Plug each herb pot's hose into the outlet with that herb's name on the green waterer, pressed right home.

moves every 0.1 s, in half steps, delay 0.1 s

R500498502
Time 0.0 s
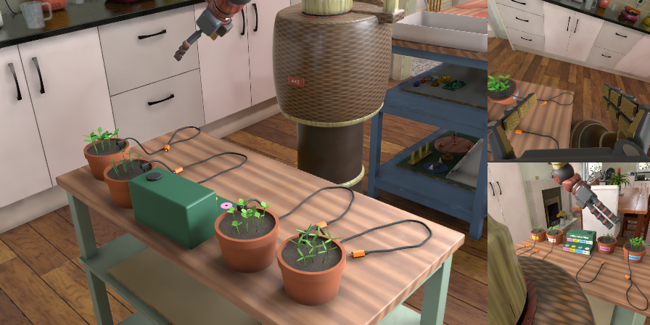C527 R458597625449564558559476577132e524465633

B500505500
B500517500
R502496501 B500532500
B501544500
B501549500
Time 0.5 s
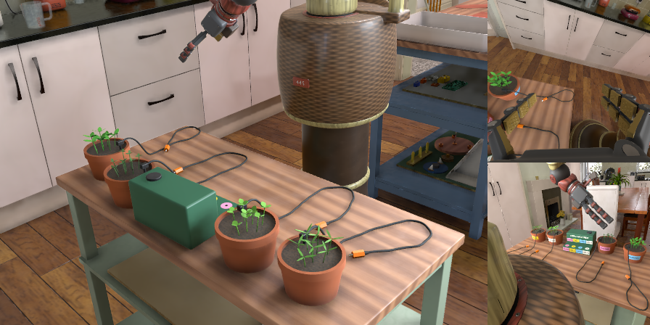C527 R463598620450564558559476577132e529465629

B501546500
B500535500
R492498510 B500519500
hold
hold
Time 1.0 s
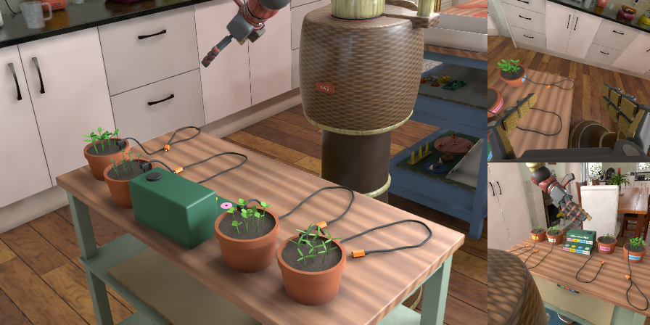C527 R477597607449563558559476577132e543465616

hold
hold
hold
hold
hold
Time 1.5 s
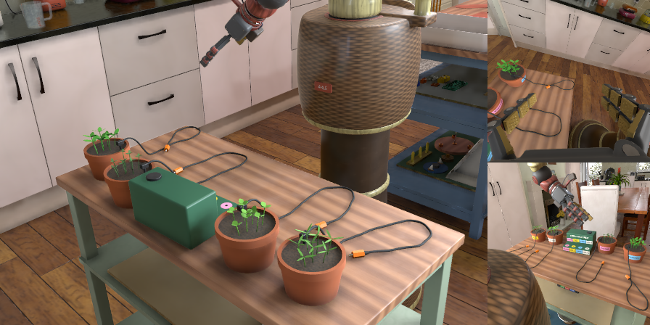C527 R477598608449564558559476577132e543465616

hold
hold
hold
R498502500494506501500
R495508497486514501460
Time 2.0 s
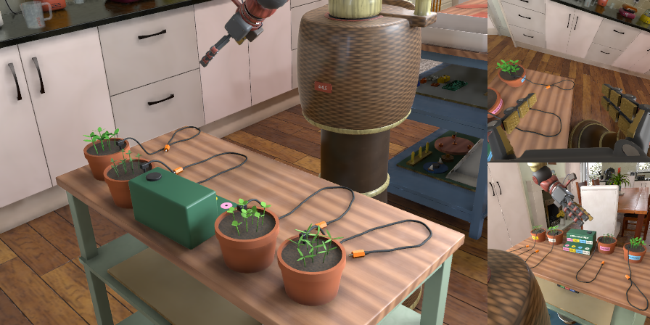C527 R477598608450564558559476577132e543465616

R488518495474526502460
R482526492464538505460
R476534487456550507500
R475540483450556506500
R475542482448560507460
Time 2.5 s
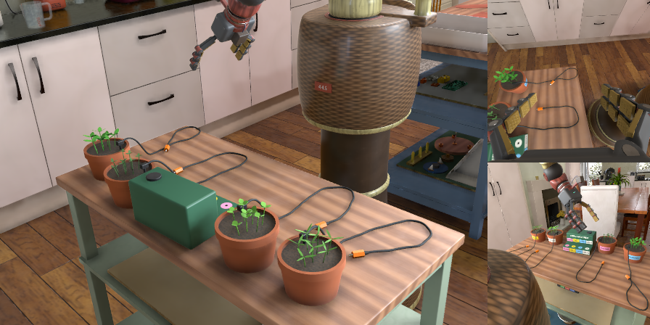C527 R472604605464577552582499558128e538466618

R473542482449562509460
R472542480451564508460
R472544480452566508460
R472542480454566505460
R472542478456566507460
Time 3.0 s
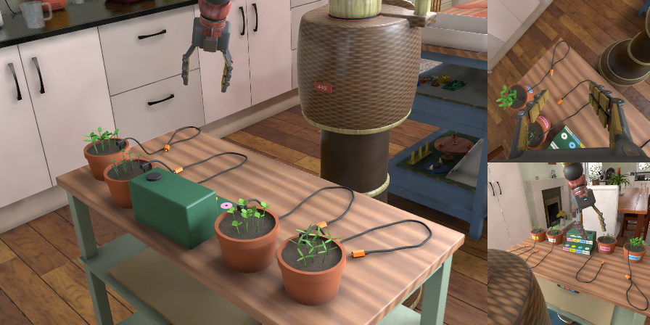C527 R465616599481593531598520499085e528469623

R472538480458568506460
R472538480460570506500
R472536480462568505500
R474536480464566505500
R476536479468560504500
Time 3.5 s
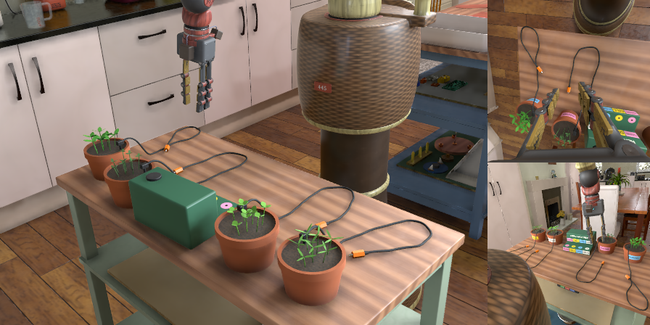C527 R457627594487599506577514437040e519474627

R480538484474554502500
R485532487480542501500
R490524492484530502500
R495510495490516502500
R502504500496508501500
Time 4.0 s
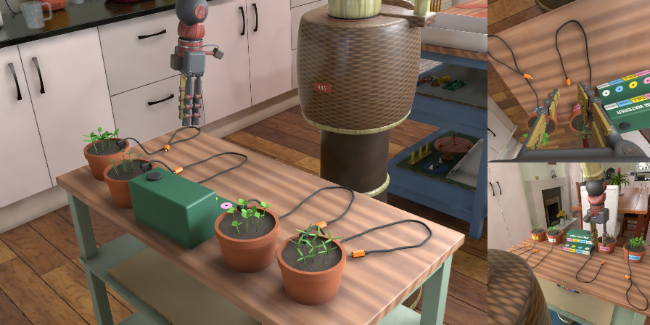C527 R452635590485599493546500411040e513480628

hold
hold
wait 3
R502496501
R505494503
hold
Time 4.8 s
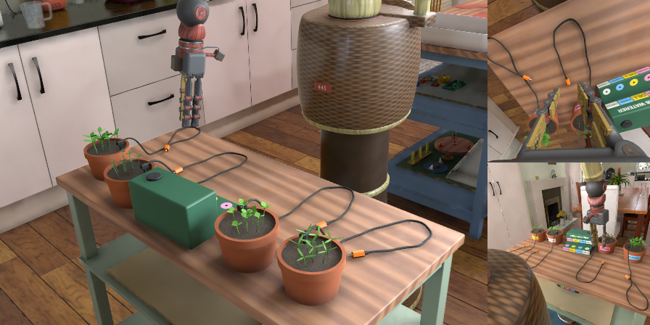C527 R452635590485598492545500410040e513480628

hold
hold
R498508500500496500500
R496522501500492500500
R492546502499484502500
R488564501497478503500
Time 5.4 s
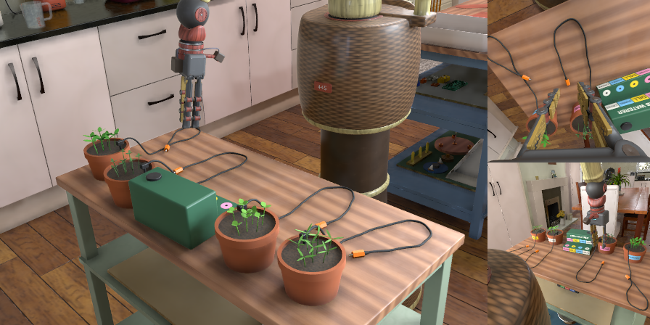C527 R452637590485599492547500412040e512482628

R486580501497474503500
R484584500497472503500
R486574501497474503500
R490556502499480502500
R494530501499488504500
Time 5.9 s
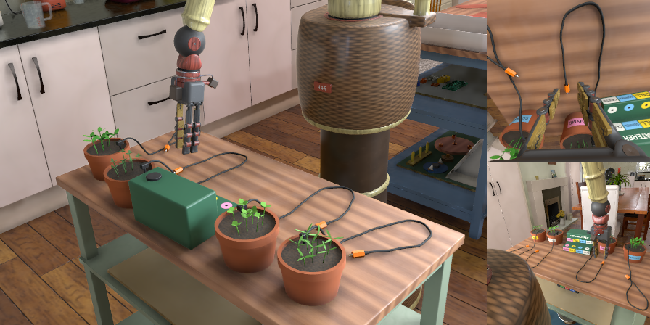C527 R448657590486598487565499424040e503497626

R498512500499494502500
hold
hold
hold
hold
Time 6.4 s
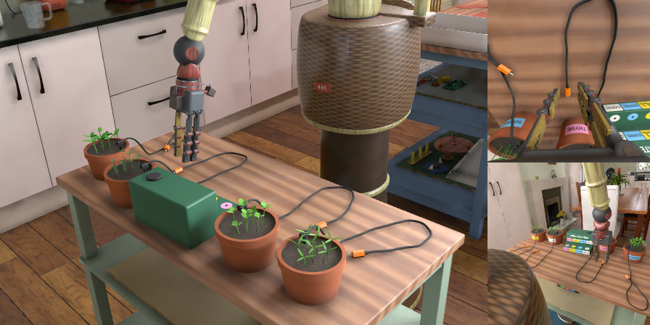C527 R447662590485598486569500428040e502502626

R500506498503500497491
R496514499508500492500
R493530498513500486500
R491538498513502486500
R496536499510502491500
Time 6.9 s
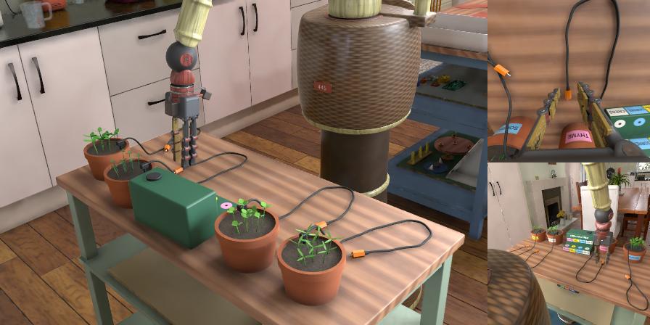C527 R446666589492599492569499428037e499506624

R500522502504500499466
R505510503
hold
R502502501500500500500
hold
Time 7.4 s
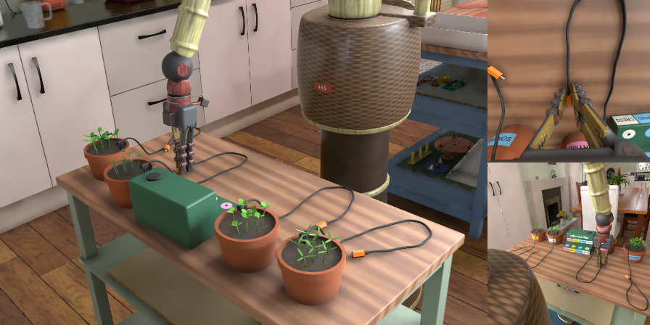C527 R445671589494600495569500427015e496512622

hold
hold
hold
hold
hold
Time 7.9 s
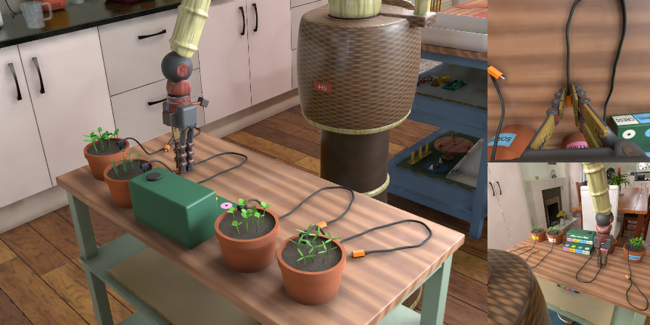C527 R445671589494600495569500427014e496512621

R500494502502500501500
R503484503505500503500
R509468502514498507500
R516454498523496511500
R526446487535494518500
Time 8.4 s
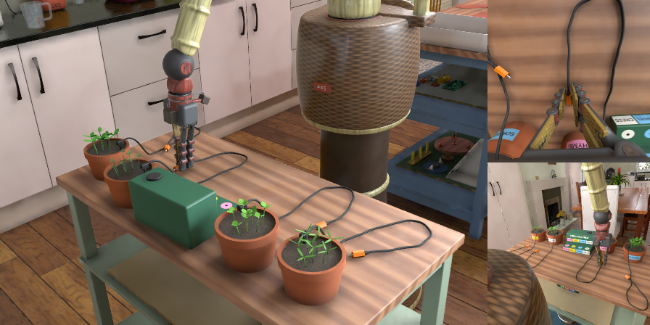C527 R446668590492600501569506428014e498510620

R534444477546490526500
R537442466554488534500
R539442459559484537500
R543446456561482537500
R546450454560480535500
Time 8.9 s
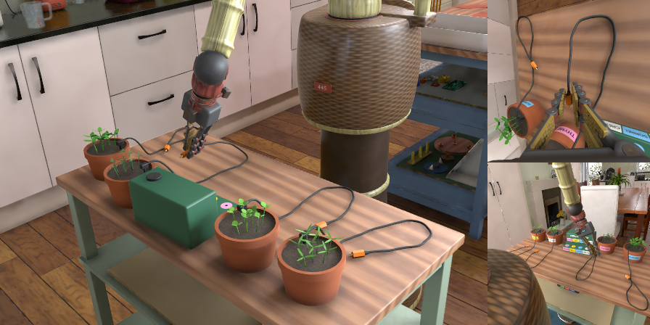C527 R455655582468586538569549448014e515507603

R546456452560476533500
R547462449558470527500
R547474449559464521500
R549480447560460516500
R549486447559458514500
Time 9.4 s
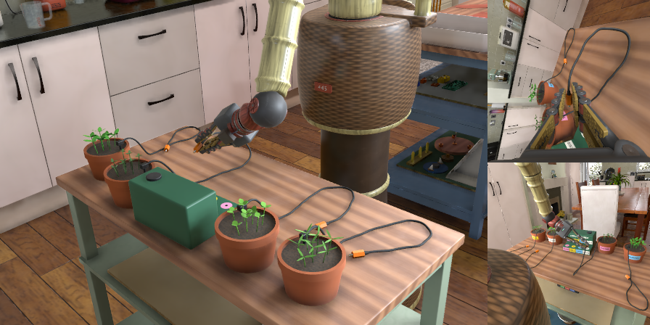C527 R466646569438549561562579498014e534523583

R548486445559456512500
R548488445558458510500
R546488443558458510500
R540492438559456506500
R533496434558454502500
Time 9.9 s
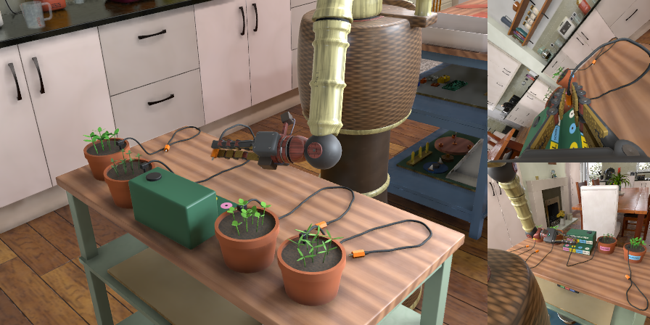C527 R477644554414514550544569558013e550542573

R526502430557454496500
R519510427556456492500
R514514424557456490500
R512516425555456488500
R508518434549462488500
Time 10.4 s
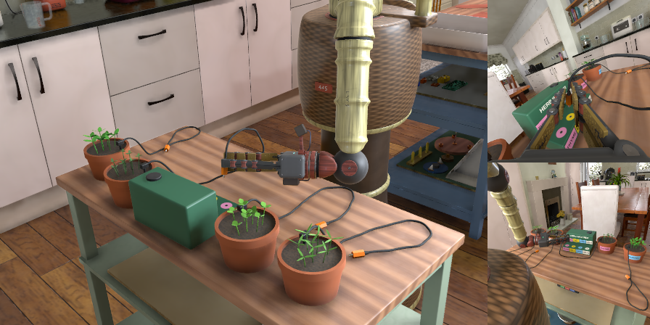C527 R482646535401502517517528595013e560550570

R506522449539470490500
R500526467527478493500
R498526482517484494500
R496520493509492496500
R498512499506496499500
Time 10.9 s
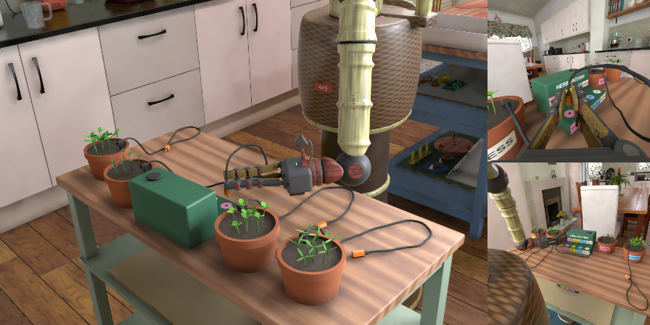C527 R483653524400507497497502600013e561551569

R499504502
hold
hold
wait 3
R497494505
hold
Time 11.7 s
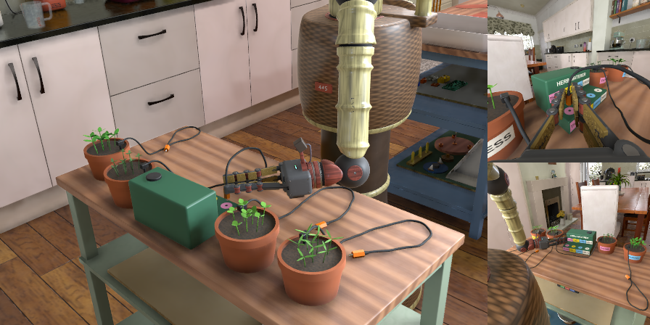C527 R483654524400507496496500600013e560553569

hold
R500496502
hold
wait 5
R497502503
R494510501500500498500
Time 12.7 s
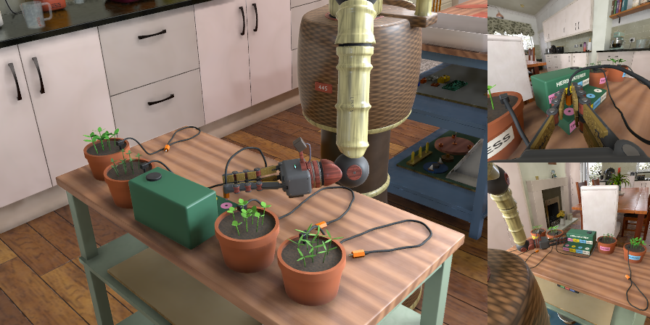C527 R483654524400507496496500600013e560553569

R494514501
R499514502
R501512504
R503508503
R501508504500500498500
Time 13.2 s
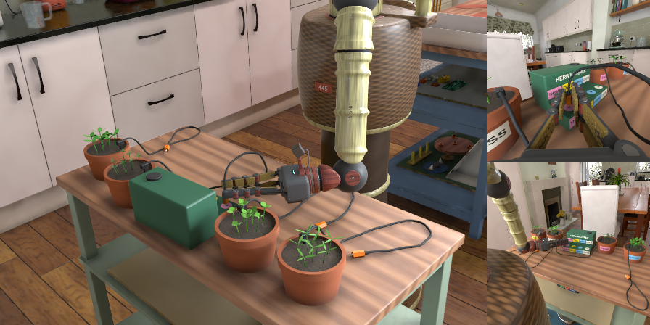C527 R482658524400508496496500600013e560556570

R501510504
R501512506501500496500
R501516506503498495500
hold
hold
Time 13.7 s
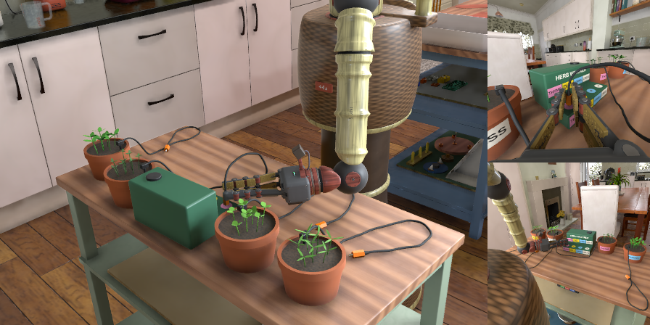C527 R482659524400508496496500600013e560558570

hold
R501518506500500494500
R502524508
R502528508502500491500
R502524510
R502526510
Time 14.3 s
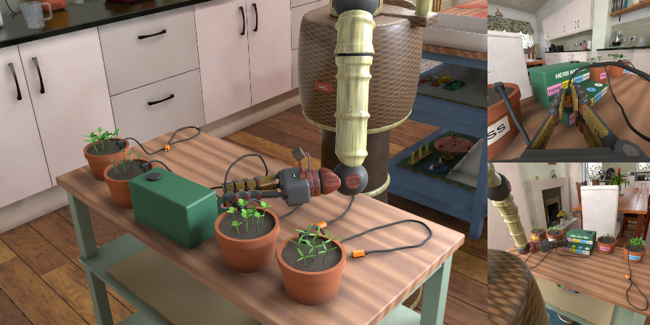C527 R482660524400508496496499600013e560559570

hold
hold
hold
hold
R502516508499498494500
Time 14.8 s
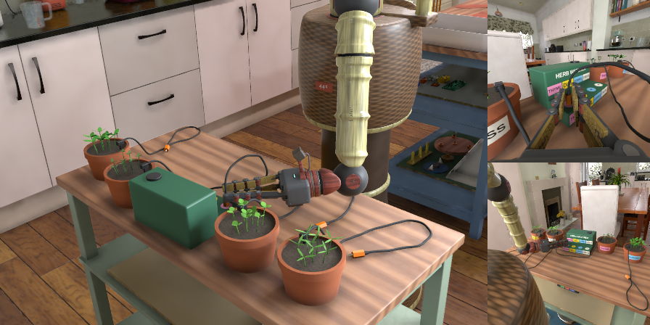C527 R482660524400508496496499600014e560560570

R501504506498498499500
R501496504
R501492504
R501490504
R501490504498500500500
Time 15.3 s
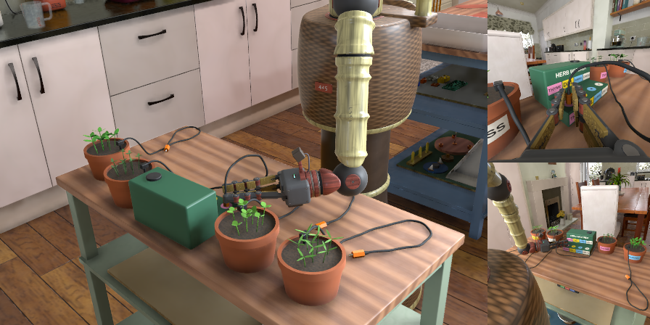C527 R482660524400509496496500600014e560559570

hold
hold
hold
hold
R500494502500500500514
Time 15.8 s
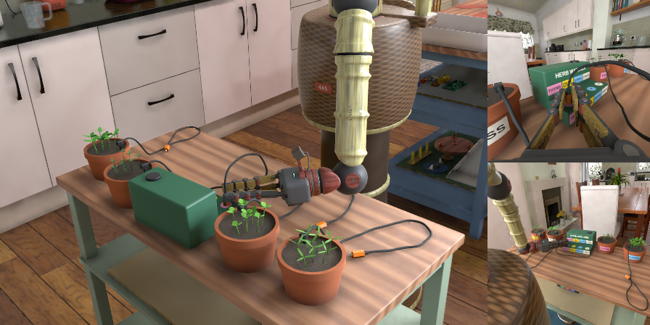C527 R482660524400509496496500600013e560558570

R500496502
hold
hold
hold
hold
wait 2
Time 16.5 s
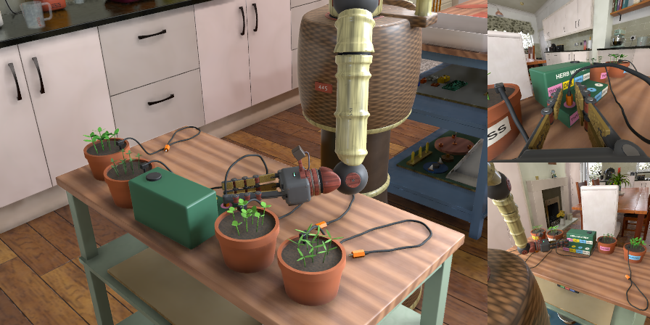C527 R482660524400508496496500600028e560558570

R500498502
R507496502
R516492504
R524482506
R532470504500500498500
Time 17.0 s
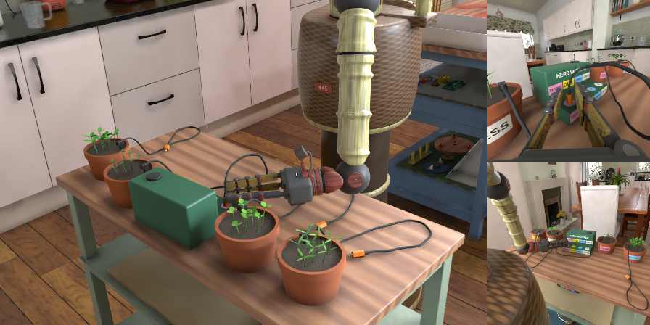C527 R484659524400509496496500600028e561557570

R534446504499500494500
R530424505499502488500
R515406517501508481500
R499400529504514474512
R480410554506526468500
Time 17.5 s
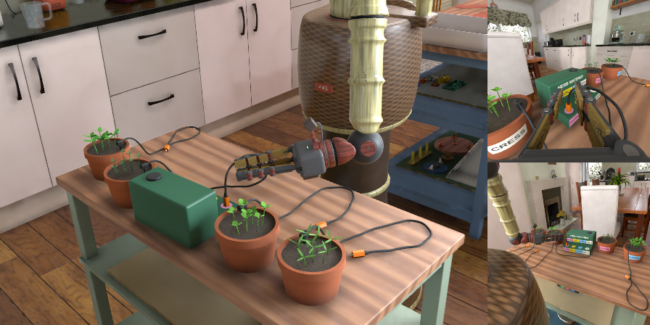C527 R491643526402518498498500600028e565538569

R463426577509540463500
R448446599510550456500
R441462611508556451500
R439478618503558444500
R439488620496558441500
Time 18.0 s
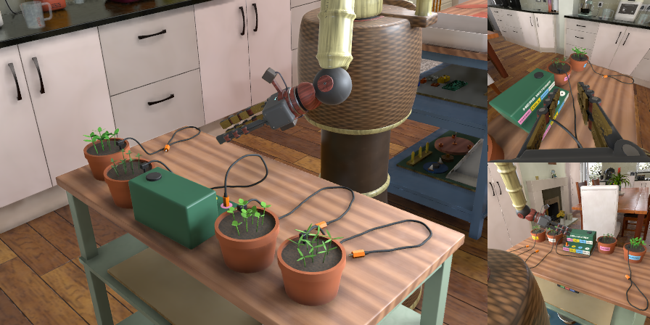C527 R480629548420551533532489594040e554506577

R439494620488558441500
R441496620479558441500
R441498618470556444500
R441500618463554449500
R439498618458554455500
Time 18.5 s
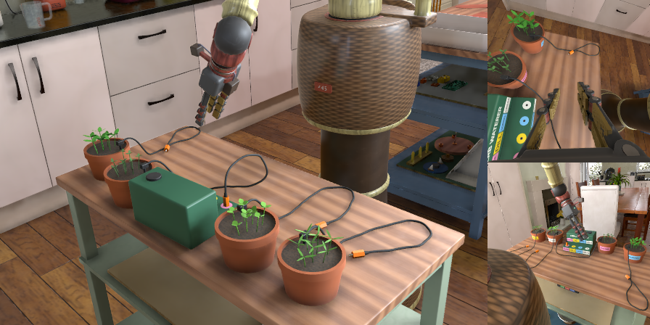C527 R466629577476585546565479573040e527489596

R438498616453554460500
R437502612449554469500
R437508610449552478500
R438514608451550485500
R440520606452550491500
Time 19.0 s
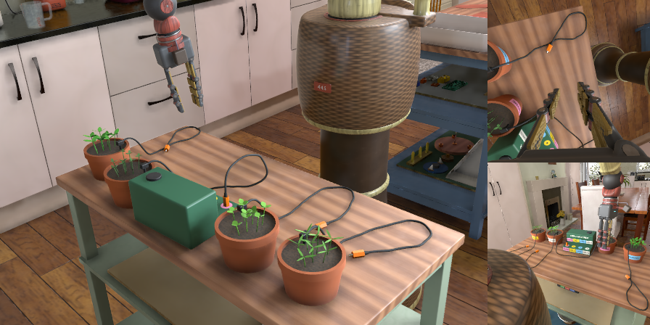C527 R451630606515599507587484546040e503481629

R442526605456550498500
R441532603460550504500
R443538594467546508500
R448546583476542512500
R460558553488534511500
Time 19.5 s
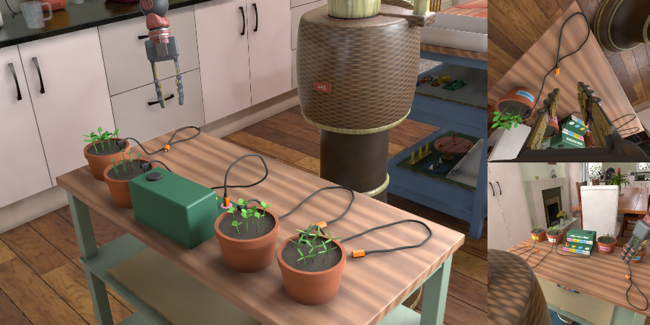C527 R435639632508594467599495509040e491486660

R473566523502524508500
R487576491514512505500
R495576470521504503500
R502566467523502501500
R502546473519500501500
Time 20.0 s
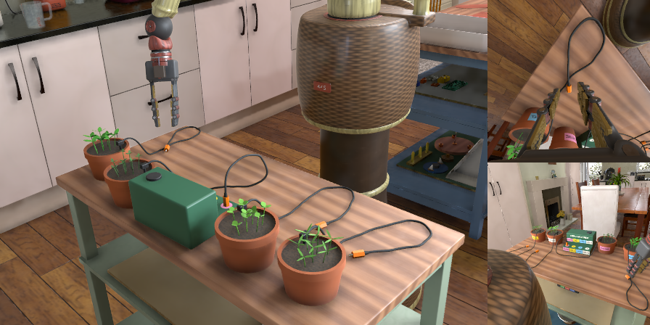C527 R430657634499596472600499494040e484499662

R502524485511500501500
R504510493
hold
hold
hold
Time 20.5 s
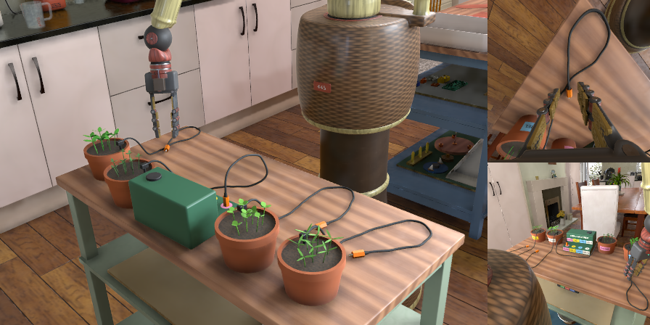C527 R430663632499598479600500494040e482504655

hold
hold
R504496499
R505496497
hold
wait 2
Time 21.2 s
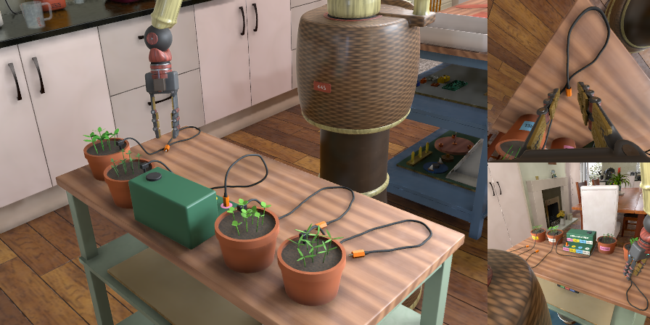C527 R430663631499598479600500494040e482503655

R503502497508500500484
R504510493514500499500
R503518487518500500500
R503524489518502500500
R509524494513502501500
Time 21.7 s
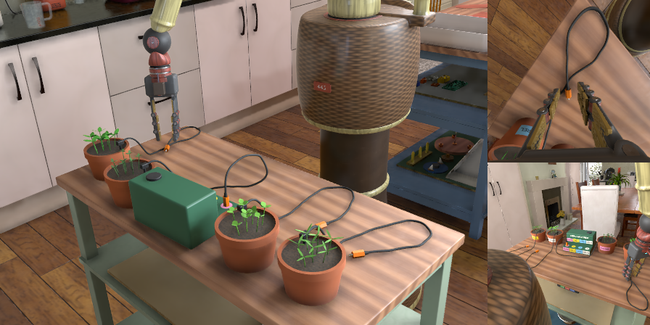C527 R430665629500599486600499494040e482505650

R516518498
R525508500
R531500501
R533496498
R531496499
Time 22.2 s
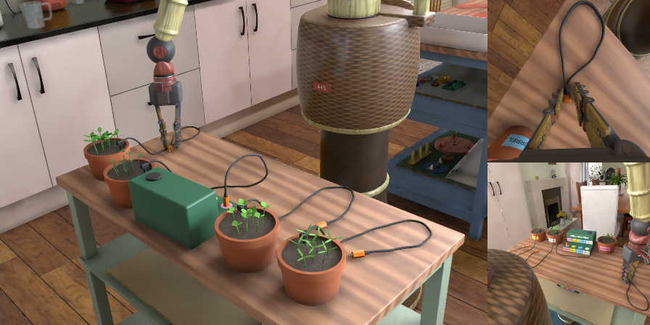C527 R434670628500600492600500493024e482507646

R527498500
R520498499
R512498499
hold
hold
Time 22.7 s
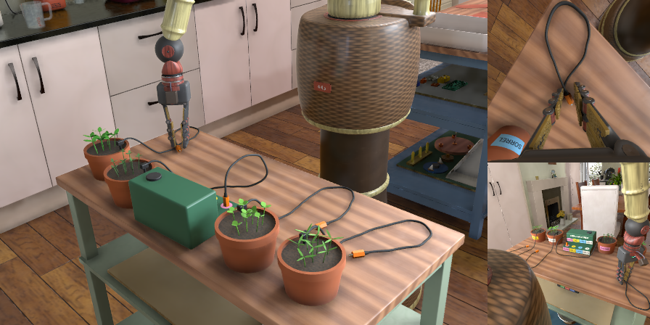C527 R439670628499600492600500493024e483505645

R501494498500494500505
R501490496500488500500
R499488488500482500500
R498488482500476500500
R502492475500474500500
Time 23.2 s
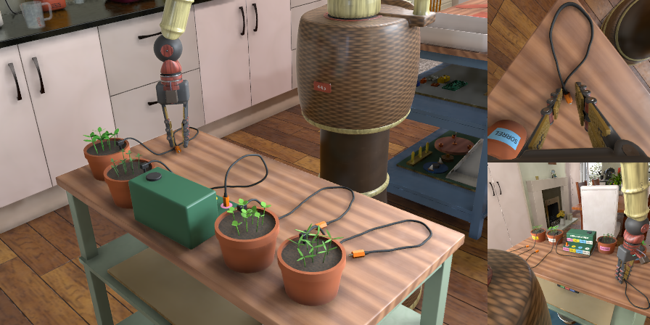C527 R439668626500600492600500503029e484505645

R505498472500476500500
R506506476500484500500
R504510483500490500500
R504512493
R503510497500498500471
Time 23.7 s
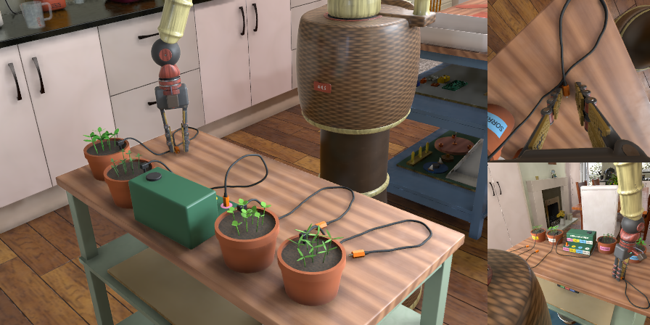C527 R439670620502600492598500518029e484507641

hold
R502504500
R502504500
hold
hold
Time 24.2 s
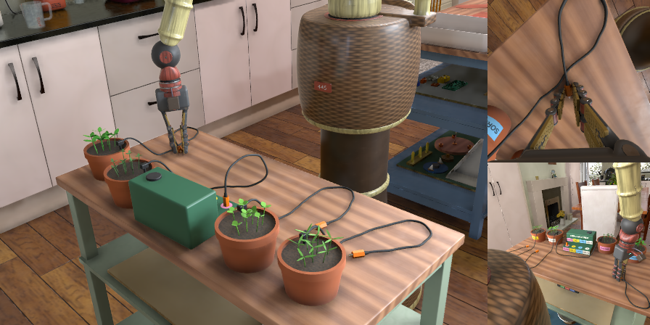C527 R440671620503600493598498519015e484509640

hold
hold
hold
hold
R501496496
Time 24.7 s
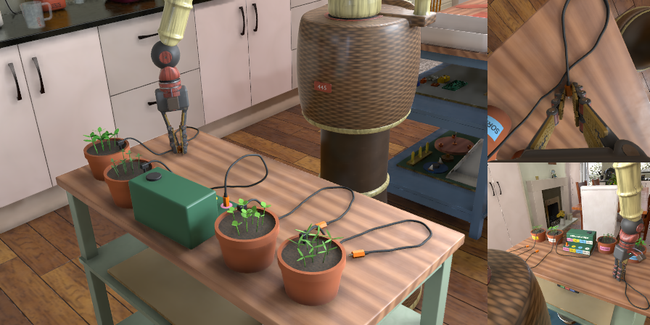C527 R440671620503600493598498519014e484509640

R504492491
R510488481499500502500
R512486472
R511492468
R509500471
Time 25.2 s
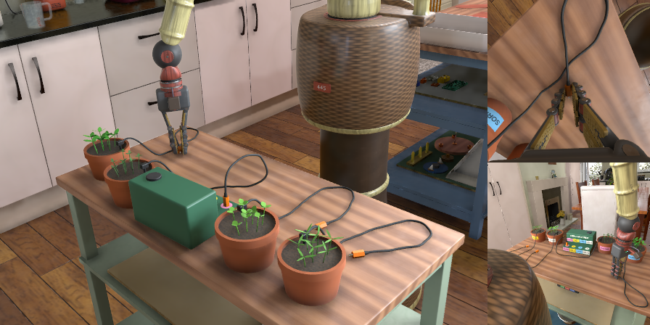C527 R441670616501600492598500519014e485507638

R506504482
R504504491500500500513
hold
hold
R502498501
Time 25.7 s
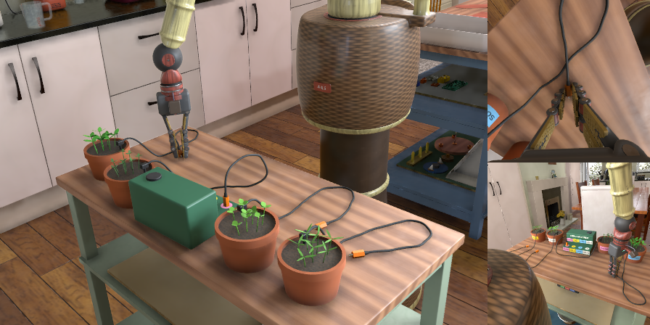C527 R441671612502600493598500519014e486508635

hold
hold
hold
hold
hold
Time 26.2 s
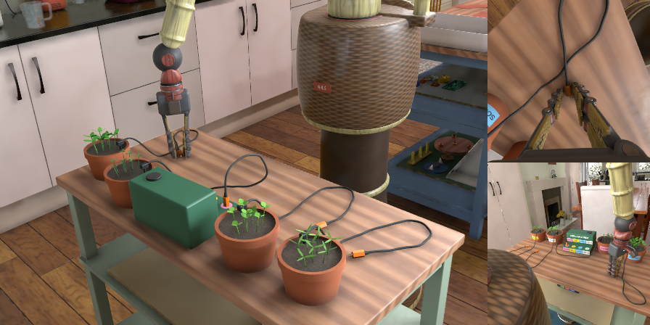C527 R441671612502600493598500519026e486508635

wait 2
R503498505
R501496512
R499496521
R498496525
R499496523
R498496517
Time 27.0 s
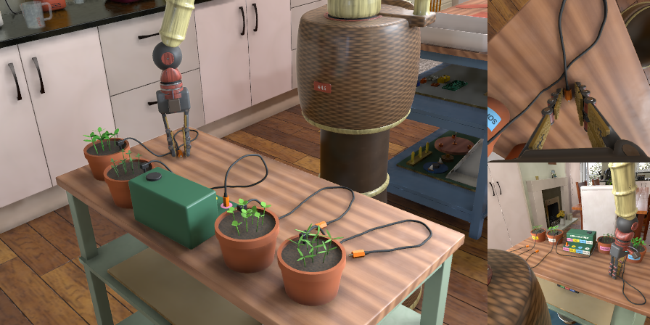C527 R441671616502600492598500519027e485508637

R500496508
hold
hold
hold
hold
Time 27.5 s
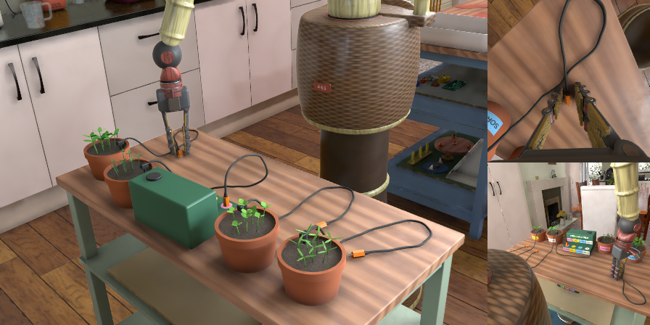C527 R440671618502600493598500519027e485508639

R502500500500500500473
R501504498
hold
hold
hold
R498502499497500503500
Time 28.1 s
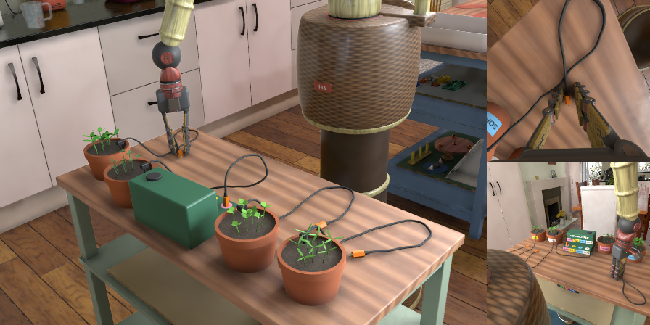C527 R441671618503600494598499519023e484508638

R498502499
hold
hold
R498494500499504504500
R499486502500510508500
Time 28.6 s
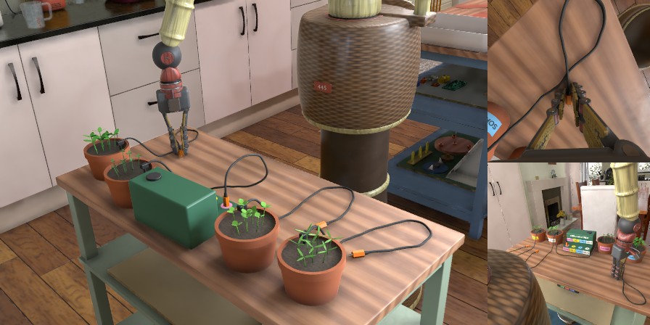C527 R441671618502600493598499518014e484509638

R503468503503524512500
R509452504506534515500
R510448500506540517500
R513454493506542515500
R512458489506542515500
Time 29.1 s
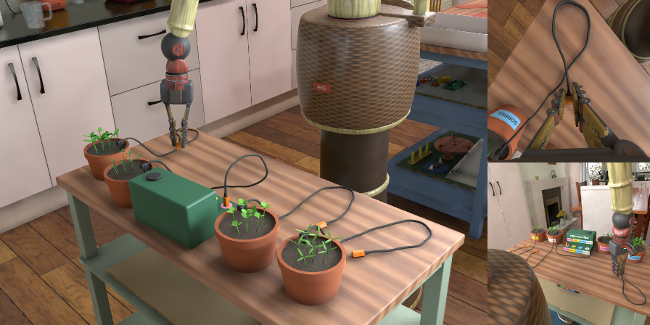C527 R441664618490599496599510497013e489499637

R513460486508542515500
R519460485510540516500
R521460485513540519500
R524458482518538522500
R533456473530534530500
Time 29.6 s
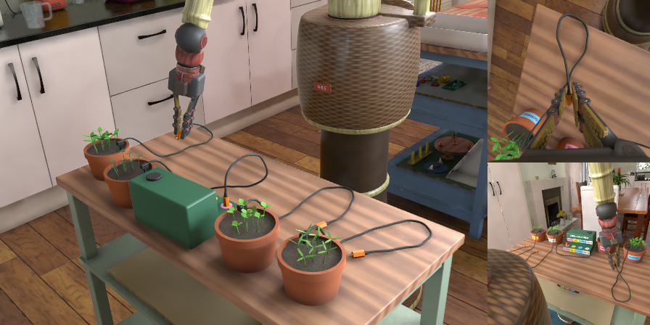C527 R445654614478597509590524464013e503493631

R538454464542526535500
R542458454553514538500
R540460445558500535500
R537464435561486528500
R531468426561476522500
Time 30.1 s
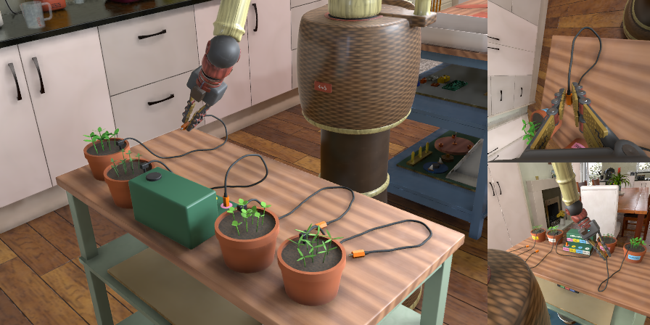C527 R453644604457577546572561466013e522501612

R527470419560466516500
R524474414561462512500
R523474412560460508500
R522476412562460507500
R519478411561458505500
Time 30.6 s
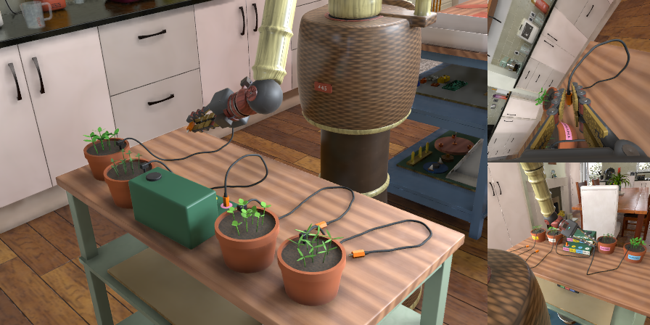C527 R459637583432541561564574522013e534520590

R519488411561458504500
R516496414558458500500
R514506416558458494500
R510514417559458489500
R509522419557460488500
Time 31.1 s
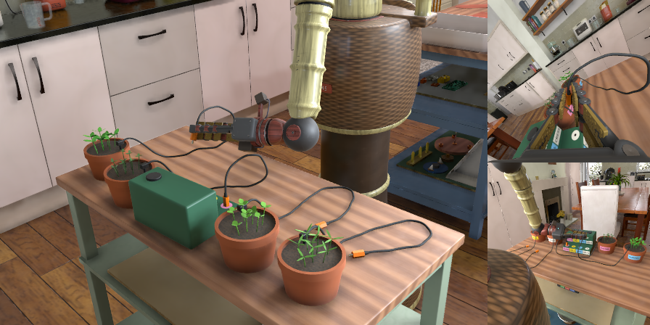C527 R463634559412512545545549575013e544536579

R507530428550462488500
R504538443542468487500
R501552463531478490500
R497560480521486495500
R494562493514492497500
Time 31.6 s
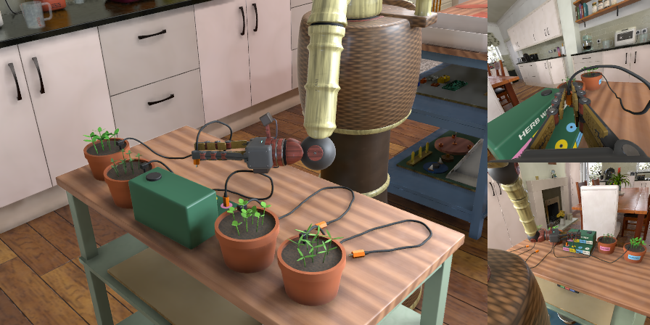C527 R465643542403507522522511597013e548545575

R494552500
R497536503503498497500e501556514
R499522504
R499508504500498500500
hold
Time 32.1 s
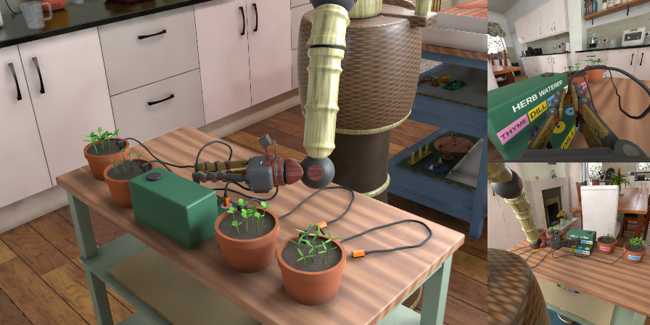C527 R464654540402508518519504598013e549557577

hold
hold
hold
hold
hold
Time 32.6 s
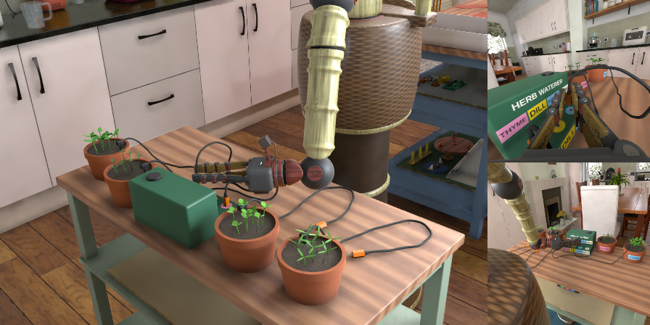C527 R464655540402508518518504598013e548558577

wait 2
R499502504506500500500
R499506504510500500500
R499510504508500500500
R499510504
R499510504502500500500
R499508502
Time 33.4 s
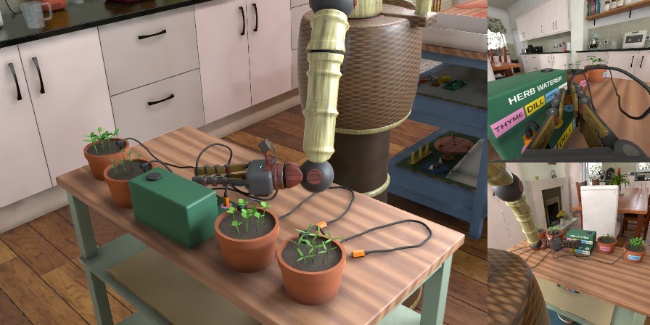C527 R464657540402508518518499598013e548560577

R501508504
R501508504500500500500
R503510505
R503514505501500498500
hold
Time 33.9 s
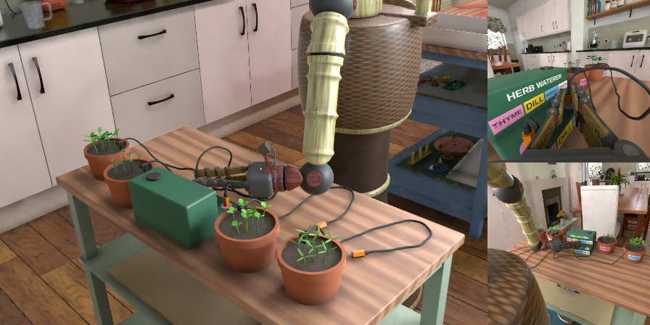C527 R464659540402508518518499598013e548562577

hold
hold
R501502506
R501496504500500500500
R501490504
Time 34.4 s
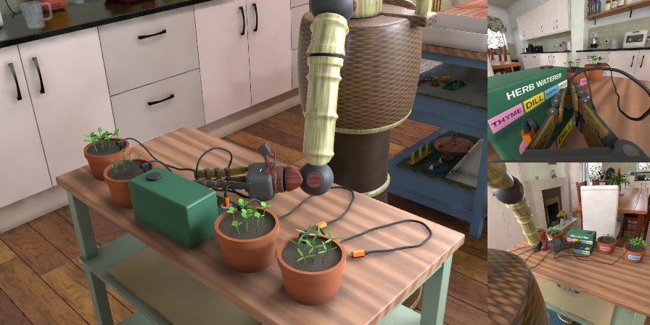C527 R463659540402508518518499598013e548562577

R500484502
R500480502
R501480504
hold
hold
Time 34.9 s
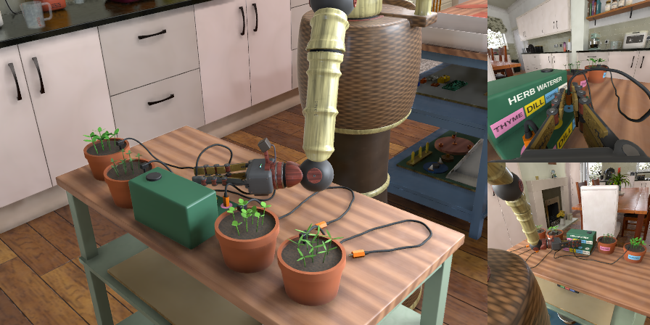C527 R464656540402508518518499598013e548559577

hold
hold
hold
hold
R499496504
R497496505
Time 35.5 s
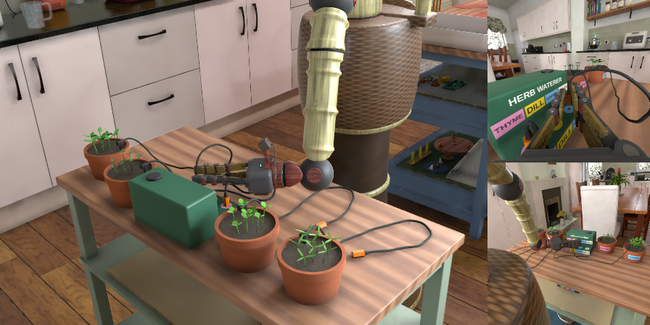C527 R464656540402508518518499598013e548559577

hold
hold
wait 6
R499500502
R498504500
R498506500
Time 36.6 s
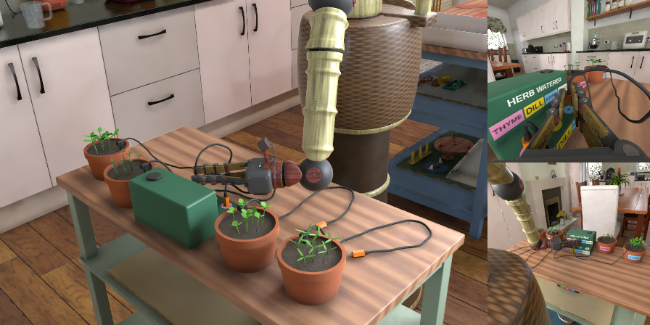C527 R463656541402508518518499598013e548559577

R498504500
R499506502
R501508504
R501508504502500500500
R501512504
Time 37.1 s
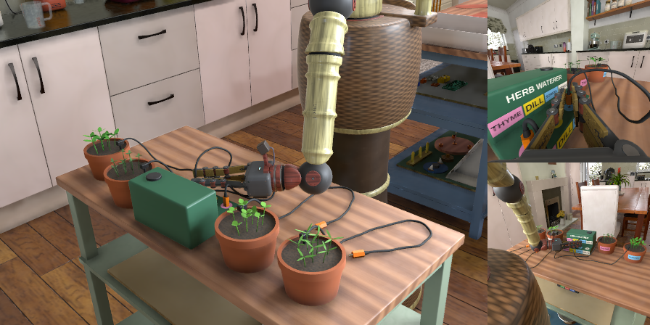C527 R463658540402507518518499598013e548561577

R501516506501500496500
R501520506
hold
hold
R504520507
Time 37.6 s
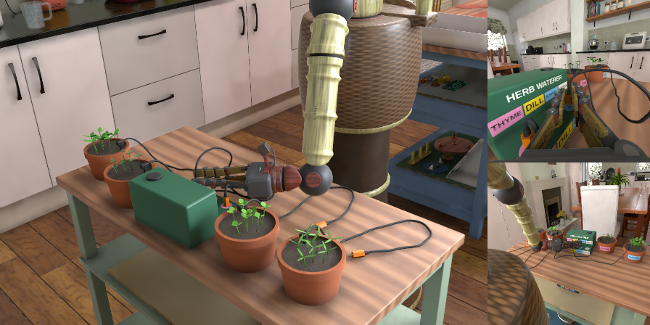C527 R463658540402506518518499598013e548563577

R506518507500500494500
R506520507
R506520507
R504520507
hold
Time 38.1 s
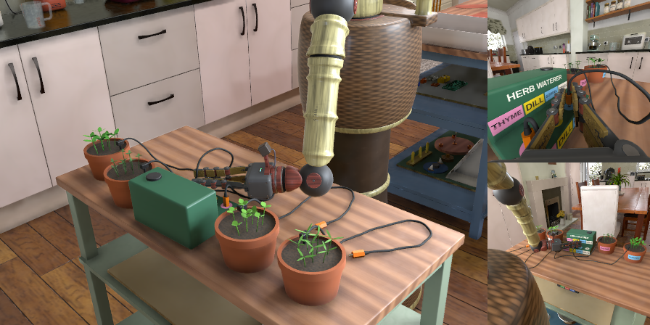C527 R463658540402506519519499598013e548564577

hold
R498512507
R495506505501498496500
R495500505500500498500
R497494503
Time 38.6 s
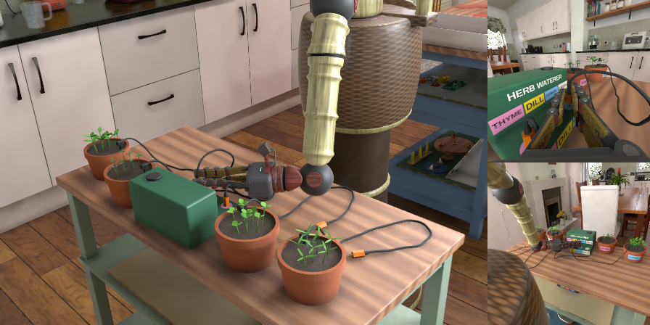C527 R463658540402507518518498598013e548563577

R497488503
R497482505
hold
hold
hold
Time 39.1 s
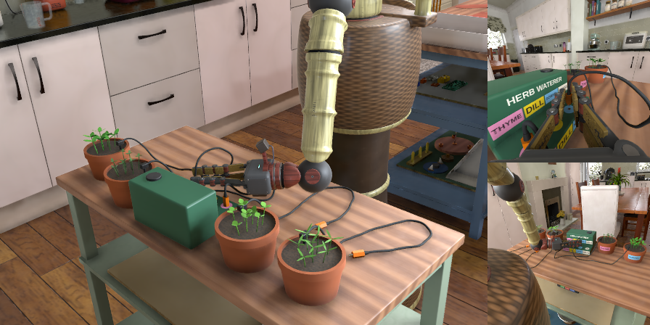C527 R463657541402508518518498598013e548559577

hold
hold
hold
hold
hold
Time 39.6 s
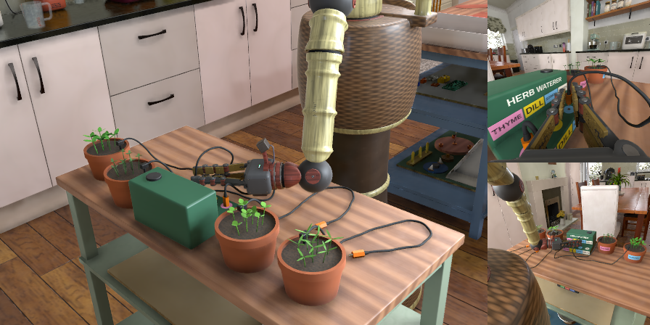C527 R463657541402507518518498598013e548560577

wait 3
R500498502
R502502500
R502504500
R500504502
R501506504
R501508504
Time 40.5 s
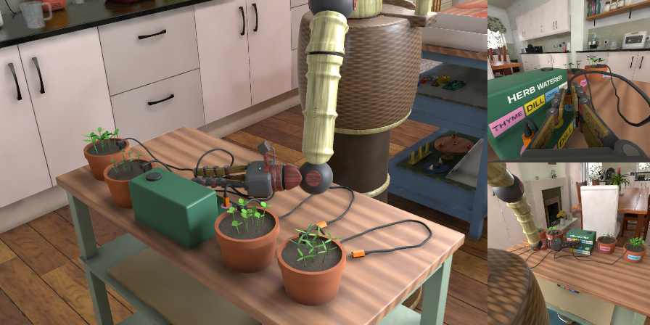C527 R463658540402507518518498598013e548561577

R501510504502500500500
R501512504501498498500
R501516506501498496500
R501518506
R501520506
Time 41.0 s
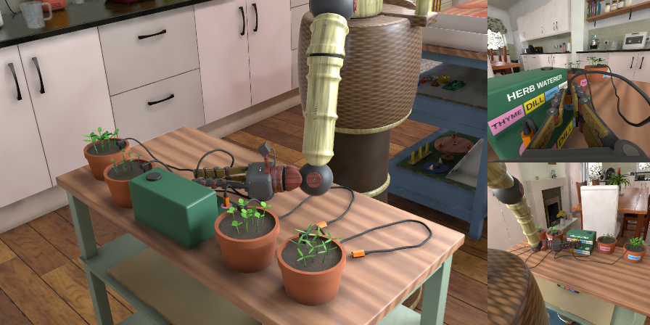C527 R463658540402507518518498598013e548563577

R501520506500500494500
hold
hold
R503518505
hold
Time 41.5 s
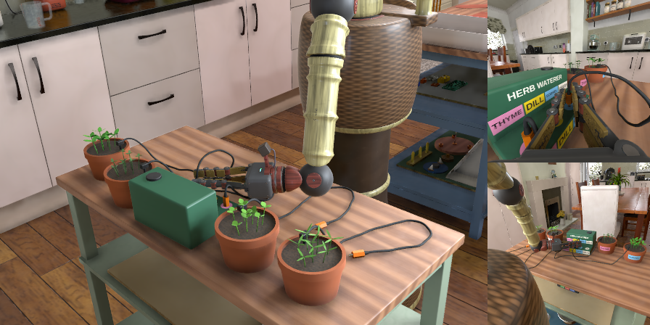C527 R463658540402506519519498598013e548564577

R506518507
hold
hold
R502518508
hold
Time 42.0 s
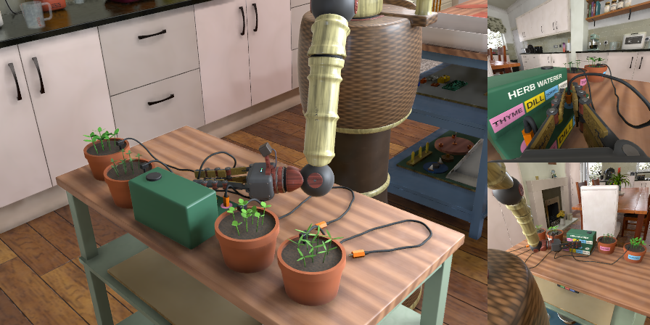C527 R464659540402507519518498598014e548563577

hold
hold
R495510505500500498500
R495502503
R493496504
R493490504500498500500
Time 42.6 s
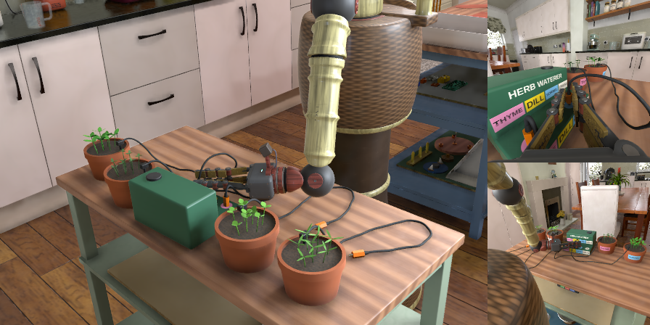C527 R464659540402507519519498598013e548563577

R495486503
R497480505
hold
hold
R500496502
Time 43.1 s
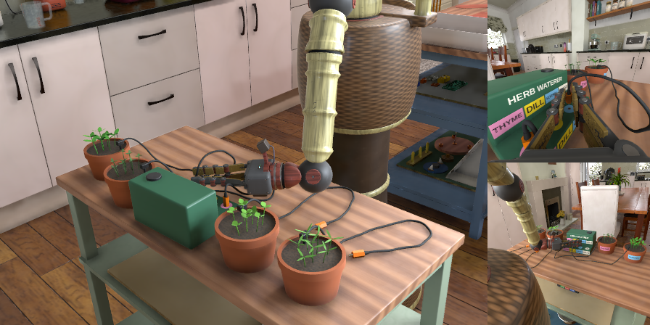C527 R463657540402507518518498598013e548559577

hold
hold
hold
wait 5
R499496502499500494500
R499496502499500488500
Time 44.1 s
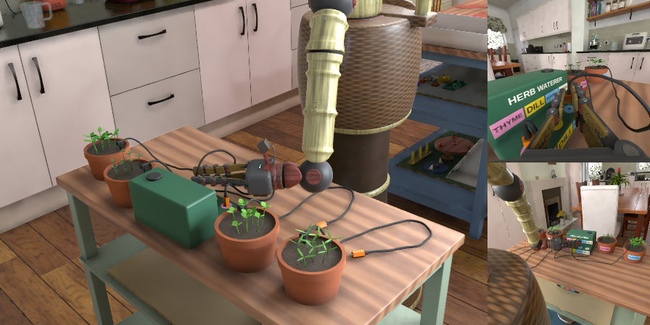C527 R463657540402507518518498598013e548560577

R499492502497500480500
R499494504498502474500
R499494502498502476500
R499496504500502482500
R499496502500500490500
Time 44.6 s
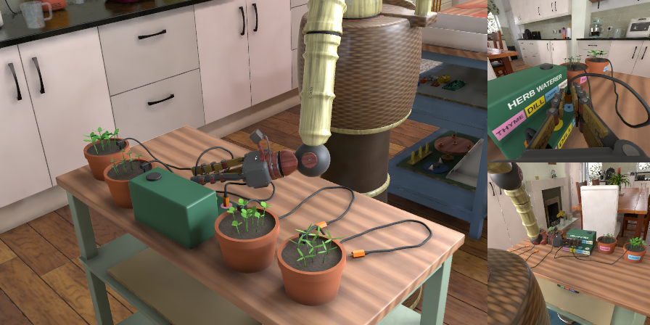C527 R463656540404523518518497598013e547548577

hold
hold
R501496504
hold
hold
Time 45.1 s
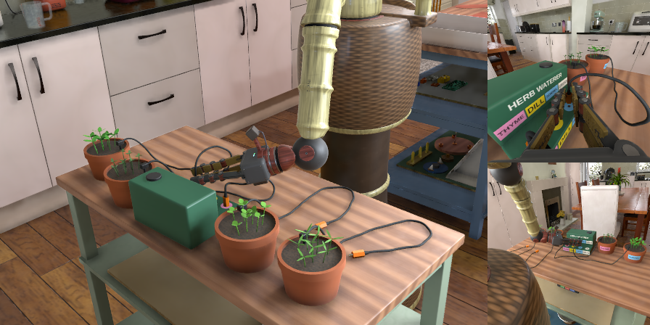C527 R463656540406528518517496598013e546545577

hold
R500500502
R500504502
R501504504
R501502504
R501502504498500499500
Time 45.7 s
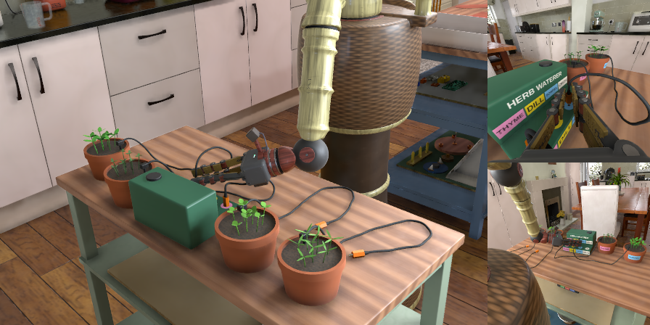C527 R463657540406528518518496598013e546546577

R500506502
R500506502
R501508504501500498500
R501508506
R501510506
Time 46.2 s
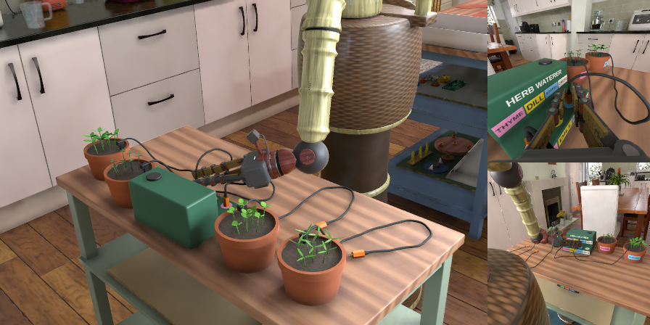C527 R463659540406528518518497598013e546547577

R501510506
hold
hold
R504514507499500494500
R504520507500500494500
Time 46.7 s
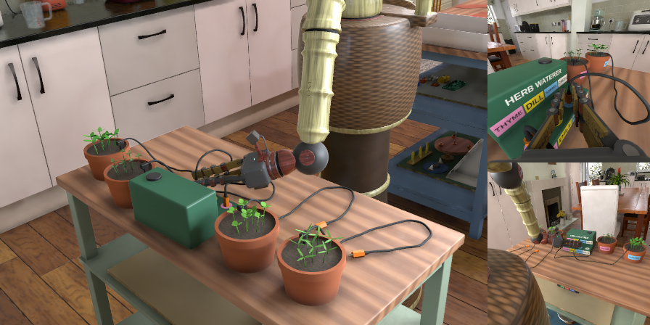C527 R463659540406528518518496598013e546548577

R504526509500498494500
R506524509500498494500
R506524509
hold
hold
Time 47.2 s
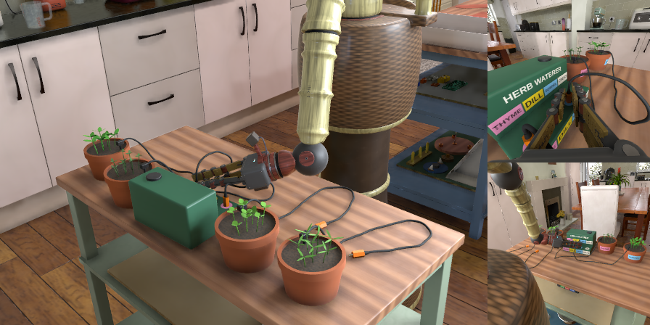C527 R463661540406529518517497598014e546549577

hold
hold
R504512507500500498500
R501504504500500502500
R501500504
R500494502
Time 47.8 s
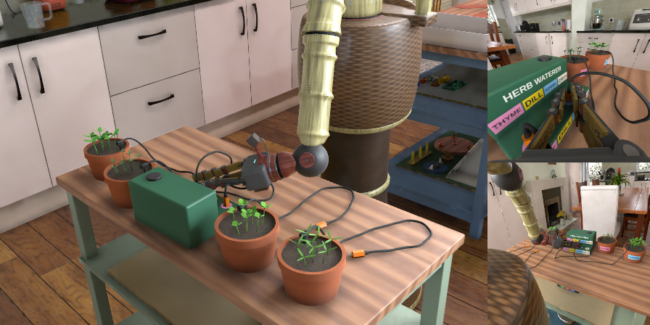C527 R463661540406528518518496598013e546550577

hold
hold
R500494502
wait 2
R500494502498500500514
hold
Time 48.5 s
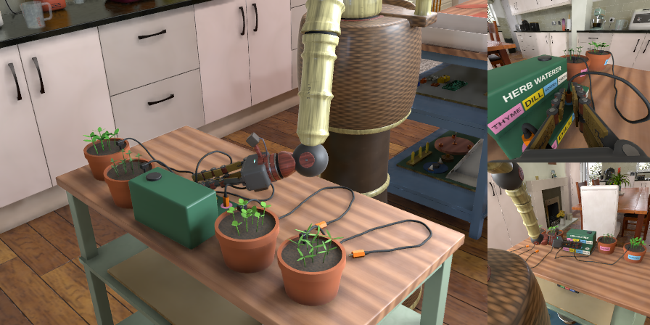C527 R463661540406528518518496598013e546549577

hold
hold
hold
hold
hold
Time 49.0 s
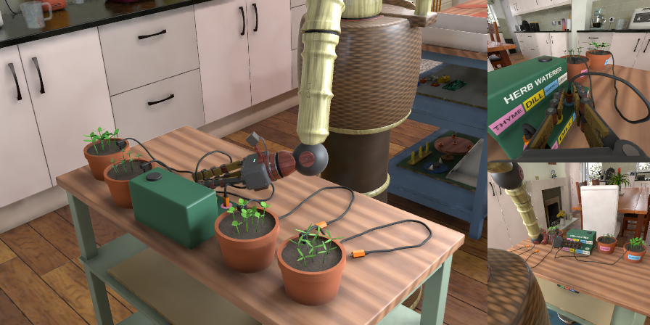C527 R463660540406528518517497598021e546549577

R499500502
R502498501
R507494502
R516486500
R524474498
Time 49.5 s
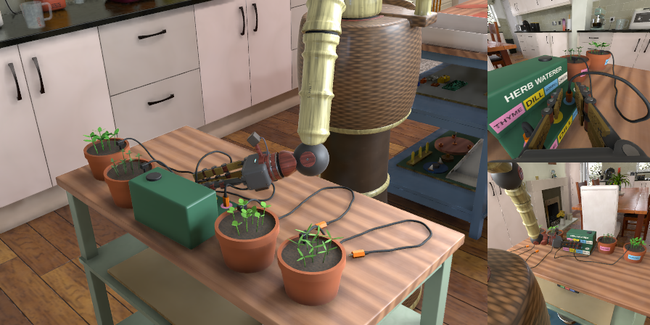C527 R464660540406528517517497598027e546549577

R530454497499500496500
R530430497498500490500
R529410499492504483500
R530398497485508481500
R537400493470512481512
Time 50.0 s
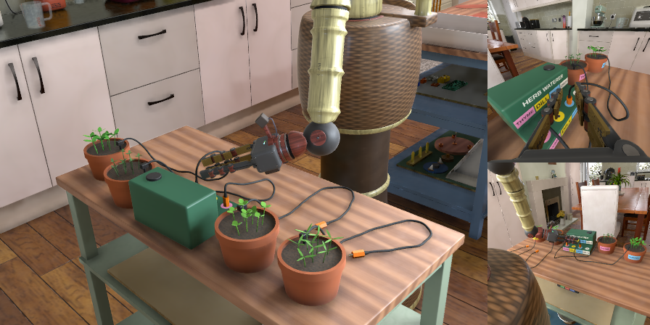C527 R471648539408534517517498599027e550532577

R549416490454520480500
R561438487440528482500
R569456481432534482500
R575474479430538482500
R577484479430540482500
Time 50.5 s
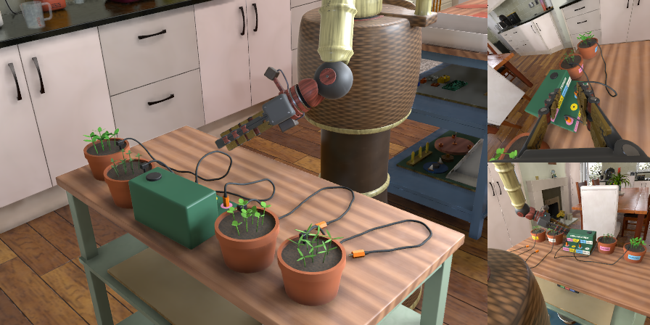C527 R484630535417554513536534587040e557505584

R576494481431544480500
R576496481433546478500
R576498481435548477500
R578498481437550477500
R578500481438554474500
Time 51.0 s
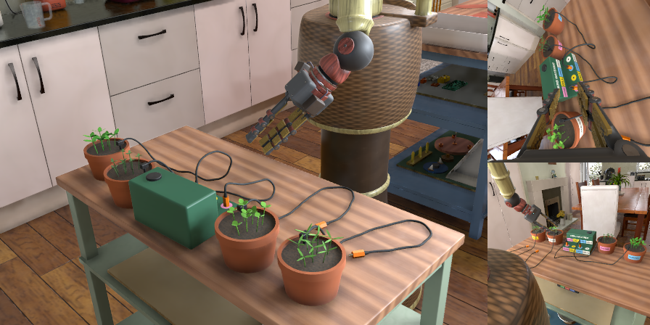C527 R503628529430572504568564535039e564495591

R578502481439556472500
R577508479443556471500
R575516479445558470500
R575524479449560469500
R577532479453562468500
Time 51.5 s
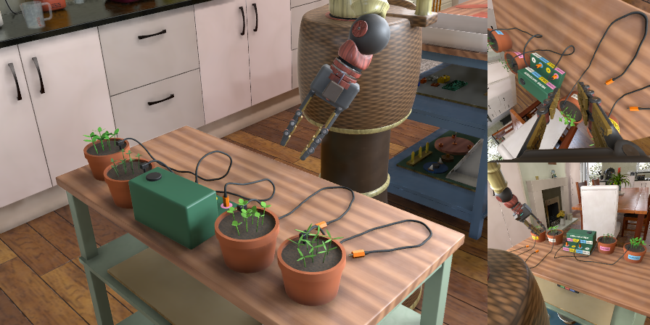C527 R523630523447584493581548467040e569491596

R575540479457560467500
R569548481463558466500
R553558481471550468500
R530566480483538471500
R506574482492524475500
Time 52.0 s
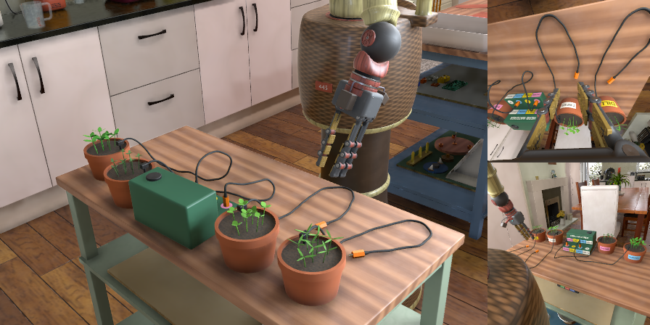C527 R540641517465592485559510419039e572497596

R487580483501512477500
R478574487505504480500
R479558489504500484500
R486534495504500491500
R494514501501500496500
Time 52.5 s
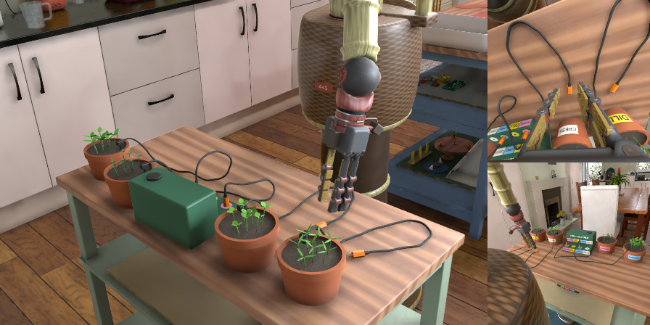C527 R538660512480597489549500413040e564510585

R499502502
hold
hold
R498496500
hold
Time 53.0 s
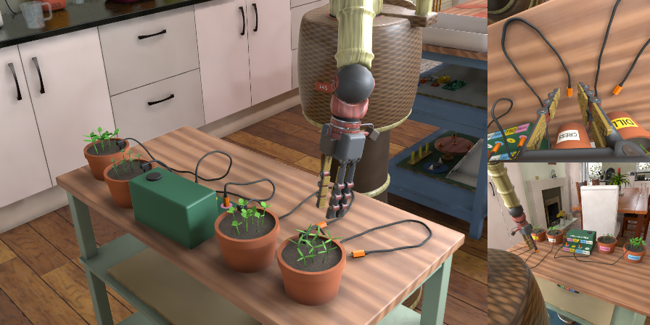C527 R537662512482598490549500413039e563512584

hold
hold
R498504500503502495491
R496514499507504488500
R493528496508504484500
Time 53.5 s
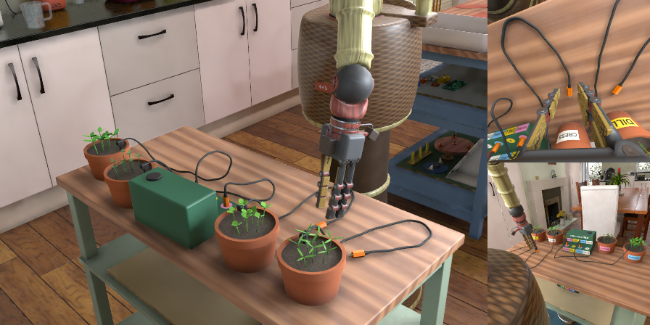C527 R537663512483598490549500413039e562513584

R494536493508504484500
R495532497505502488500
R499522502501502496462
R501510504
R501504506500500500500
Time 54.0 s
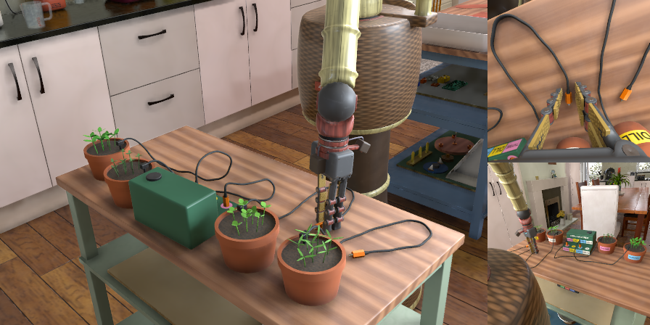C527 R535671510493600496546500411025e557521579

R500504506
hold
hold
hold
hold
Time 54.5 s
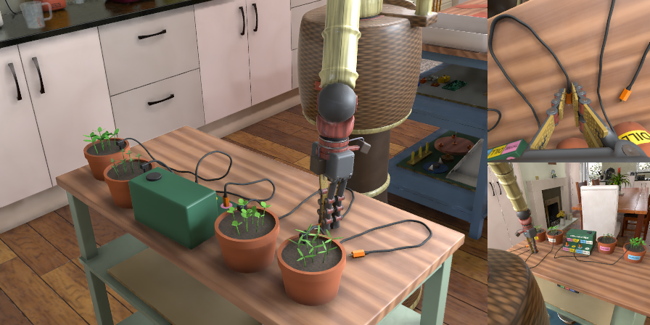C527 R536671510493600496547500411014e557521579

hold
hold
R500496506498496499500e499508502
R502486508497490495500e494498510
R499466513493480489500
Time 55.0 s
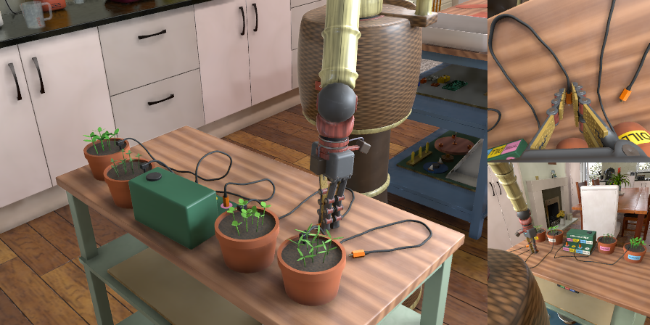C527 R535671510494600496547499412013e557521579

R493442514488474484500
R480424528482472478500
R465416535476472471500
R453420543474480461500
R448430546471490451500
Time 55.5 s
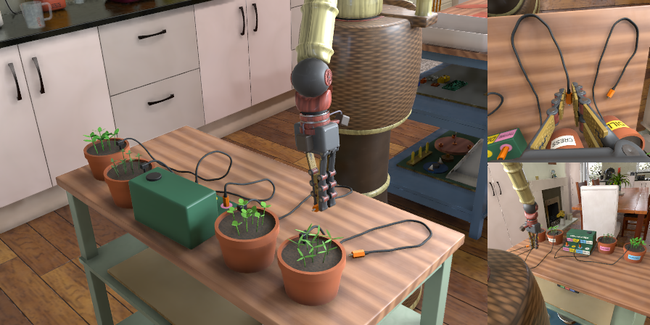C527 R532658515510598483563481425013e549508590

R447446544470498444500
R447456542470506437500
R442462541472514435500
R437464544476520436500
R431466548480528437500
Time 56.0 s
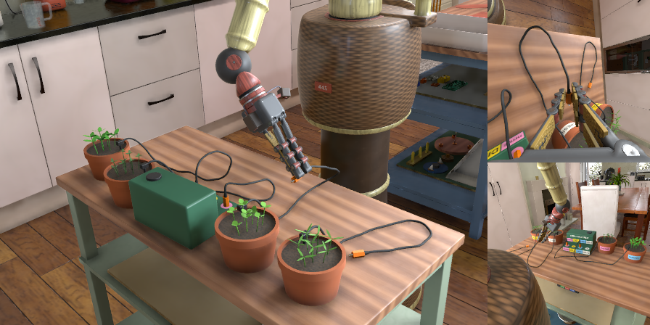C527 R519645526551576460543437435013e526512606

R426468551485534438500
R422472552491538438500
R418472553493540440500
R418474553495542439500
R416474552495542439500
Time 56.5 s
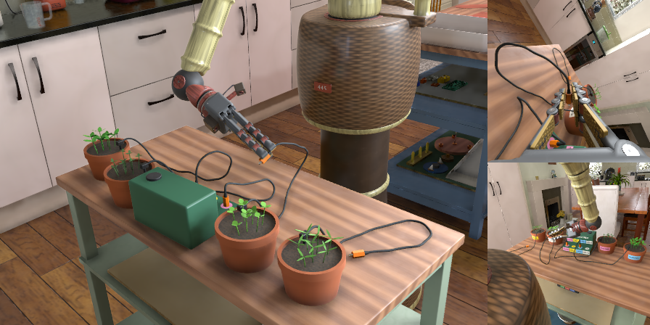C527 R500638538566537434486421441013e505527619

R415478550497542439500
R414484544500542440500
R412494536504544441500
R410504528510546442500
R406512521515546443500
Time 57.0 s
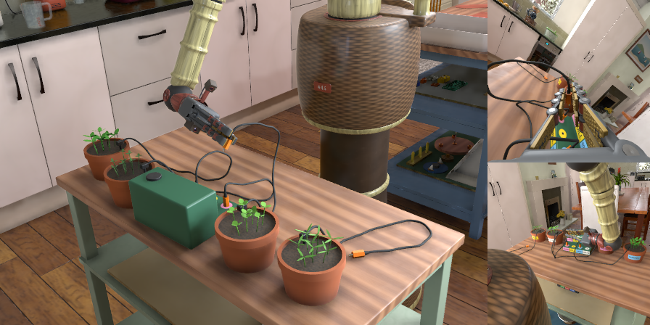C527 R478634550547506412430442458013e494539633

R407520515520546446500e488520526
R414526511519542450500e492518518
R426532510516536457500
R448546505512528466500
R467556500509520477500
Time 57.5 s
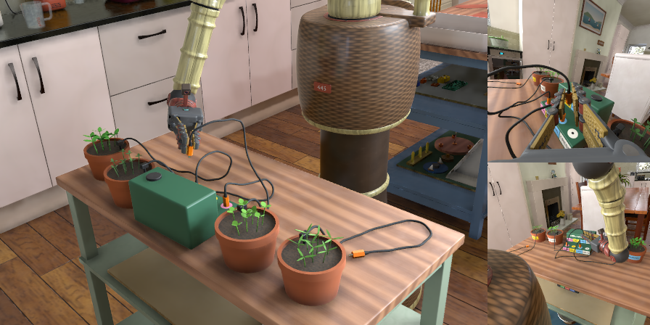C527 R456640554514504401402484485013e490543639

R485560498505512486500
R495554497504506493500
R501540498503504495500
R501524498
hold
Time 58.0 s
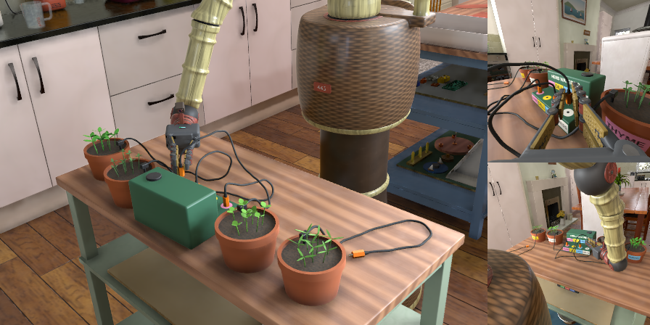C527 R450654554505507400400497495013e489554638

hold
hold
hold
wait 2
R504498499
R506498499
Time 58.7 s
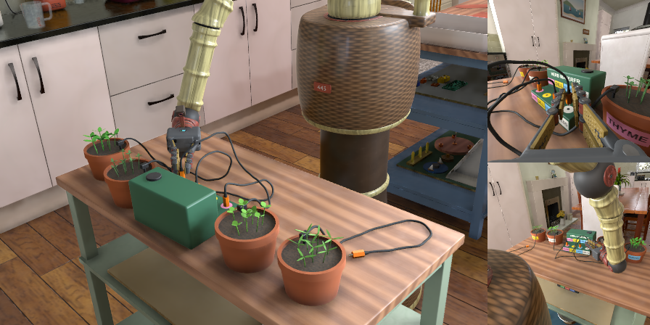C527 R450656554505507400400497495013e489555638

hold
hold
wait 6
R503500497
R503506495
R503508495500500498500
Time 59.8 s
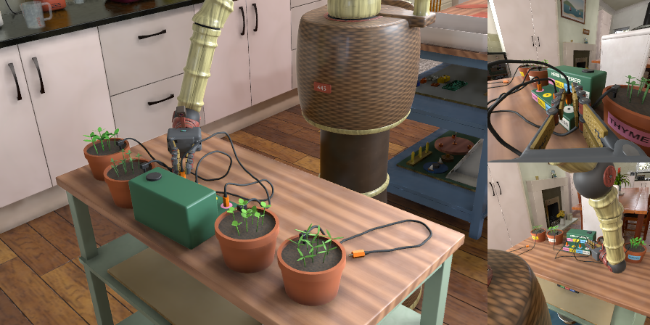C527 R451656553505507400400497495013e489555638

R502508500
R502508501
R504510501
R504506501502502501500
R504508501
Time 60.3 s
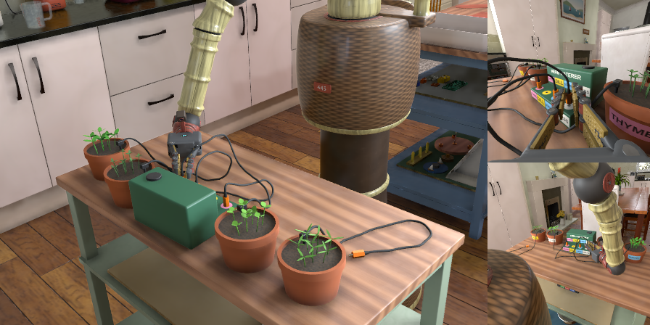C527 R451659553505507400400498495013e489559638

R505512503504500499500
R505514503506500499500
R504514501506500499500
hold
hold
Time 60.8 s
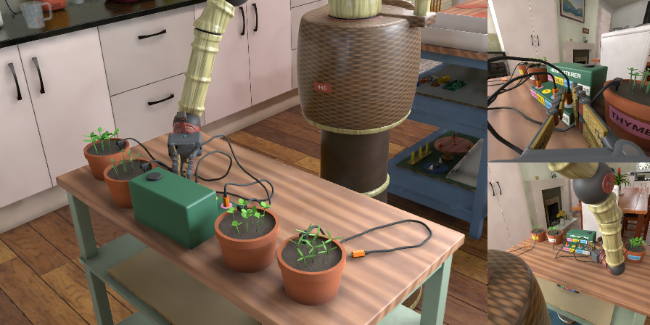C527 R451660553504508400400498495013e489559638

R507516502
R507522504506500500500
R509526504
R509526504508500498500
hold
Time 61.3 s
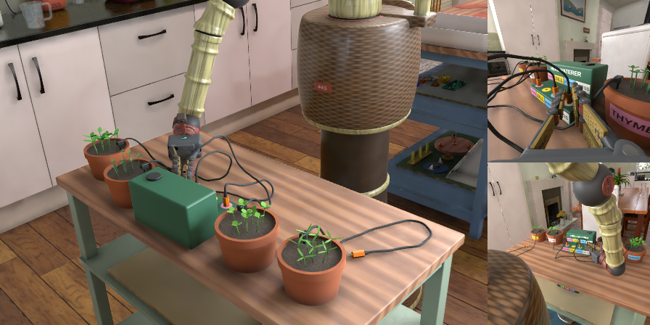C527 R451661553505508400400497495013e489561638

hold
hold
hold
hold
R507512502504502499500
R505504503500502500500
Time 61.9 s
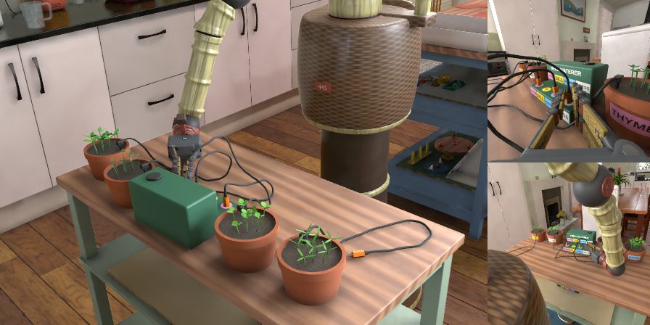C527 R451661553505508400400498495013e489561637

R504498501
R502494500
R502492500
hold
hold
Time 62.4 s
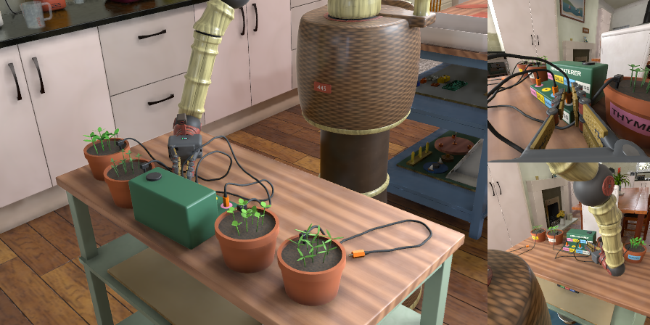C527 R451661553504508400400498495013e489560638

R502494501498500500514
hold
hold
hold
hold
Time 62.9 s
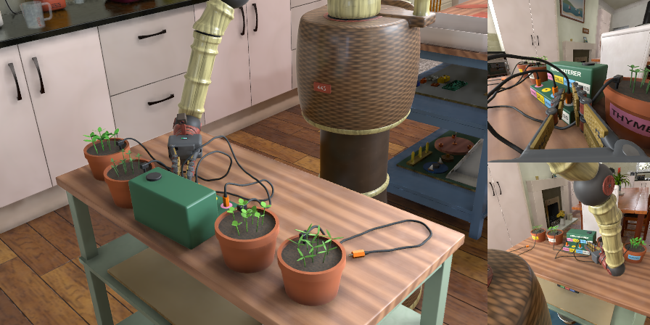C527 R451661553504507400400498496018e489560638

hold
R502496501
R502494508
R502486518
R503474528502500501500
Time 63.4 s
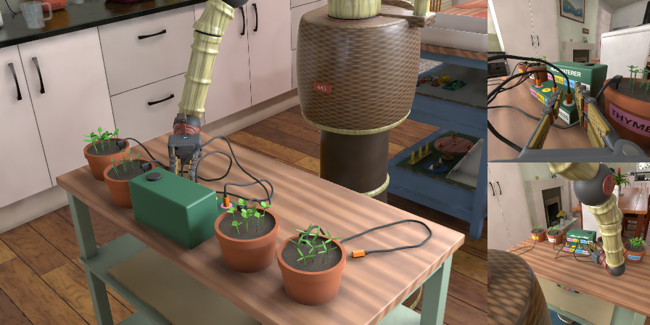C527 R451661553504507400400498496027e489560638

R502450533506500500500
R499424529511500501500
R506406517517494502512
R521398501521488501500
R543404483525476502500
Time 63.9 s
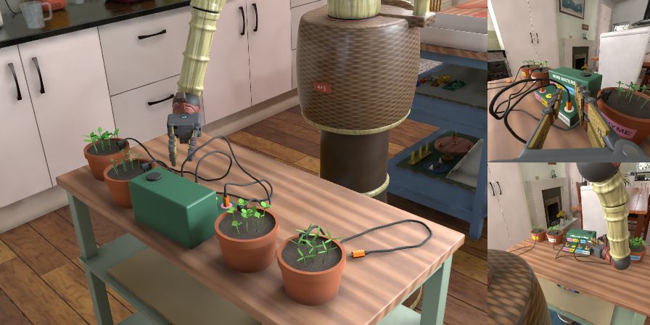C527 R451647560504514401400498495028e489541642

R569418462527462502500
R589438445532450502500
R603458435534442504500
R611472431537440509500
R617484432541438515500
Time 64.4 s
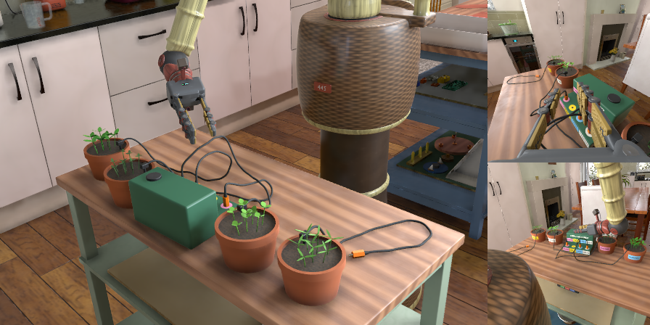C527 R468630550534538414407501463040e495514633

R617488430540438521500
R617496430542440527500
R615498430541444533500
R613498431539446540500
R611498431534450545500
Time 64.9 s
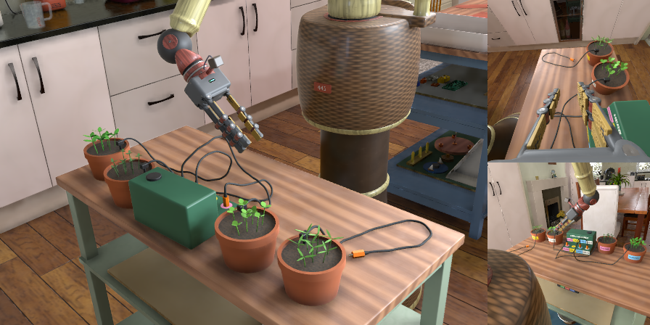C527 R496628532558571459436508423039e511503610

R609498432530452548500
R607500434525454550500
R605502433519456553500
R605508433513458554500
R604514431508460556500
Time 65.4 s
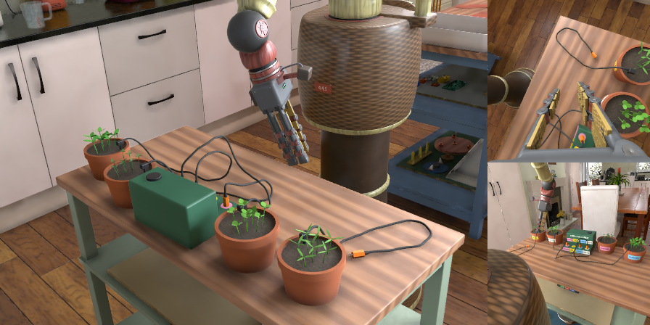C527 R523629513530595501469511405040e539497588

R603524431501462555500
R601530432497464554500
R597536435492464551500
R591540436489466546500
R573548445488472534500
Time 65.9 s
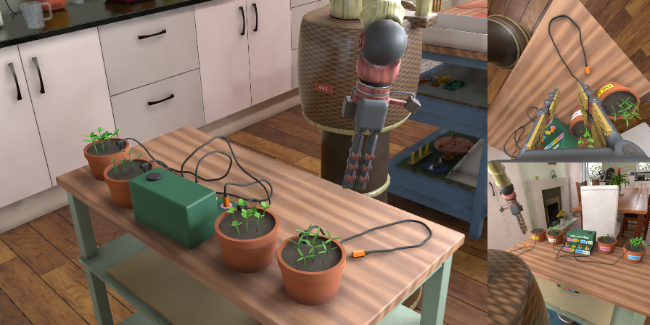C527 R549636494481598506498505400040e571504575

R543560456490478519500
R507572471494486501500
R480580484499492486500
R464576495501498479500
R465564500503500479500
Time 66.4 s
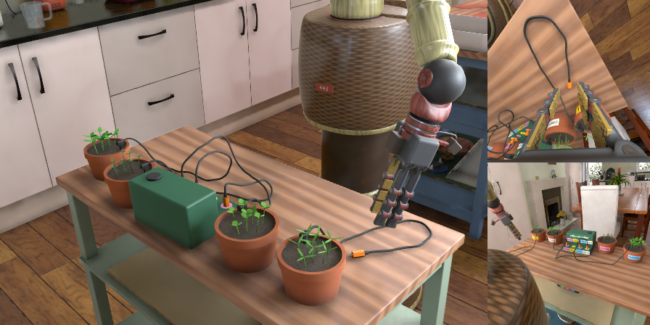C527 R559652482468595496515500401040e581521569

R474542502502500483500
R486520503
R495504503
hold
hold
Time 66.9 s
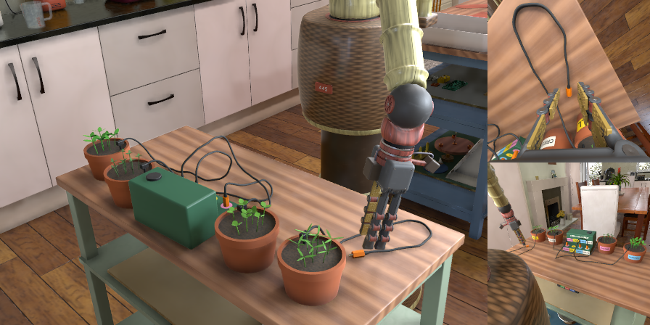C527 R554662482479598497515500401040e574529567

Re497524503
hold
R499496504
hold
hold
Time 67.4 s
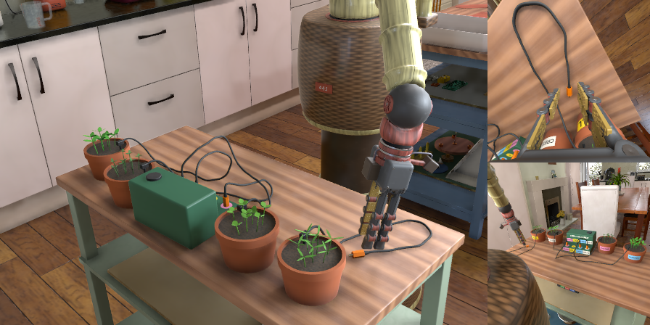C527 R554662482479598497515500401039e574529568

hold
R498496507
hold
hold
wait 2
R499504502500502494491
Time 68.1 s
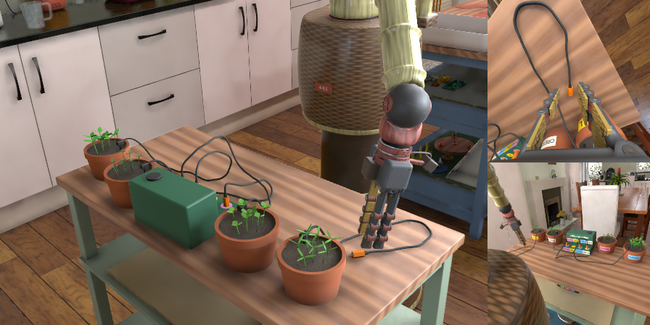C527 R553662482479598497515500401040e573529568

R496512501501502487500
R492526500501502481500
R493532498501502481500
R494532501503500487500
R499522502500500494469
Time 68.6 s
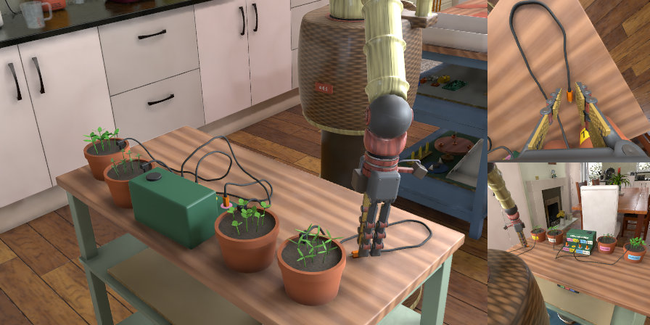C527 R552669482491600499513500401030e569534567

R501512504
hold
hold
R500500506
hold
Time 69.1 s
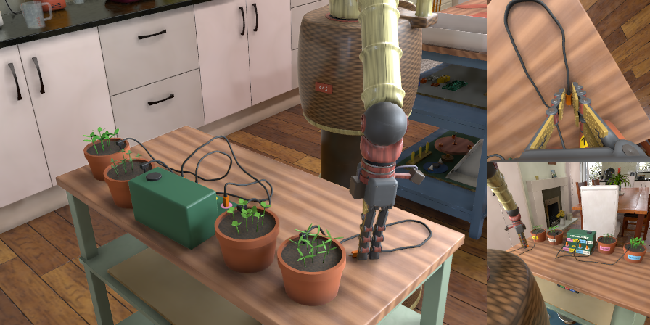C527 R552671481492600499514500401014e568538566

hold
hold
hold
hold
R501494506498496499500
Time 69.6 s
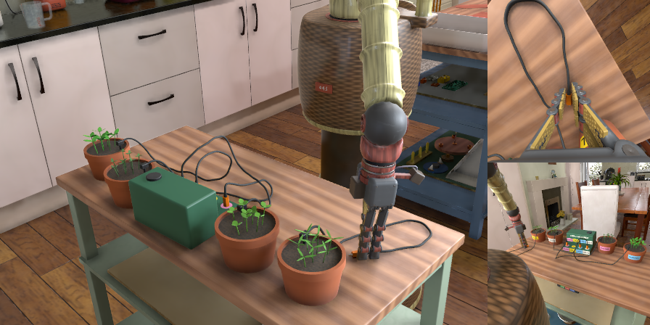C527 R552671481492600499514500401013e568538566

R501484506495490497500
R502468508492478494500
R499452513487468491500
R491438523482454486500
R483432533481444482500
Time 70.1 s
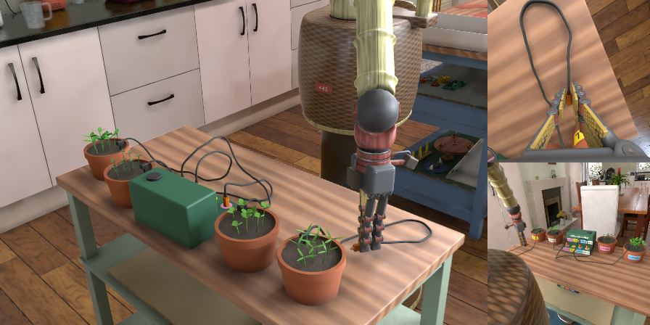C527 R552665483498600491531492405013e566529569

R475434539478442479500
R471440540478446477500
R466450546478458468500
R464454548475470457500
R463460550474484445500
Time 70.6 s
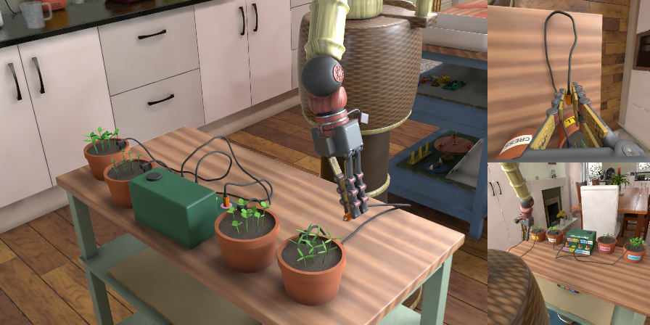C527 R545651493525594476563465431013e553511580

R460462547472496439500
R456464548474506436500
R450468549476514436500
R445468551480522437500
R437472555487530439500
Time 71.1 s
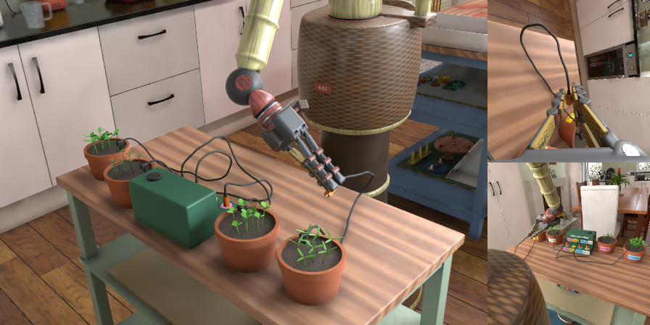C527 R534643505564562455533425443013e530518593

R433472556491536440500
R430474557494540442500
R428476557496542443500
R427476555496544443500
R427476555496544443500
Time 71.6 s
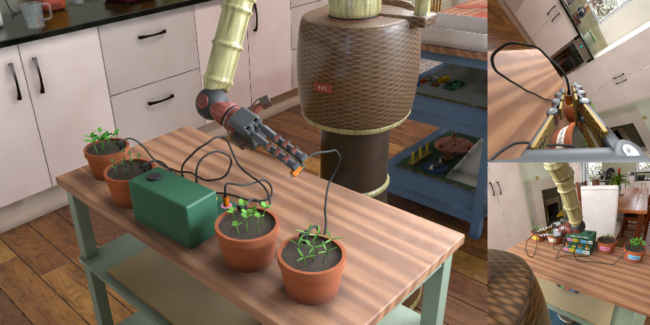C527 R517637519566525429475419447013e513529605

R427478555496542441500
R422482550498542443500
R418490543503544446500
R416498533507546447500
R414506526512546450500
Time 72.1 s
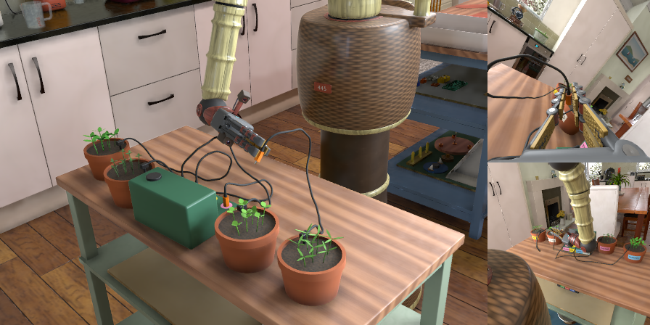C527 R498634531540499408424443468013e503537617

R412512520514546449500
R412516518517546451500
R421522515516542455500
R433530512513536462500
R450542506511528470500
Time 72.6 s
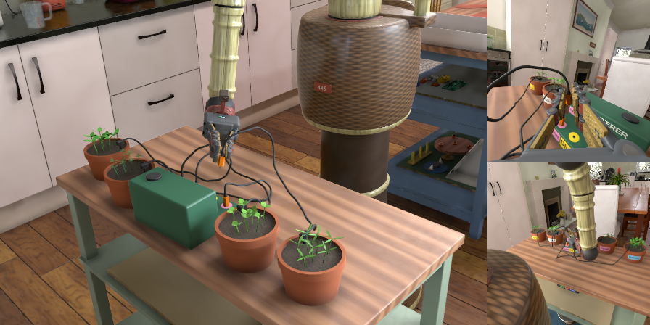C527 R476639536502502400402482498013e500536621

R467552502507520478500
R483556498505512486500
R493552498502508491500
R498540499
R500526500501502498500
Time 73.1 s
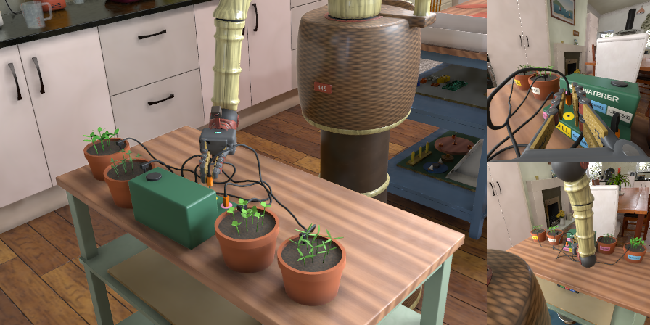C527 R470652537490507401401496510013e499544620

R502512500
hold
hold
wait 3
R502498500
R501498498
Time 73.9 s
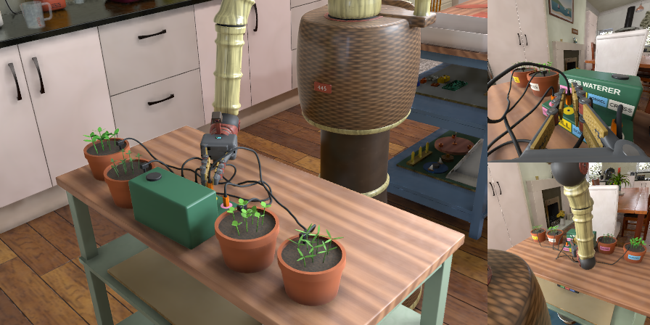C527 R470655537489508401401497511013e499548619

hold
hold
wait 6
R502500501500500498500
R502506501499500496500
R502510501497500497500
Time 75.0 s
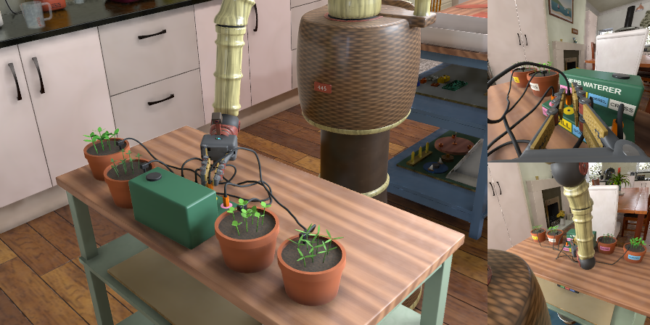C527 R470656536489508401401498511013e499548619

R500508502e519526512
R502508501500500498500
R503508503
R503510503502500500500
R503510503
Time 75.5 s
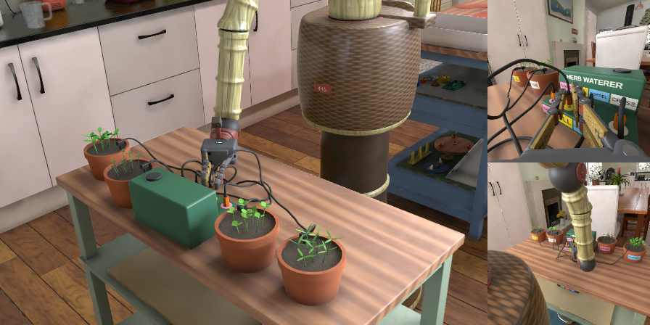C527 R470658536490508401401499510013e502552621

R503512503504500499500
R505514505
R505514505
hold
hold
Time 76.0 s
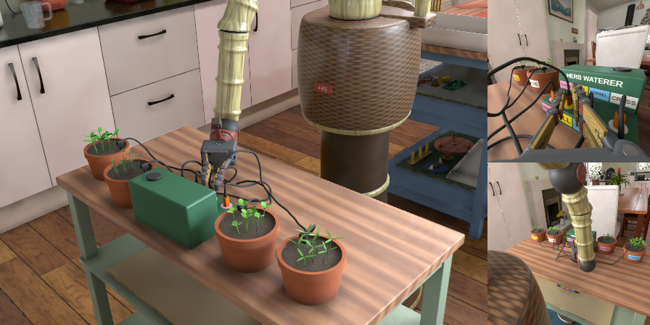C527 R470659536490508401401499510013e501553621

R505516505
R506522507506502499500
R506528507
R506530507508502498500
R506524509
hold
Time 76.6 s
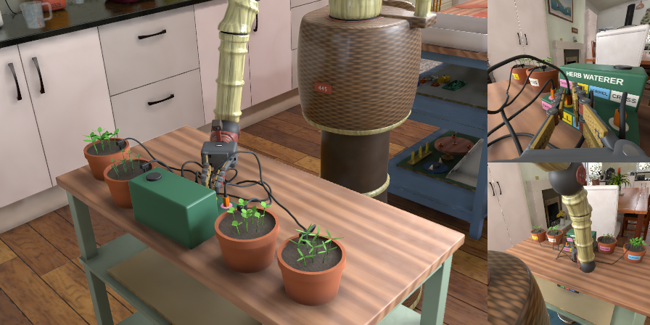C527 R470660536490508401401499510013e501554621

hold
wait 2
R505516505503500497500
R503506505500500498500
R503500503
R502496501500502500500
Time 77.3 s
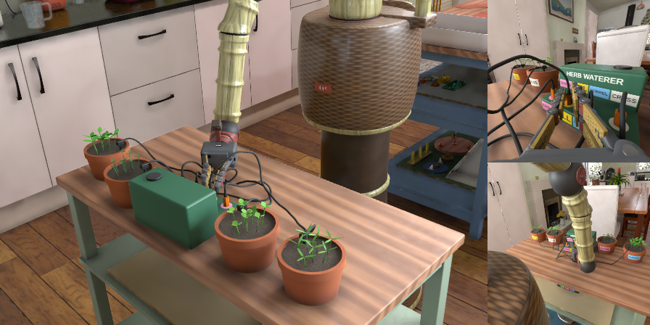C527 R470660536490507401400499510013e501555621

R502494501
hold
hold
hold
hold
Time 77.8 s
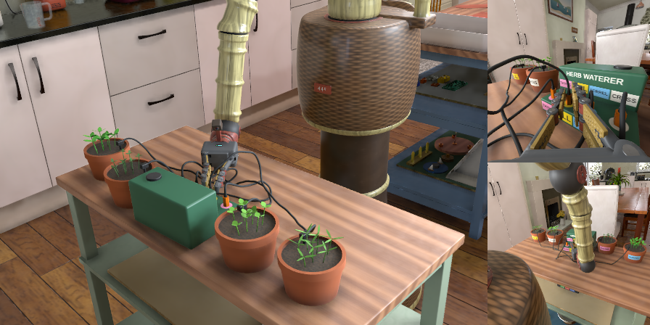C527 R470660536489508401401499511013e502553621

R503492503
hold
hold
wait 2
R500490502
R502484501
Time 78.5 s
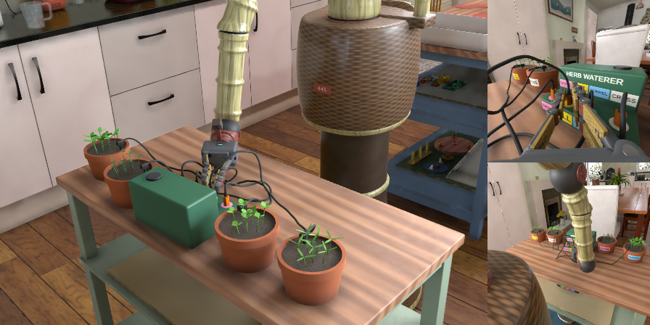C527 R470660536489509401401499511013e502553621

R502478501
R502476501
R500480500
R500486500
R500490502
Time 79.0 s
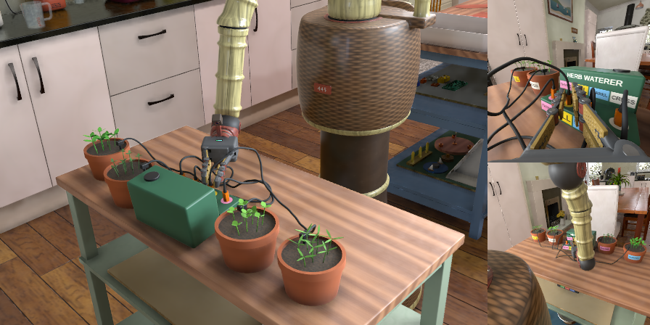C527 R470656536489509401401499511013e502549621

hold
R502492501496500501500
R502494501
hold
hold
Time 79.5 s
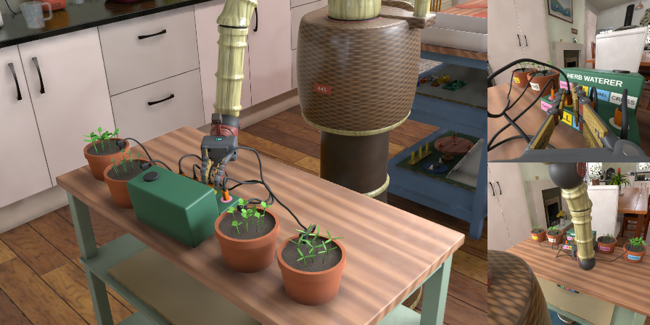C527 R470656536489508401401499511013e502549621

hold
hold
R500496502
hold
hold
R500494500
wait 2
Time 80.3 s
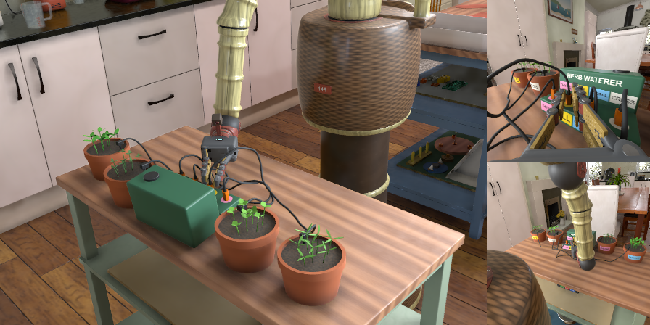C527 R470656536489508401401499511013e502550621

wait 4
R500498500
R500502500
R500506500
R500508500
R500508500
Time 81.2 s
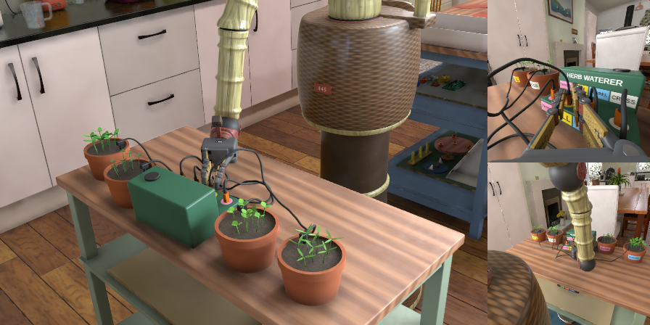C527 R470658536489507401401499511013e502551621

R500508502
R500506502
R500504502
hold
R502500500
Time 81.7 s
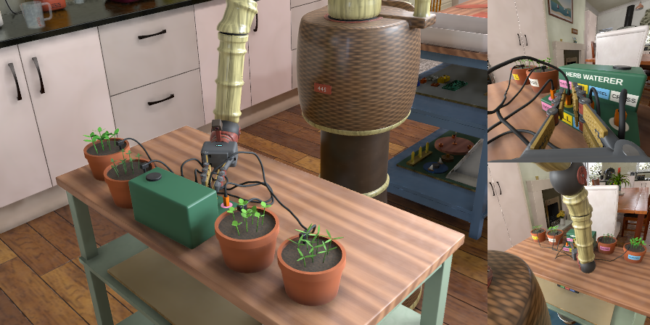C527 R470660536489507401401499510013e501554621

hold
hold
hold
R503506503501500498500
R506512507505500497500
R506518507
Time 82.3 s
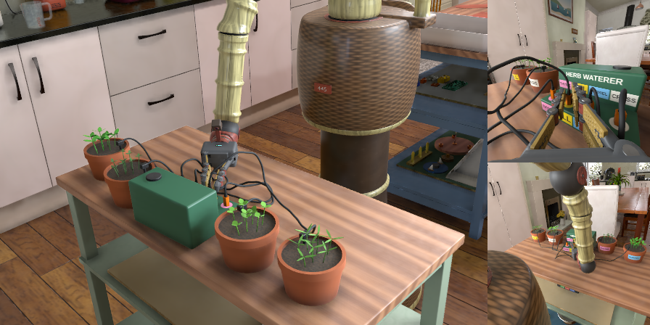C527 R470660536490507401401499510013e501554621

R506524509506502499500
R506524509
hold
hold
hold
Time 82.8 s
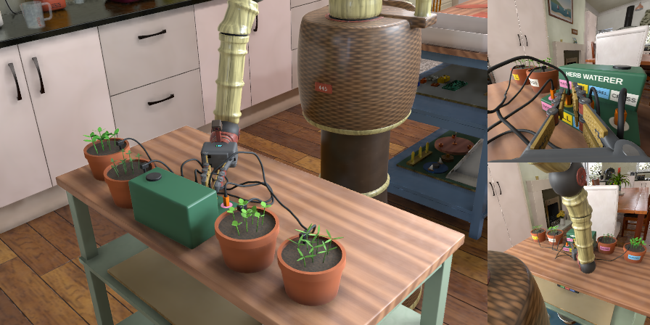C527 R470660536490507401401499510013e501555621

hold
R505514505504500499500
R503506503500500500500
R502500501
R500498502502502500514
hold
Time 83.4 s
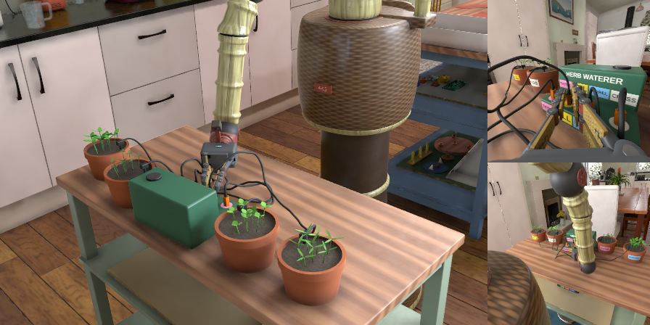C527 R470660536490507401400499510013e501555621

R500498502
hold
hold
hold
hold
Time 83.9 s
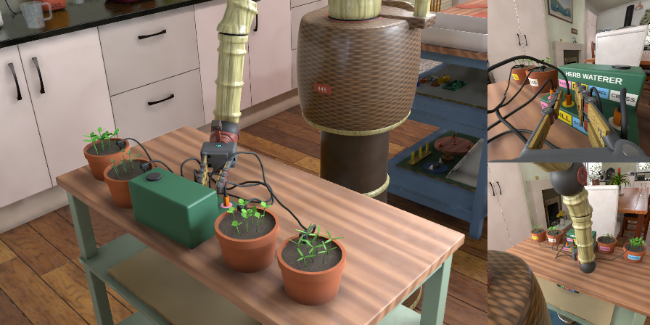C527 R469660536489507401401499511028e501554621

R504496507
R503490514
R504480524502500500500
R503464530504500499500
R502438533508500498500
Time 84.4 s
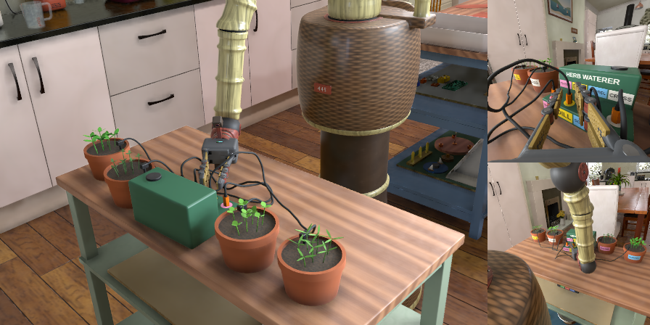C527 R470658540489509401401499511028e501552622

R503416530512500499512
R508396525520500499500
R514390521528498497500
R518390522534498498500
R521402526536498497500
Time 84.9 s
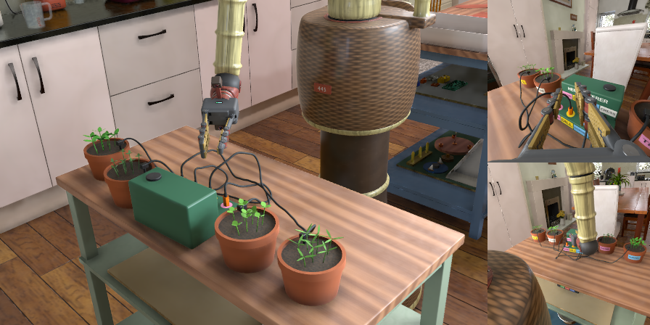C527 R472636547489525404401499511031e503522627

R520426524530500497500
R515452517520500497500
R511478510512498499500
R503488503
hold
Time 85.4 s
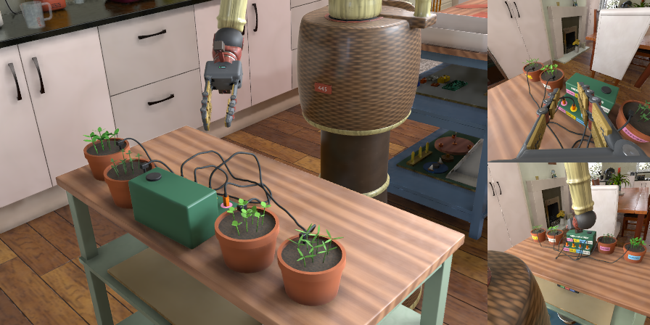C527 R476623551490544411401499511040e513494632

hold
hold
hold
hold
hold
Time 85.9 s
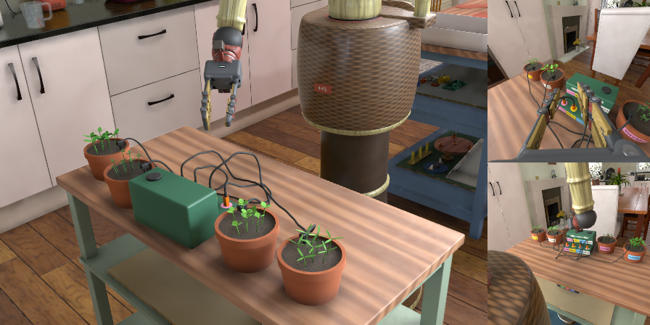C527 R476623551490544411401499511040e514493632

hold
hold
hold
hold
hold
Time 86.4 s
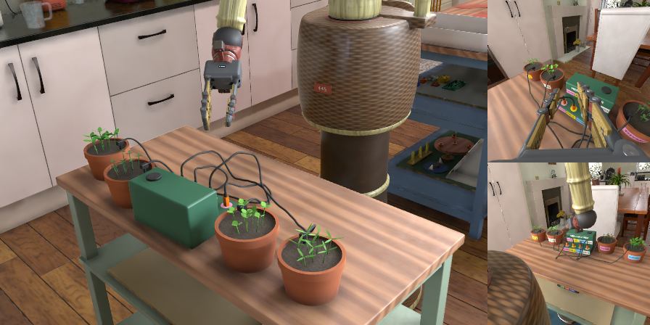C527 R476623551490544411401499511040e514493632

done
